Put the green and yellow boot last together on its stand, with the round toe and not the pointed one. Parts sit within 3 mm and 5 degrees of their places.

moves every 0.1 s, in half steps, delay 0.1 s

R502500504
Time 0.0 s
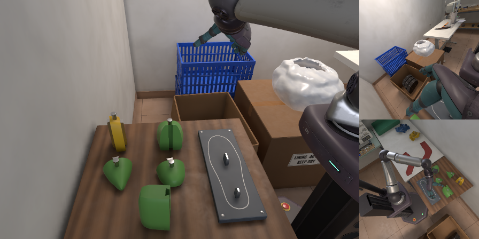C539 R522557396461570560589510545096t515488623i521606624m504606625r487607622l472604602e579520287

B495500500
B483500500
R505498502 B467500500
B453500500
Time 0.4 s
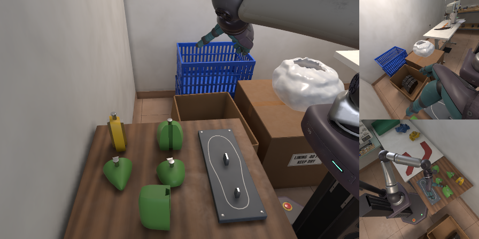C539 R528557396462570560589510545096t515488623i521606624m504606625r487607622l472604602e585520287

B446500500
B447500500
B454500500
B466500500
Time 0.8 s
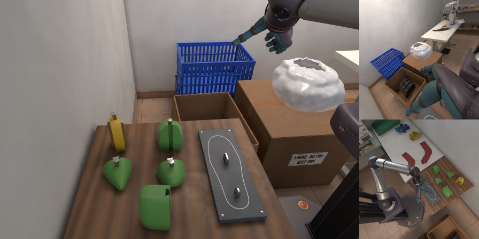C539 R551556398461570560589510545096t515488623i521606624m504606625r487607622l472604602e607520289

B483500500
hold
hold
hold
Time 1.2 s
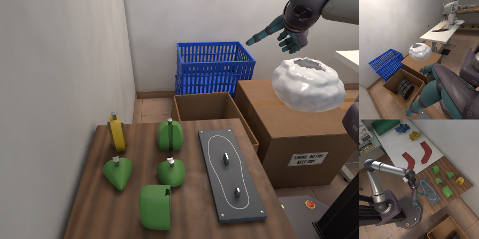C539 R555557399461570560589510545096t515488623i521606624m504606625r487607622l472604602e612520290

R505498502
hold
hold
hold
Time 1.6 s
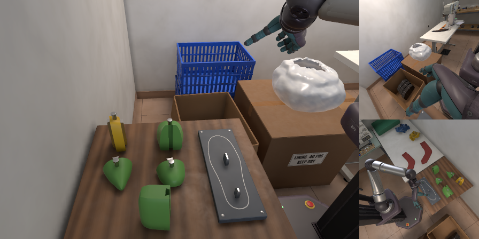C539 R555556399461570560589510545096t515488623i521606624m504606625r487607622l472604602e612520289

hold
R485504485500496500500t500506501i500494501m500493500r500493500l500495503
R465508462499490498500t500512501i500488501m500488500r500488500l500491505
R441514435498476496500t500513501i500486501m500488500r500488500l500491504
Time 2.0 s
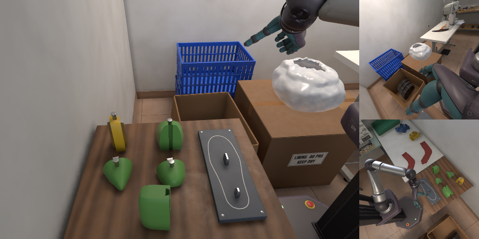C539 R553557396460570560588510547090t515494624i521598626m504600625r488600622l472600605e612521289

R426518418498464496500t500506500i500496500m500499500r500494500l501495502
R417522408498456494500t500511501i500495501m500497500r500494500l501496502
R416526405498454494500t500503500i500497500m500495500r500496500
R414528406500454494500m500495500
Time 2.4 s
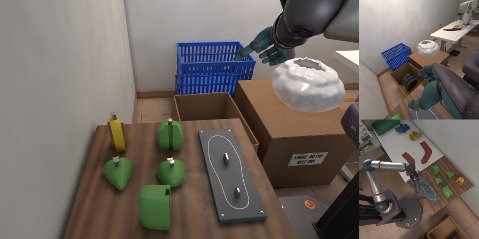C539 R538561380450572548575507566070t515506625i521590626m504593625r488591622l473593608e618522286

R414530406500456494500t500500499i500502500m500499500
R414532406500456496500t501517499i500494500m500496500
R414534406500456496500t500501500i500501500m500499500
R415538407500458496500t500495500i500500499m500499500
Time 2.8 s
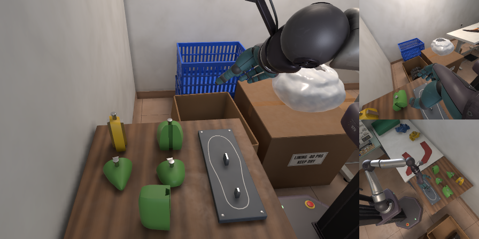C539 R522567363441573534555505584059t516514624i521587626m504589625r488590622l473592608e619524285

R415540409500458494500
R416544411500458496500
R416548411500458496500
R419556412500460496500
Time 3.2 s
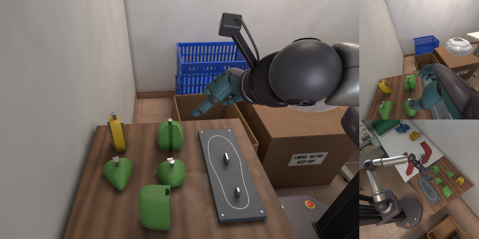C539 R507575345437575519532503595070t515505624i521589625m504589625r488590622l473592608e616526284

R420560414502460495500
R424568419503462497500
R428578424503464497500
R435592431501474497500
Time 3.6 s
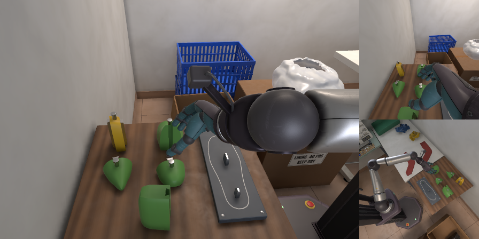C539 R492587330437577506509500600070t515504624i521589625m504589625r488590622l473592608e610532284

R446600442499484498500
R464594461
R481578480
R493546494
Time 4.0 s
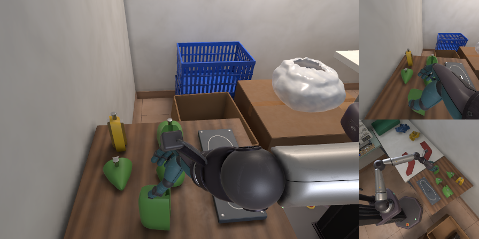C539 R485603321437578502503500600070t515504624i521589625m504589625r488590622l473592608e604543282

R499520498
R503504501
hold
hold
hold
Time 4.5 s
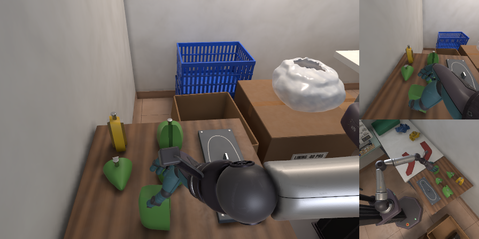C539 R484606321437578501502500600070t515504624i521589625m504589625r488590622l473592608e603544282

hold
R502496504
hold
R502496506
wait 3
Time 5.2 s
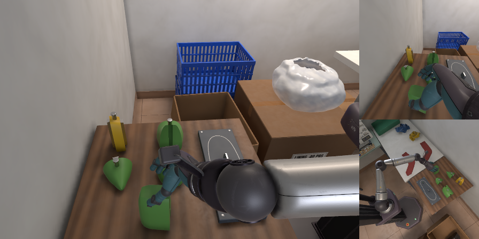C539 R484606321437578501502500600070t515504624i521589625m504589625r488590622l473592608e603544282

R500520500
R499540498
R499554498
R500550500
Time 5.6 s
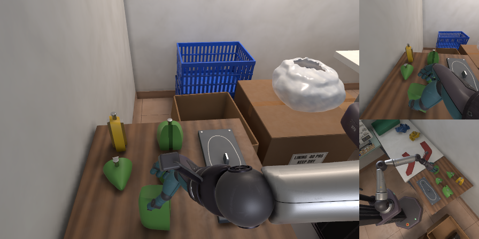C539 R484611321437578502502500600070t515504624i521589625m504589625r488590622l473592608e602547282

R503538501
R503526501
R503514501
hold
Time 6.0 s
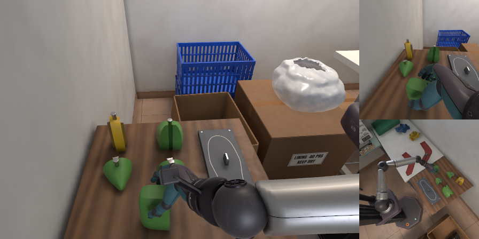C539 R484617321437578501502500600070t515504624i521589625m504589625r488590622l473592608e601551281

R501500502
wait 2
Rt500505500i500494500m500495500r500495500l500493501
hold
Rt500505500i500494500m500495500r500495500l500494500
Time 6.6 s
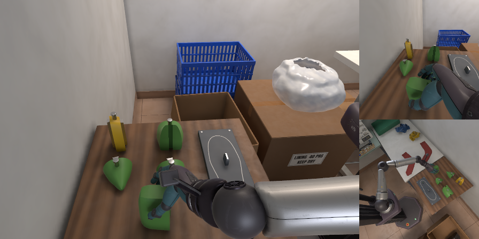C539 R484618321437578501503500600065t515507624i521586625m504587625r488587622l473587609e601551281

Rt500505500i500495500m500495500r500495500l500496500
Rt500505500i500495500m500495500r500495500l500495500
Ri500495500m500495500r500495500l500495500
Rt500504500i500495500m500495500r500495500l500495500
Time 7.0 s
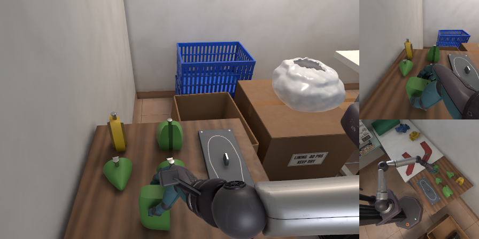C539 R484617321437578501502500600052t515513624i521579625m504581625r488581622l473581609e601551281

Rt500504500i500495500m500495500r500501500l500495500
Rt500499500i500496500m500498500r500502500l500495500
Rt500506500m500498500r500499500
Rt501523496i500490498m500494498
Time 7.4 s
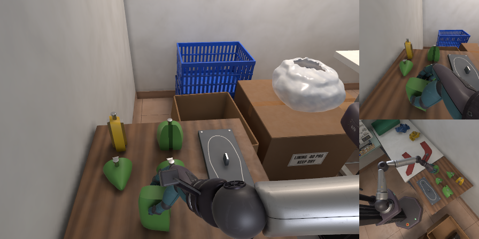C539 R484617321437578501503500600048t516513624i521575625m504578626r488581622l473574609e601551281

Rt503538490i499483496m500490497r500495499
R502488504t503541487i499480495m500488497r500494499
R502470504t503541486i499478494m500486496l500498500
R502452504i500477494l500497500
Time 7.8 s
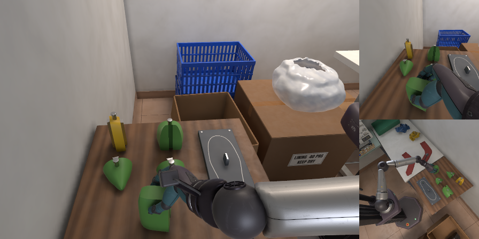C539 R484617321437578501502500600044t516517624i520575625m504577625r487578621l472574609e601550281

R503438501
R505446502r501494499l501498500
R503466503
hold
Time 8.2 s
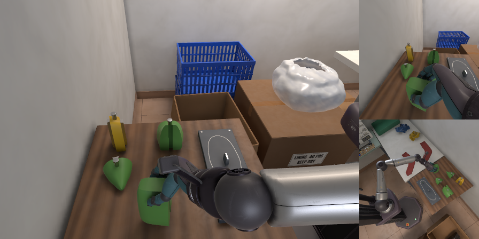C539 R484608321437578501502500600043t516517625i521575625m503577625r487578621l472572609e603545282

R501494502
hold
hold
R506492504501490502500
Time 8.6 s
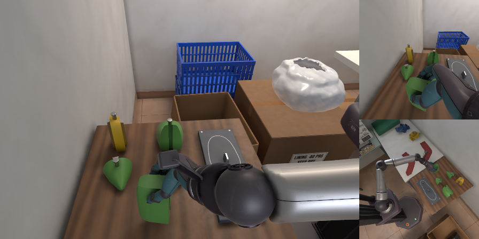C539 R484608321437578501503500600043t516517625i521575625m503577625r488578621l472572609e603545282

R509488505501480502500
R517484510500466500500
R528482515500458500500t501540486l501500500
R540482518500452500500
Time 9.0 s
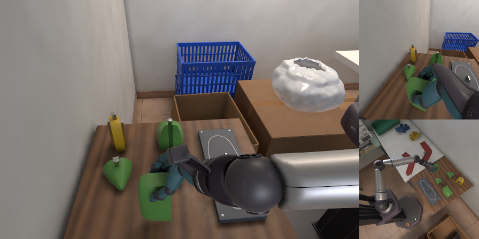C539 R486606321438578491485500599043t516517625i521575625m504577625r488578621l472572609e606537283

R548482522500448500500
R552484522500448500500
R555486523501448502500
R559486523501448502500
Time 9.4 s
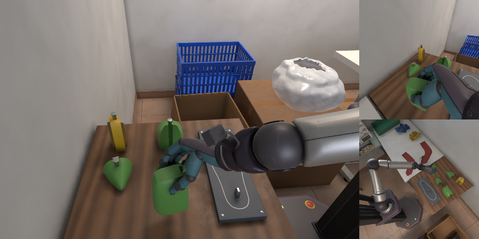C539 R495604324443578472456500590043t516517625i521575625m504577625r488578621l472572609e609518293

R561486523500448500500
R561486523498448501500
R561488523498446501500e479410640
R563488522499446503500e484428634
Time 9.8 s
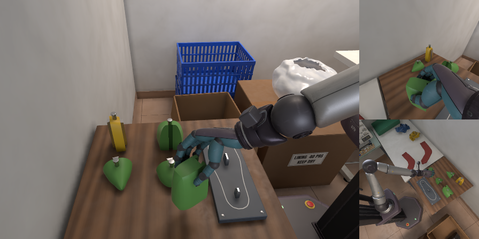C539 R505602328455578456430499571043t516517625i521575625m504577625r488578621l472572609e606499315

R563488522498446501500
R563490522500448500500
R562490524500448500500
R561494523500448500500
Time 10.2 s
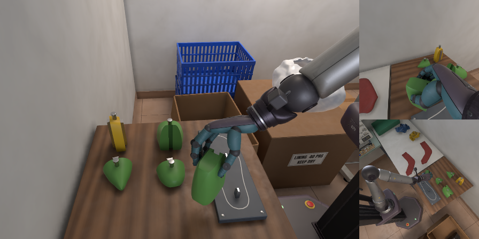C539 R517601331470578444411499545043t516517625i521575625m504577625r488578621l472572609e604490336

R561496523498448501500e490490565
R558500521498448501500e485498547
R557502522499448498500e480504536
R550504521499448498500e474510532
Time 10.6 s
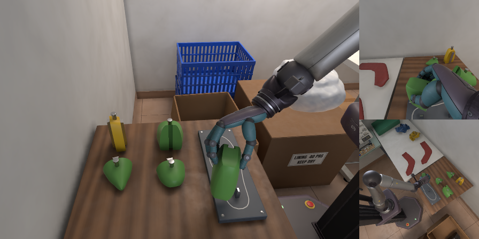C539 R528601333489577437401498515043t516517625i521575625m504577625r488578621l472572609e603489346

R545508520499450498500
R535512516500460500500
R524514512500472500500
R514508507
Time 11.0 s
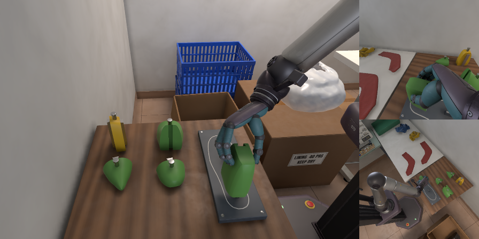C539 R535603336506577437401498489043t516517625i521575625m504577625r488578621l472572609e598491349

hold
hold
Rr500495500l502499500
hold
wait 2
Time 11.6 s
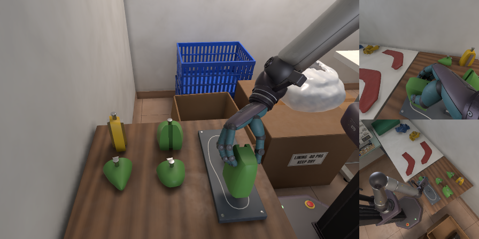C539 R536604336507577437401499487043t515517625i521575625m504577625r487579622l473572609e597491350

R500498500
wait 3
R504500498501500497500
R507504497503500497500
hold
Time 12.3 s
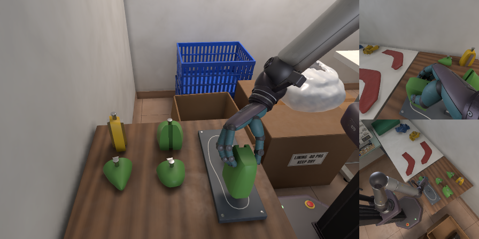C539 R536604336508577437401499487043t515517625i521575625m504577625r487579622l473572609e596491349

hold
hold
hold
R501500502
R501504502
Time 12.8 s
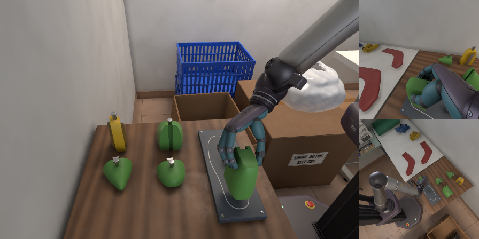C539 R536605335508578438401500487043t515517625i521575625m504577625r487579622l473572609e597491349

R501510502
R503512501
R503512501
R503510501
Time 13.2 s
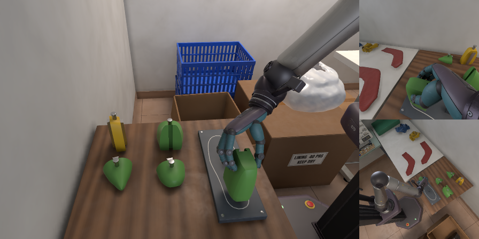C539 R536607335509578438401500487043t515517625i521575625m504577625r487579622l473572609e594493349

R501510502498502501500
R502512504
R502512504496500500500
R503512501
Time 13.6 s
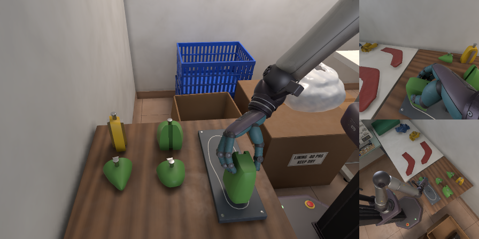C539 R536610335508577437401500487043t515517625i521575625m504577625r487579622l473572609e592495349

R501510502
R503512501
R503510501
R502508499
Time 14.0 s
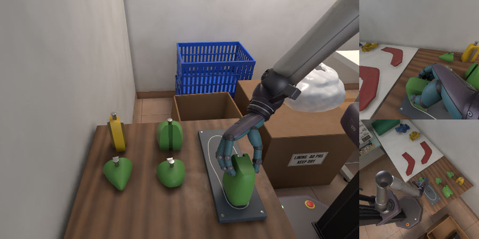C539 R536612335508577436401500487043t515517625i521575625m504577625r487579622l473572609e589496349

R502506499502500499500
hold
hold
hold
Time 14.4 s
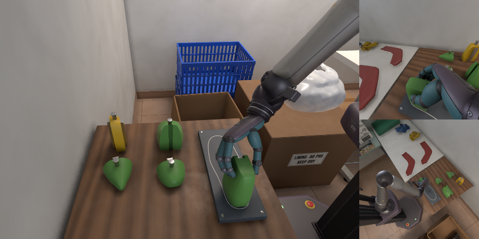C539 R536613335509577437401500487044t515517625i521575625m504577625r487579622l473572609e589497349

Rt500522496i499488498m501493499r500497500l500499500
R502498499t499500500i500499500m500499500r500499500l499500500
R502492499t500498500i500502500m500502500r500502500l500502500
R502482499t500497500i500504500m500504500r500505500l500504500
R503464501t501490499i500511500m500511500r500510500l501514500
R500448504501500502500t500479499i500521500m500521500r500518499l500524496
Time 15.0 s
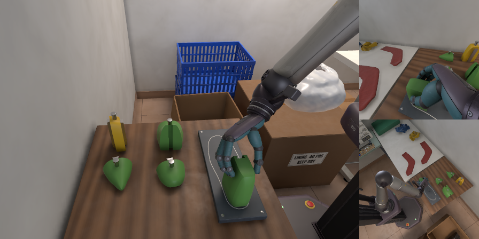C539 R536610335509577437401501487055t515512625i521580625m504582626r487584622l472578610e591495349

R484438524503502501500t500476498i500525499m500524499r500519499l500526493
R463440547505502502500t500484499i500517499m500515499l501515494
R439454577507502501500r500507500l501506497
R424470594507502501500t500499500r500504500l500502499
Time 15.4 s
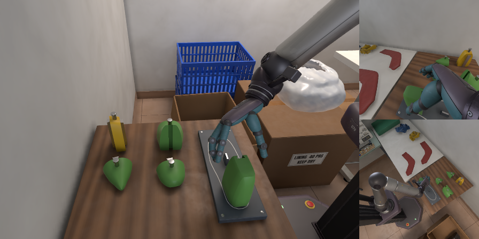C539 R531600342507579439401500488096t515488623i521605625m504604625r487603621l473600604e597491351

R416486606507504501500
R415496608507502501500
R415504610507502501500
R415508608507502501500
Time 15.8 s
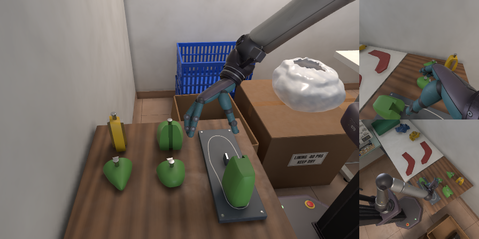C539 R515599361506581442401500489096t515489623i521605625m504605625r487605621l472604603e587497356

R414514606507502501500
R414518606507504501500
R416526606507504501500
R420532600507504501500
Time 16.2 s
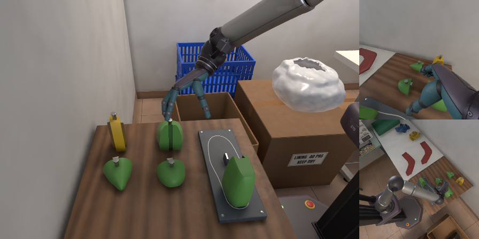C539 R500603380505584446400500491096t515489623i521605625m504605625r487606621l472604603e575509364

R436538580507502501500
R456538557505502502500
R477526529
R492512512
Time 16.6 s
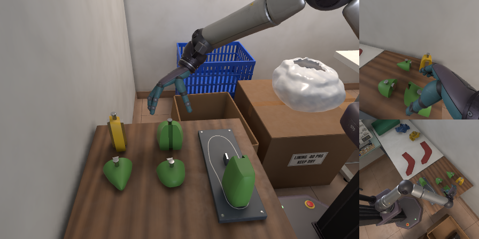C539 R490609391505585448400500492096t515489623i521605625m504605625r487606621l472604603e568519370

hold
hold
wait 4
R502496499
hold
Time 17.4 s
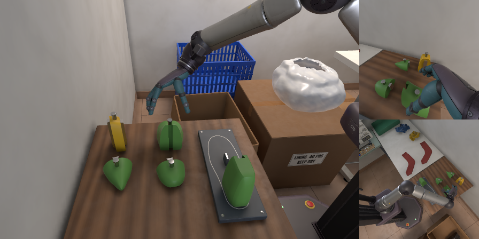C539 R490610392504586448400500492096t515489623i521605625m504605625r487606621l472604603e568520371

hold
hold
R503524497
R503552497
R504578498
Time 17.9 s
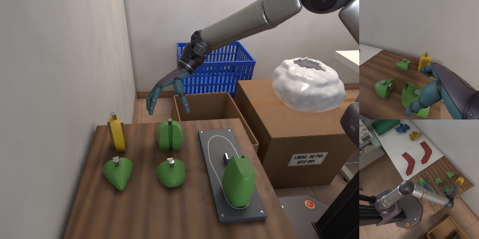C539 R490611391504586449400500492096t515489623i521605625m504605625r487606621l472604603e567521371

R504586498
R502584499
R502574499
R503556501
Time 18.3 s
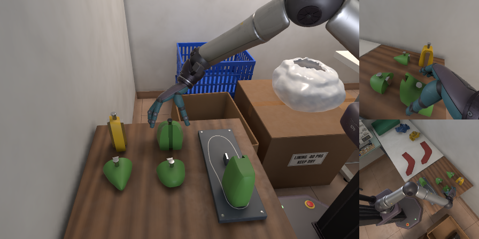C539 R490626391504586448400500492096t515489623i521605625m504605625r487606621l472604603e563530374

R504538498
R502520499
hold
hold
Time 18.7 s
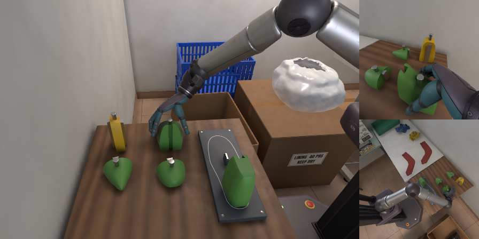C539 R490633391504586448400500492096t515489623i521605625m504605625r487606621l472604603e561533375

hold
Rt500504501i500493501m500494500r500494500l500497502
hold
Rt500507501i500494500m500494500r500495500l500497502
Rt499506500i500496500m500494500r500494500l500497502
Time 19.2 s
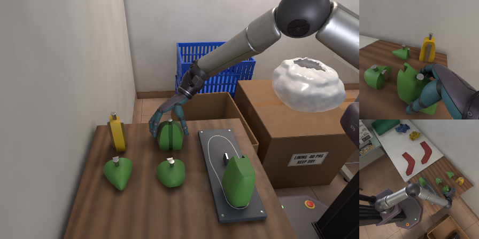C539 R490633391504586449400500492091t516492624i521598626m504599625r487600621l472601604e561533375

Rt499505500i500496500m500494500r500494500l500496502
Rt500504500i500495500m500494500r500494500l500496502
Rt500501500i500495500m500500501r500500501
Rt500501500i500495500m500501500r500501500l500497501
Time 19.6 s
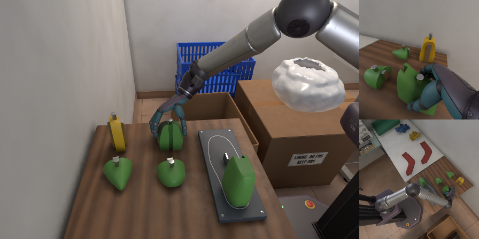C539 R490633391504586449400500492081t515497624i521592625m504594625r487595621l472597606e561533375

Ri501500500l501496502
Rt500517502i500493501m500495500r500499500l500494502
Rt501534499i499484500m500490500r501496501
Rt502546495i499477499m500487499r501494501
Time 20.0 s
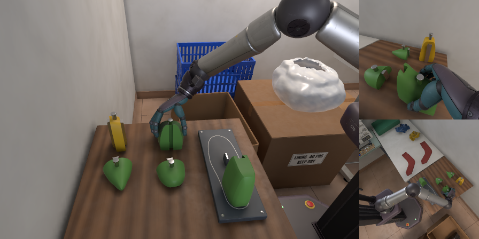C539 R490633391504586448400500492078t515499625i521591626m504594625r487596622l472591608e561533375

R502496499l501498501
R502480499i500476498m501487499l501497501
R502460499l501496501
R502442499
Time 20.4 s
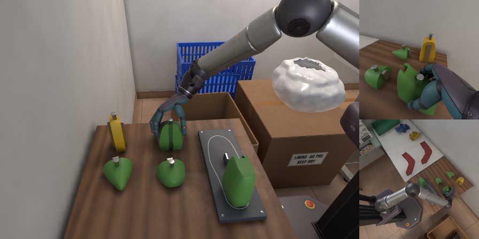C539 R490631391504586448400500492077t516500625i521590626m504594625r488595622l472590609e562531374

R502440499r500495500
R502456499
R500474500
hold
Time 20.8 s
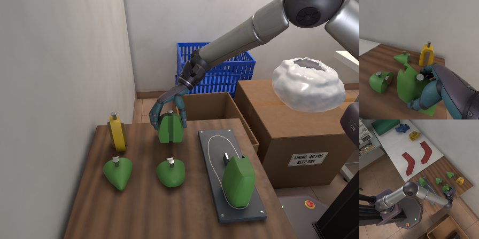C539 R490623391504586449400500492077t516500625i521590626m504594625r487595622l472590609e564527373

hold
hold
R518486491
R537476479
R563468459500498500500
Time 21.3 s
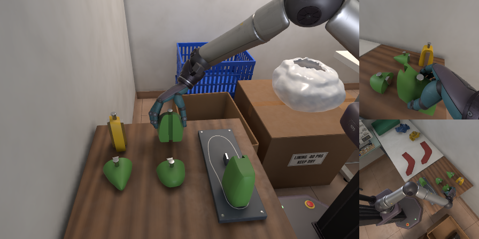C539 R491622390504586448400500492077t516500625i521590626m504594625r487595622l472590609e565524371

R586470446
R600474433
R606478431502498499500
R607484428
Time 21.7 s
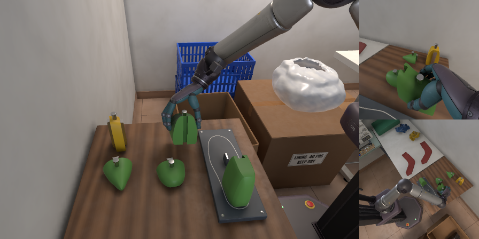C539 R506618381504586449400500491077t516500625i521590626m504594625r487595622l472590609e573511365

R608488430500496500500
R608496430
R603500434
R582508447t500544494r500494500l501498501
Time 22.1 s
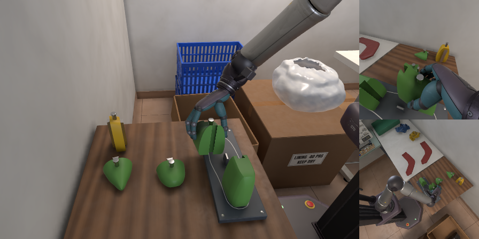C539 R524616368504586449400499490077t516500625i521590626m504594625r487595622l472590609e582502359

R557514464
R529512482500498500500
hold
hold
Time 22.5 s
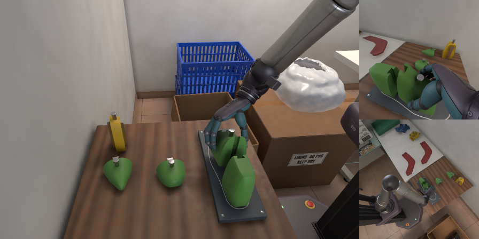C539 R534619362505586449401499490077t516500625i521590626m504594625r487595622l473590609e583500358

R503496501
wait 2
R503500501502500499500
R502504499
R502508499502502499500
R500510500
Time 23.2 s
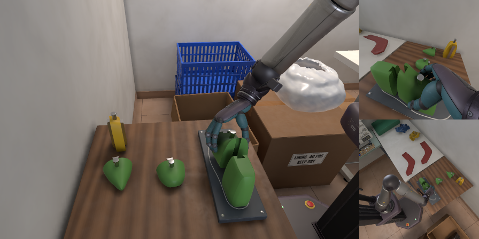C539 R534620362505586450401500489077t516500625i521590626m504594625r487595622l473590609e583501358

R501510502
R503512501
R503512501
R503510501
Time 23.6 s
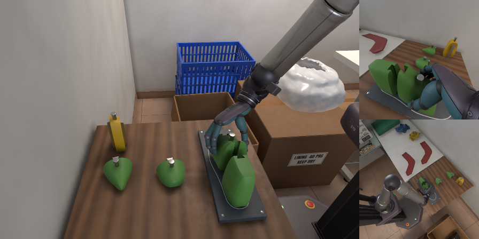C539 R534622362505586450401500490077t516500625i521590626m504594625r487595622l473590609e581502358

R501510502503500501500
R503510501504500500500
R503510501506500500500e491510489
R503510501e491510489
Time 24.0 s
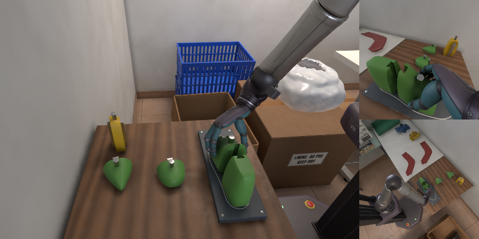C539 R534625362505587451400500490077t516500625i521590625m504594625r487595622l473590609e579504358

R503512501e489512494
R501512502
R501510502498500501500
R501508502496500500500
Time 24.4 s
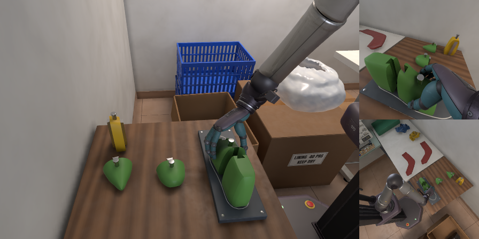C539 R534627362505588453401500490077t516500625i521590625m504594625r487595622l473590609e577506357

hold
hold
R503498501
hold
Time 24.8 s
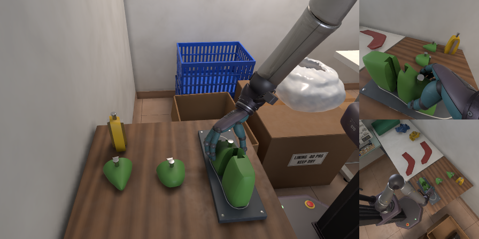C539 R534628362505587451401500490077t516500625i521590625m504594625r487595621l473590609e577507358

hold
Rt500525500i499487500m500493500r501497500l501499500
R502496499t500502500i500499500m500499500r500499500l500499500
R502490499t500498500i500502500m500502500r500502500l500502499
R502482499t500497500i500504500m500504500r500504500l500505498
R504464500t500493499i500511500m500510500r500508500l499512495
R503446501t500492499i500512499m500509500r500508500l500512495
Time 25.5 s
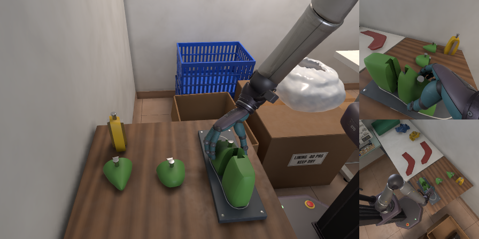C539 R534625362505587451401500490088t515495624i521596626m504599625r487599622l473593608e579505358

R503426501r500506500l500508496
R499414503500502500500l499505497
R489422505496514500500
R474438511491530499500l499502499
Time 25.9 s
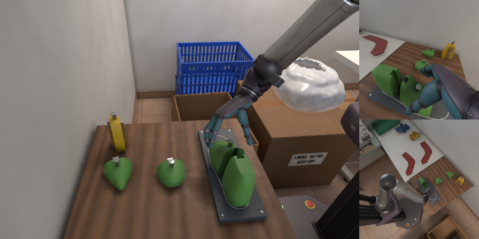C539 R533612362504587450400500492096t515489623i521604625m504604625r487605622l472603603e589496356

R447456519487544501500l500501500
R422464525486552502500
R398468531484554504500
R386472533484556504500
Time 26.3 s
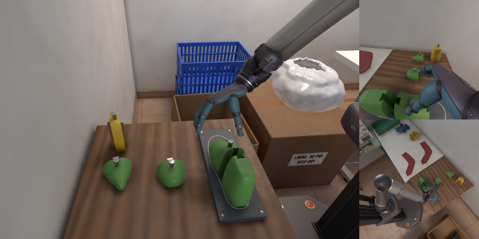C539 R520605366488582444402500521096t515489623i521604625m504604625r487605622l472604603e592494355

R379478537485556506500
R375480538486554508500e463528485
R373484537488554507500e458534482
R371486538489552509500e455540480
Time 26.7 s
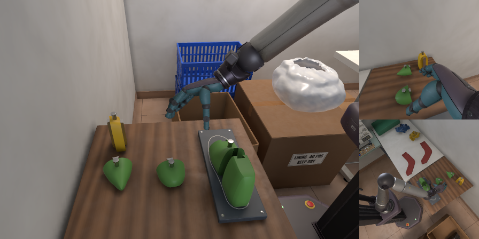C539 R497601372467577445414500551096t515489623i521604625m504604625r487605622l472604603e586498353

R370490536489552509500
R370494536489552511500
R370496536490554513500
R372498535492556512500
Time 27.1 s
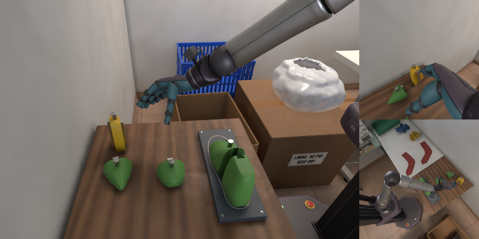C539 R473600379447571453434500575096t515489623i521604624m504604625r487605622l472604603e577506350

R377504533493556514500
R387508529493556514500
R411514519496546512500
R437516510497532510500
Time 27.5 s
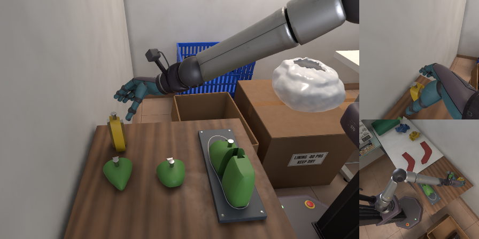C539 R453601385429564470462501592096t515489623i521604624m504605625r487605622l472604603e567521342

R468512507500518506500
hold
hold
hold
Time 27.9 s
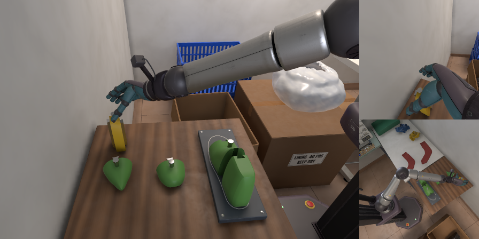C539 R448602386426562476469500595096t515489623i521604624m504605625r487605622l472604603e565528337

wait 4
R503500501
hold
hold
hold
R501518502t500508501i500493501m500495500r500495500l500497502
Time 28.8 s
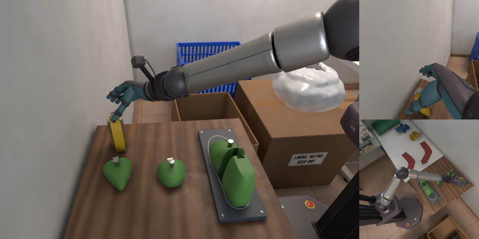C539 R448603386426562476469500595096t515489623i521604624m504605625r487605622l472604603e565529337

R498540501
R498560501m500495500r500495500l500497502
R500566500t500502500m500499500r500496500l500496502
R503564501498500501500t500510501i500494501m500497500
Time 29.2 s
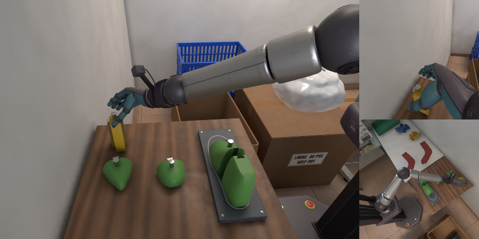C539 R448611386426562476469500595086t515497624i521597626m504599625r487599622l472599605e562536334

R503558501t500503500i500499500m500499500
R503544501t500498500i500501500m500498500
R503530501
R503514501
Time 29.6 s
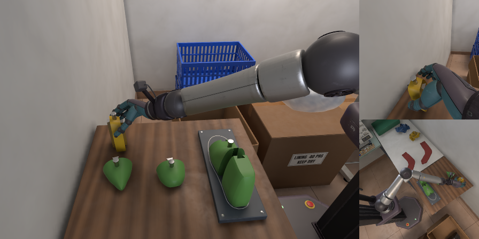C539 R448620386426562476469500595084t515498625i521597626m504597625r487597622l472596607e560544332

R502506499
hold
hold
R501498502
Rt501507500i500496500m500492500
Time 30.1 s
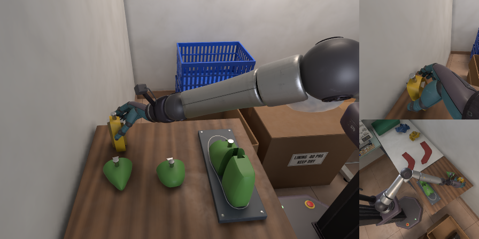C539 R448621386426562476469500595085t515497625i521597626m504597625r487597622l472596607e560545332

Rt503521500i500484501m500485500
Rt504533500i501483501m499489502
Ri501485501m499490502
Rt503528497i500487500m499490502
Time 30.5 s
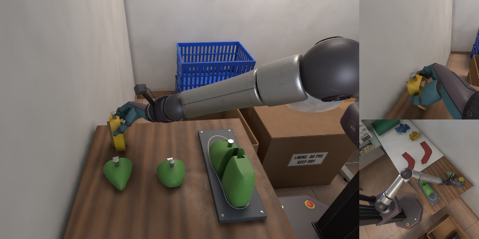C539 R448621386426562476469500595053t519517626i522584627m503587627r487597622l472596607e560545332

Rt502532494i500484499
Rt501533494m500488500
Rt498533494
Rt497533493
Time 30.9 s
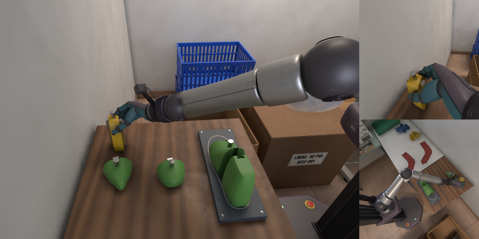C539 R448621386425562476469500595052t521519627i522584627m503587629r487597622l472596607e560544332

Rt495533493
hold
hold
R503478503
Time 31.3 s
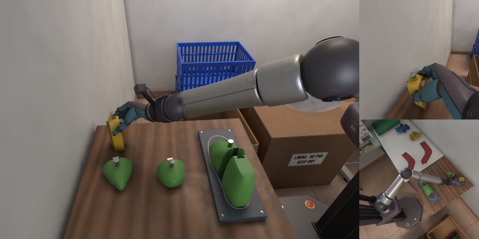C539 R448621386426562476469500595052t517519628i522584627m503588629r487597622l472596607e560544332

R503454503
R502426504
R503412501
R503412501
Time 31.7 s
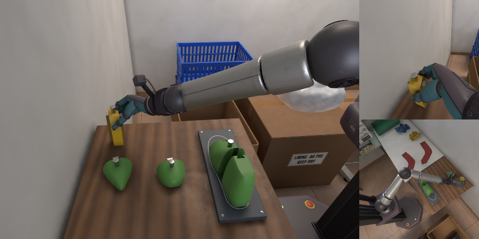C539 R448611386426562476469500595052t514519627i522584627m503589629r487597622l472596607e562535335

R503422501
R503450501
R503474501
hold
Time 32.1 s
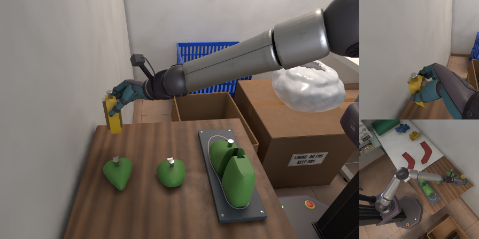C539 R448601386426562476469500595052t514519627i522584627m503589629r487597622l472596607e565527338

hold
hold
R506486500500492500500
R514476498500482500500
R537462491499470498500
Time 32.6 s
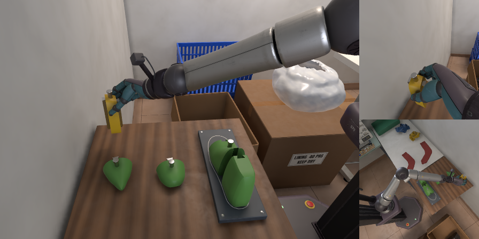C539 R448600386426562474467500594052t514519627i522584627m503589629r487597622l472596607e566524341

R562456481499460498500
R585450470499454498500
R599454462500450500500e575406593
R607460454500452500500
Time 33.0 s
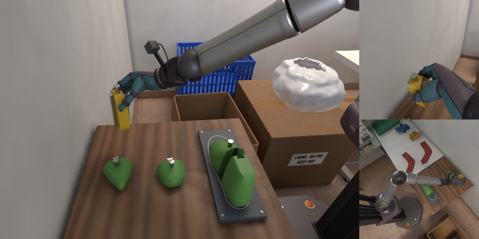C539 R459593382435563458446501584052t514519627i522584627m503589629r487597622l472596607e576507357

R610466453499452498500
R610472453499454498500
R611474455501456497500
R611478455501458497500
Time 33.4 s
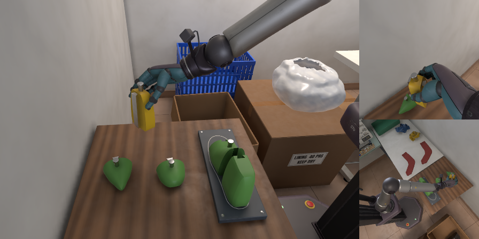C539 R478587373449563442425501566052t514520627i522584627m503589629r487597622l472596607e589496366

R613478454501458497500
R613482454499458498500
R613484454499458498500
R613486454499458498500
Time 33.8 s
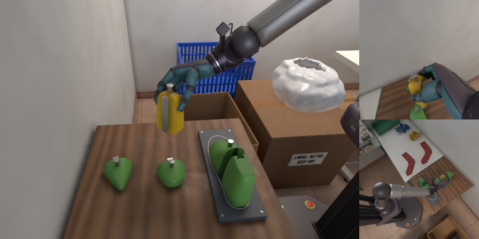C539 R498584365465564432411501546052t514520627i522584627m503589629r487597622l472596607e601489368

R611486455499458498500
R611488455501456497500
R611492455501456497500
R608498454501454497500
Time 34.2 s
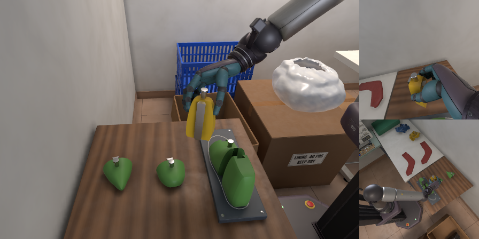C539 R518582357484565426403502522052t514520627i522584627m503589629r487597622l472596607e609485367

R601502457501454497500
R578506468499462498500
R551510481499474498500
R527508491499486498500
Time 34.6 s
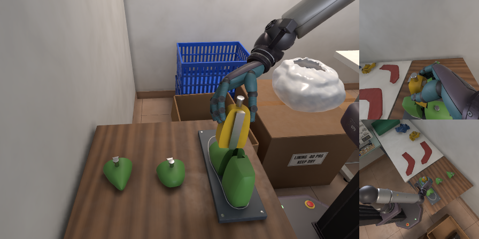C539 R534582349503566425400502497052t514520627i522584627m503589629r487597622l472596607e612484367

hold
hold
hold
R502502499
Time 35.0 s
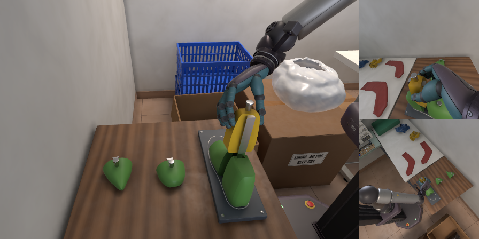C539 R536583349507565425400503493052t514520627i522584627m503589629r487597622l472596607e612484367

R501506497
R503506497
hold
hold
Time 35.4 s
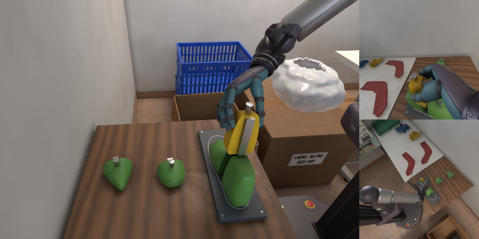C539 R537585348507565425400503493052t514520627i522584627m503589629r487597622l472596607e611485368

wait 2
R501500502502502499500
R501502502
R501506502
R503508501
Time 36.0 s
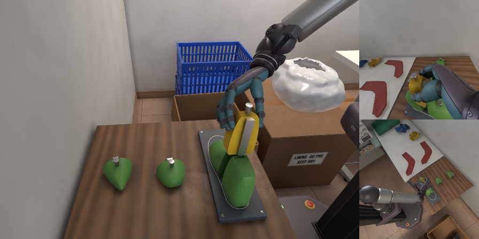C539 R536585348507566425400504494052t514520627i522584627m503589629r487597622l472596607e611485367

R503510501497500499500
R503510501493500499500
R503510503491500499500
R502510504
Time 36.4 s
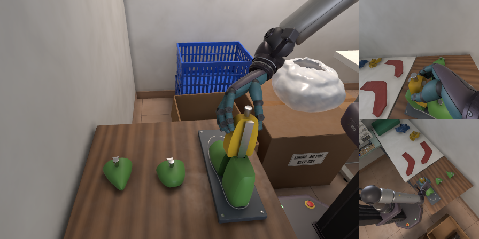C539 R536587348507564423400504494052t514520627i522584627m503589629r487597622l472596607e608486369

R503510501498500501500
R502508499504500500500
R503508497509500501500
hold
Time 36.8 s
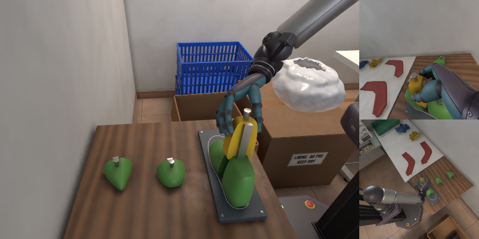C539 R536589348507565424400504494052t514520627i522584627m503589629r487597622l472596607e607486369

R502502499
hold
hold
hold
R504510500501500502500
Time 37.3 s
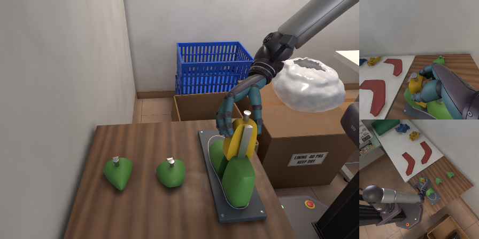C539 R536590348507566425400504494052t514520627i522584627m503589629r487597622l472596607e607486369

R506522500499500503500
R504538500499500503500
R503548501
R503554501
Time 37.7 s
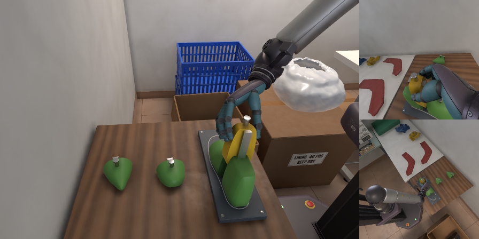C539 R537596348507566425400503494052t514520627i522584627m503589629r487597622l472596607e603489371

R503556501
R503556501
R503556501
R503554501
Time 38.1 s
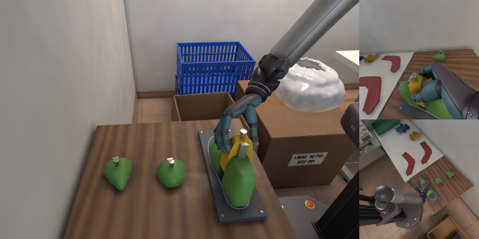C539 R537606348507566425400503494052t513520627i522584627m503589629r487597622l472596607e594494374

R503550501
R503542501
R503532501
R502520499
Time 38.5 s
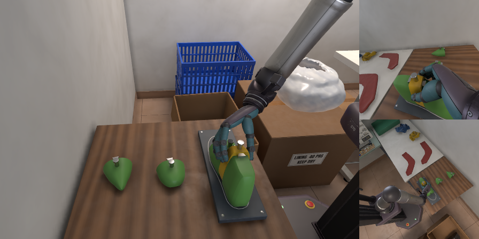C539 R537614348507566425400503494052t514520627i522585627m503589629r487597622l472596607e588500377

R502510499
R502504499
hold
hold
R503498501t501492499i498507498m501508496r500495500l500497501
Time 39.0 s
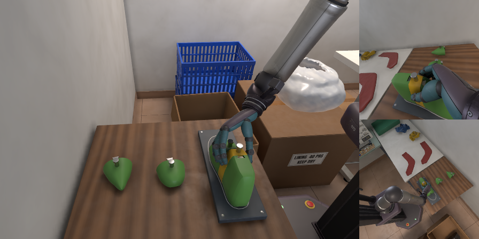C539 R537616348506566425400503494052t514520627i522585627m503589629r487597622l472596607e586501378

R503496501t501490499i498502499m501506496
R503490501t501497499i499497499m501503497r500496500
R502480499t501497499i500501500m500499499r500504500l500504498
R504464498t500484498i500510500m500503500l500504498
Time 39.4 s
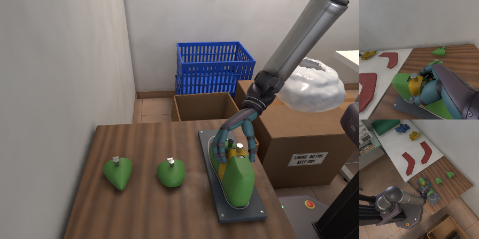C539 R537614348507566425400503494060t515514626i521586626m504593625r487594622l473591608e588500377

R502450499i500512499l499507497
R502444499i500507499
R503442501t500495499l499505498
R501434502
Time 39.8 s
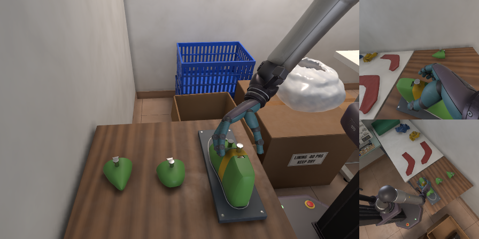C539 R537606348506566425400503494084t515498625i521597625m504597626r487597622l473596607e595494374

R501428502
R502436499
R502454499
R502476499
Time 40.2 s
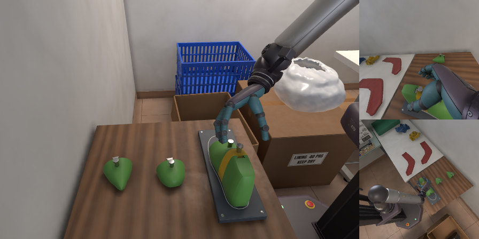C539 R537595348506566425400503494085t515497624i521597625m504597626r487597622l472598606e604488370

hold
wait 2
R503498501m500499500
Rt500498500i498503500m500486498r500492500l500498501
Rt500495500i496506500m501460482r500466492l502479505
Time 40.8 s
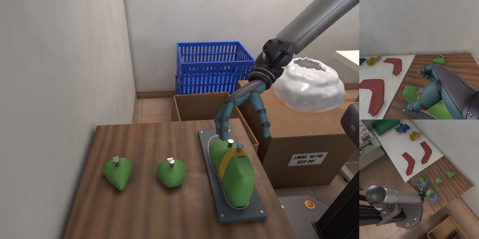C539 R537594348507566425400503494085t515497624i521597625m504596626r487597622l472598606e604488370

Rt500492499i495507499m501454463r502447469l506451494
Rt500494499i496505499m502466454r503456452l507444467
Rt500496499r502479459l504466452
Rr501496479l501491465
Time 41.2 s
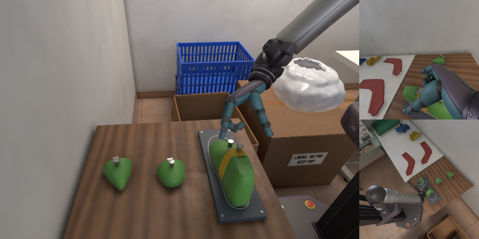C539 R537594348507566425400503494071t515489623i516605624m506545582r490541582l479540587e604488370

Rm500499496l500501486
Rr500500498
Rr500500498l501500498
R500498500504496500500t500510502i500484502r500500496l500501497
R497498499512488502500t500512502i500482502
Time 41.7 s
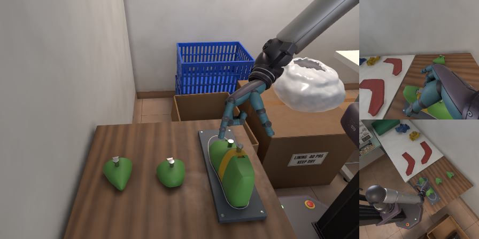C539 R537594348507566425400503494071t515488623i515605624m506543575r490540569l479538562e604488370

R491496499519476503500t500513501i500485501
R482496499528464506500t500510500i500489500
R474498500533456508500t500509500i500489500
R468498500537454511500t500510500i500489500
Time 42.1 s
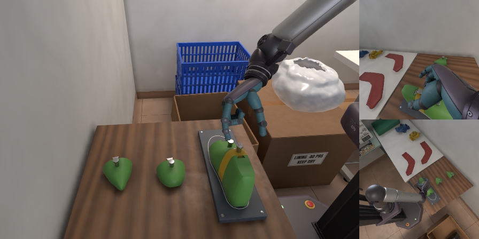C539 R535593348516575436402503479044t515504625i515583626m506543574r490540566l479539560e603488368

R463500500536452513500t500510500i500488500
R460500501535452516500t500509500i500494500
R459502500534452519500t500509500i500494500
R457504500532452521500t500510500
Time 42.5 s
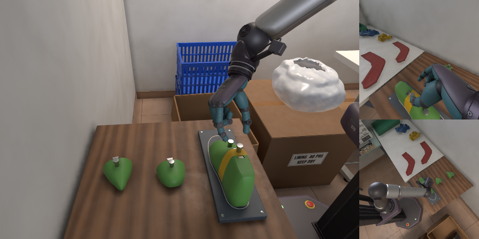C539 R528594349525588460412503452027t515515625i515572626m506543574r490540566l479539560e599490365

R457506500530452525500t500502499i500494499
R455508501528452527500t501514497i502484496m500500498r500501498l500501498
R456508503527452528500t500503499i500497499m500501500r500501500l500500499
R456510503525452531500t501511498i501493498m500500498r500500498l501500498
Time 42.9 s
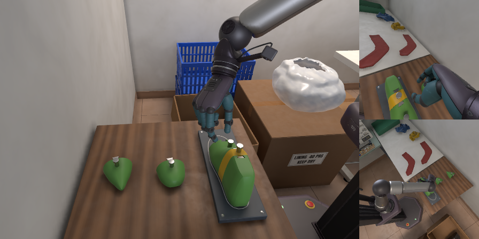C539 R520596350519597483430502429010t515527623i516560624m506543573r490540565l478539559e594493363

R457512505522452532500t499497501i498509502m500500501r500500501l501500501
R457514505518452534500
R455516506517452536500
R455518507515452537500i500503500
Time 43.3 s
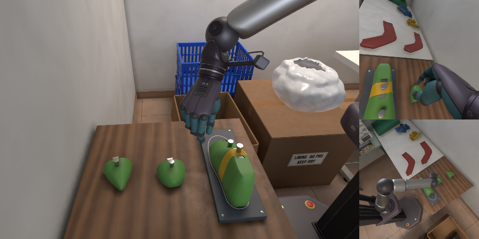C539 R511599351503600500454501411014t515526624i515567625m506543574r490540566l479539559e589496364

R458522508513452538500
R458524508509452537500
R460528508507452538500e471530540
R461532510503452540500
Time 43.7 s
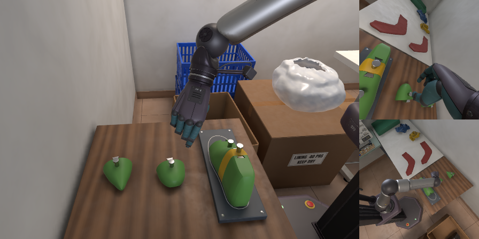C539 R503603352479598505481501402016t515525624i515569625m506543574r490540566l479539560e585500368

R465538510501452539500
R468546511497452540500
R473552509497458534500
R481554508495470526500
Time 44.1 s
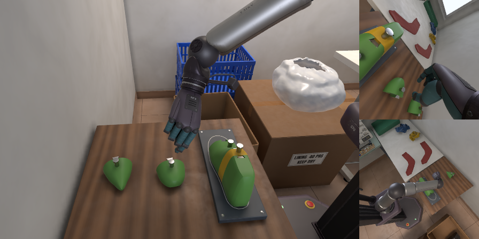C539 R495610354457590496510500401016t515525624i515569625m506543574r490540566l479539560e579508377

R489546505498482516500
R496528502
hold
hold
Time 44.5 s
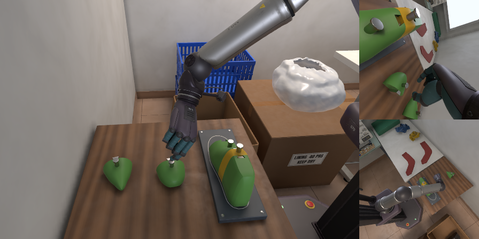C539 R493617354450586489521500402016t515525624i515569625m506543574r490540566l479539560e576512381

hold
R503520501
R505540502
R504552500
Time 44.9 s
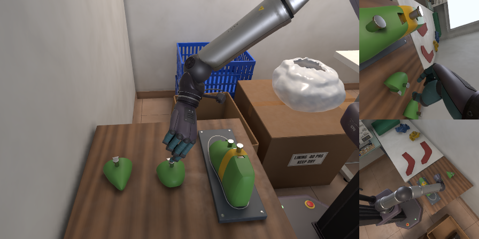C539 R493620354449586489521500402016t515525624i515569625m506543574r490540566l479539560e574514381

R503548501
R502536499
R503524501e490520513
R503512501
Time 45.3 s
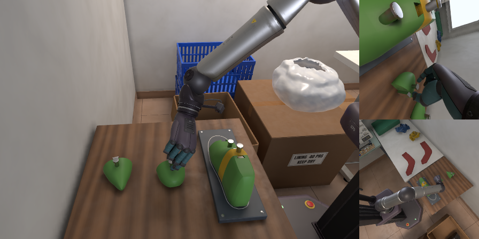C539 R493627354449586489521500402016t515525624i515569625m506543574r490540566l479539560e572518382

hold
hold
hold
Rt500505500i499496500
hold
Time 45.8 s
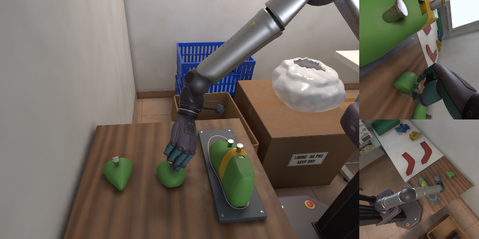C539 R493628354449586489521500402015t515526624i515568625m506543574r490540566l479539560e572519383

Rt500505500i500496500
Rt500504500i500495500
Rt500503500
Rt500504500i500495500
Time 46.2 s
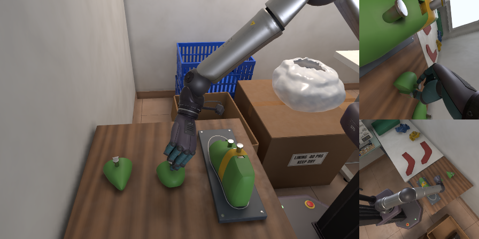C539 R493628354449586489521500402007t515531624i515563625m506543574r490540566l479539560e572519383

Rt500499500i500495500
Rt500502499i500497499
Rt501507498i501494498m500500499r500500499l500500499
Rt502513496i502490496m500500497r500500497l500500497
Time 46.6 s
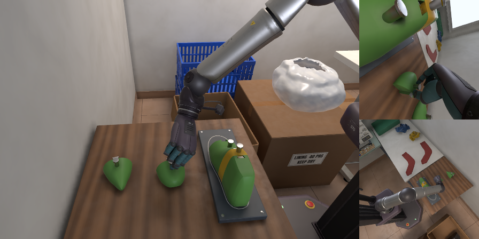C539 R493628354449586489521500402006t515531624i516560625m506543574r490540566l479539559e572519383

R502496499t502514496i502489496
R502482499t502514496m500500497r500500497l501500497
R502466499m500500497r500500497l501501498
R502448499m500500497l501501498
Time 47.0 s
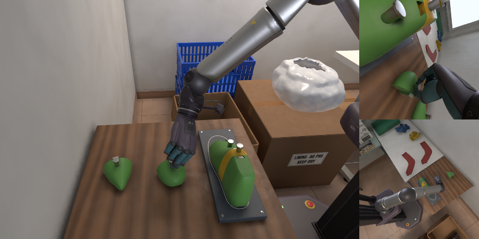C539 R493626354449586490521500402001t515534624i516558624m506544570r490540562l479540556e573517383

R502438499i501491497m500500497r500500497l500500498
R503438501t501506498i501495498m500500497l500500498
R503446501t501508498i501493498m500500497r500501497l500500498
R503466501t501509497i501492497m500500497l500501498
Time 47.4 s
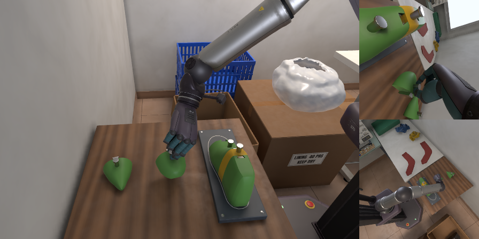C539 R493616354449586489521500402001t515535623i516559625m506544566r490540559l479540553e576512380

Rt501510497i501490497m500500497r500501498
R500494500m500501498l500501499
Rm500501498r499501499l500501499
Rr499501499
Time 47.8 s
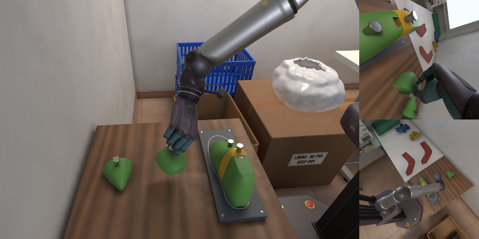C539 R493614354449586489521500402002t515535623i516558625m506545563r490542557l478542551e577511380

R503496501
R504492500500508500500
R504488500500518500500
R506482500500534500500
R509478501498544501500
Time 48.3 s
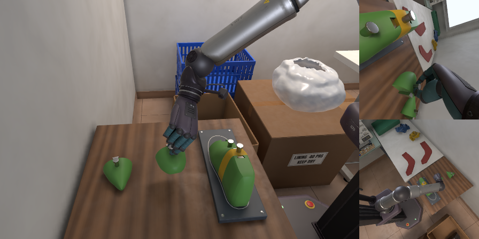C539 R493613355449586493515500401002t515535623i516558625m506545563r490542556l478542551e579508379

R512476502498550501500e539460495
R515478505500552500500
R518482508500552500500
R518484508500552500500
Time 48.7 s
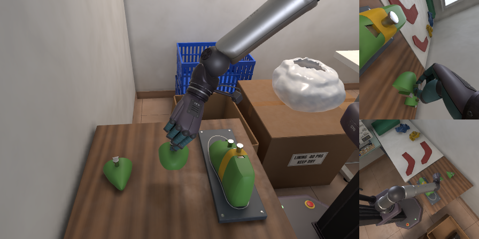C539 R495609355449586508485500401002t515535623i516558625m506545563r490542556l478542551e586501377

R519486510500552500500
R519486510501552502500
R519488510501548502500
R521490509500542500500
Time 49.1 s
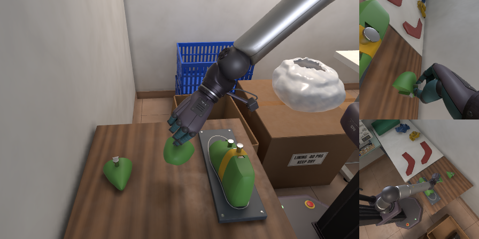C539 R498607358454585523454499411002t515535623i516558625m506545563r490542556l478542551e592496377

R521494509499540498500e516480459
R521494509499542498500e512476407
R521492509500548500500e510476371
R520488511501552502500e514484360
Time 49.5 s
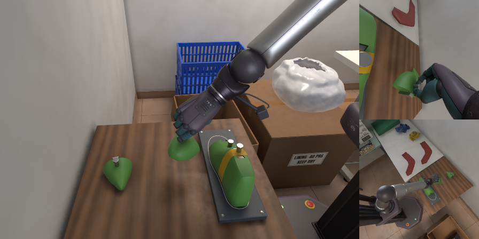C539 R501607360462586534434500425002t515535623i516558625m506545563r490542556l478542551e594493365

R521488515501554502500e517492361
R522488517501554502500e518504363
R522490517501554502500e518514365
R520490518501552502500e518524365
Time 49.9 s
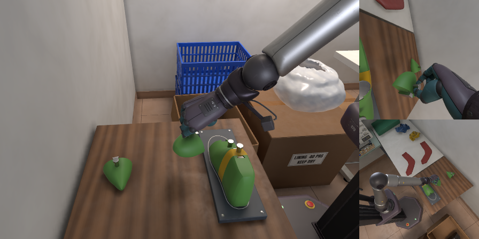C539 R506605362474586545413500450002t515535623i516558625m506545563r490542556l478542551e598492342

R520492518501552502500
R520492518501554502500
R522494517501554502500
R522494517500554500500
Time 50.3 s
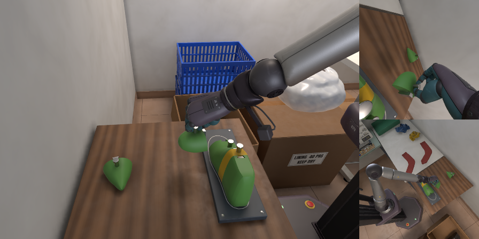C539 R510605366489586550402500480002t515535623i516558625m506545563r490542556l478542551e601498321

R523494519502552499500
R521496520502552499500
R524498521503552501500
R523498519501552502500
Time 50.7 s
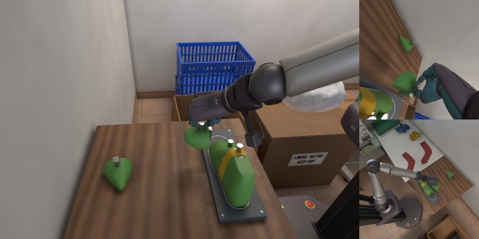C539 R514604369506586551401500512002t515535623i516558625m506545563r490542556l478542551e602508306

R524498521501552502500
R522498521500552500500
R524500522502552499500
R524500522500552500500
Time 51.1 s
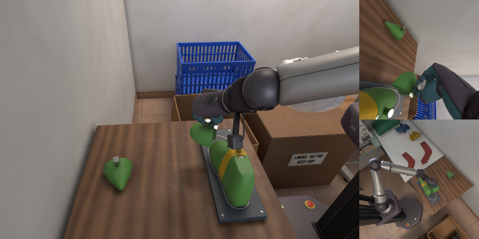C539 R519604372521586547409499542002t515535623i516558625m506545563r490542556l478542551e600517298

R524500522500552500500
R522502523500554500500
R522502521502552499500e466550490
R522502521500552500500e464546495
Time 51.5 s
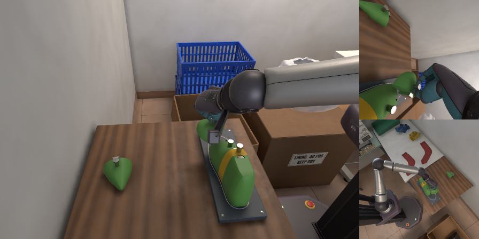C539 R523605375535586538427499569002t515535623i516558625m506545563r490542556l478542551e596525296

R524502521500552500500
R522502521500552500500
R522506521499552498500
R520506522499552498500
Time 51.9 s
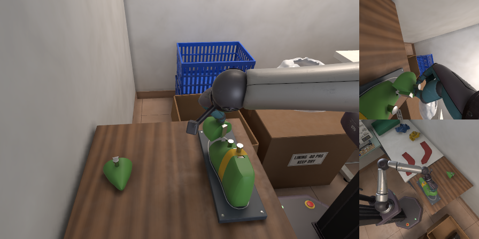C539 R527605378545585526453499588002t515535623i516558625m506545563r490542556l478542551e589531297

R519506520500552500500
R518506518500552500500
R518508517500548500500t503510497r500501499
R515510515500538500500
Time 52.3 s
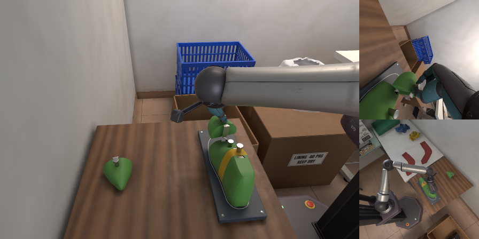C539 R531607380551585510483499598002t515535623i516558625m506545563r490542556l478542551e581536301

R511512511499524498500
R507508506
hold
R503500503500502500500
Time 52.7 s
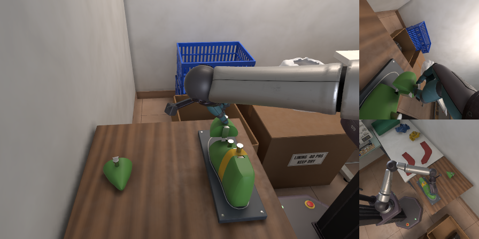C539 R532609381553585503497499600002t516535623i516558625m506545563r490543556l478542551e578538304

Rt501510497i502490496
hold
R501498502498498501500
R502502504497494499500
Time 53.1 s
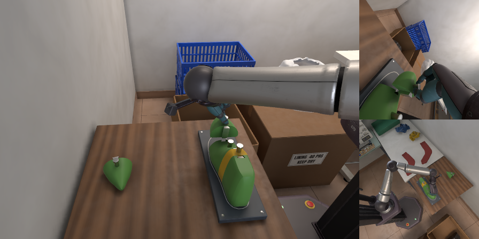C539 R532609382552585502497499600002t516535623i516558625m506545563r490543556l478542551e578538304

R500506504496490500500
R500510504
R502510504
R501512502
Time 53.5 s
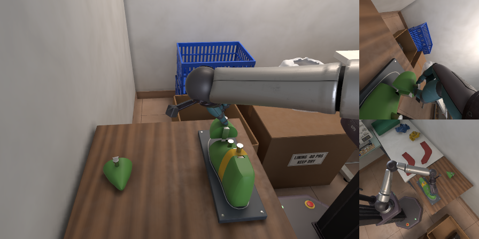C539 R532611382553585503493501600002t516535623i516558625m506545563r490543556l478542551e578537304

R501512502
R500512500
R502510499
R502510499
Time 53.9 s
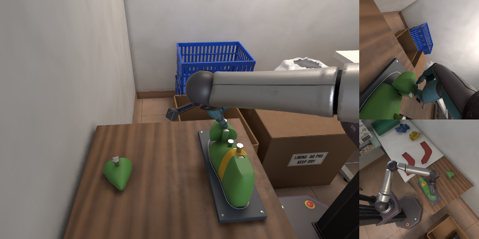C539 R532613382553585503493501600002t516535623i516558625m506545563r490543556l478542551e578538304

R503512501
R503512501
R503512501
R501512502
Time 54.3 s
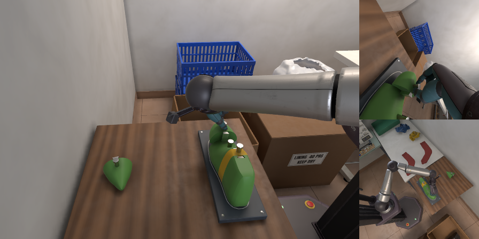C539 R532615381553585503493501600002t516535623i516558625m506545563r490543556l478542551e577540304

R501512502t500509497
R501512502
R501512502
R501514502
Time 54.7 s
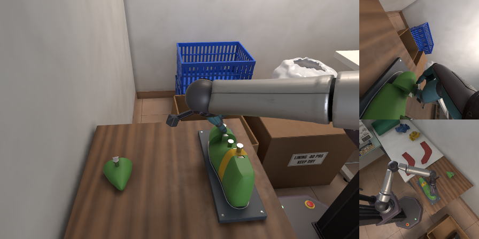C539 R532618381553585503493501600002t516535623i516558625m506545563r490543556l478542551e577541304

R501514502
R503514501
R503512501e496514500
R503512503e496514500
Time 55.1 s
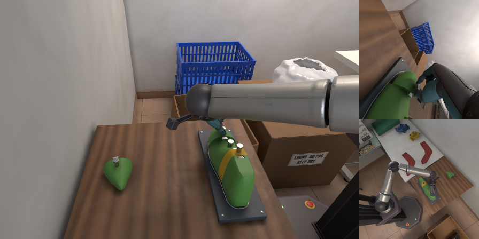C539 R532620381553585503493501600002t516535623i516558625m506545563r490543556l478542551e576542304

R502512504e496514500
R501512502
R503512501
R503510501
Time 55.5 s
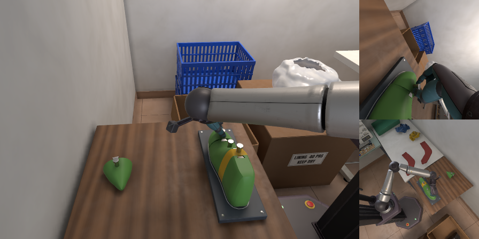C539 R532623381553585503493501600002t516535623i516558625m506545563r490543556l478542551e576544303

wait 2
Ri501490497
Rt500504499i500495499
R503496503t500499500i500501500
R503492503t500497500i500502500
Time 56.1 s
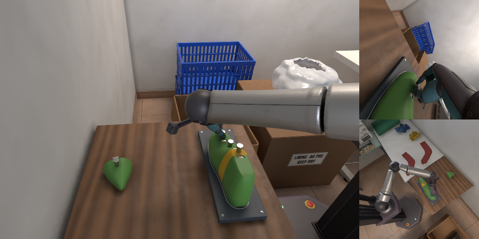C539 R532623381553585503493501600003t515534624i516559625m506545563r490543556l478542551e576545303

R503486503t500496500i500504500
R501470502t500488500i500512500m500499503r500499502l500499502
R500454500t500480500i500521500m500499504r500499504l501498503
R496430495t500485500i500516500m500498507r500497505l501498505
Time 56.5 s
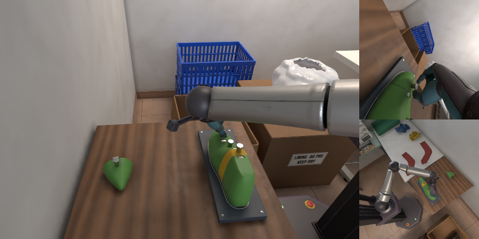C539 R532619381553585503493501600021t516522624i516572625m506544565r490542558l478541553e577542303

R490410487t499492500i499507500m500499507r500499506l500499503
R472406462m500500506
R454418439m500501504r500500504l500500502
R449442432499500498500r500500502
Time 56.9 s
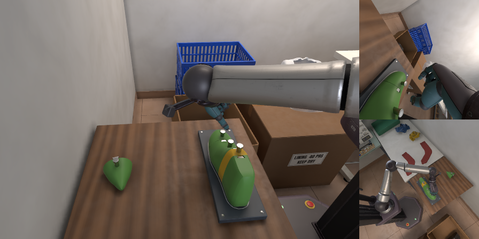C539 R528604376552585503493501600032t515514624i515579625m506543573r490540564l478540556e579535304

R457466442r500500502
R475484465m500500501l501500502e492514501
Re496510500
hold
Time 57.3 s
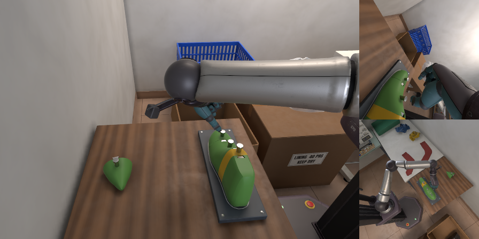C539 R522600368553585503493501600032t515514624i515579625m506543574r490540566l479539559e579537304

hold
R501500502
hold
hold
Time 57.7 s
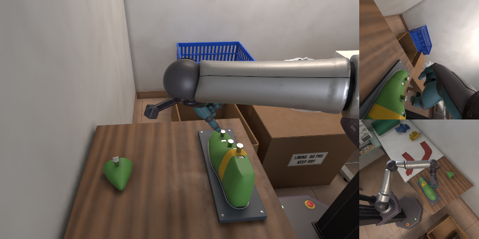C539 R522600367553585503493501600032t515514624i515579625m506543574r490540566l479539559e579537304

hold
hold
hold
hold
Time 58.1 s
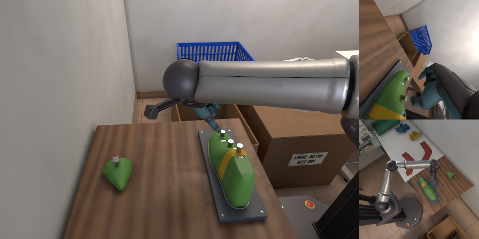C539 R522600367553585503493501600032t515514624i515579625m506543574r490540566l479539559e579537304

done
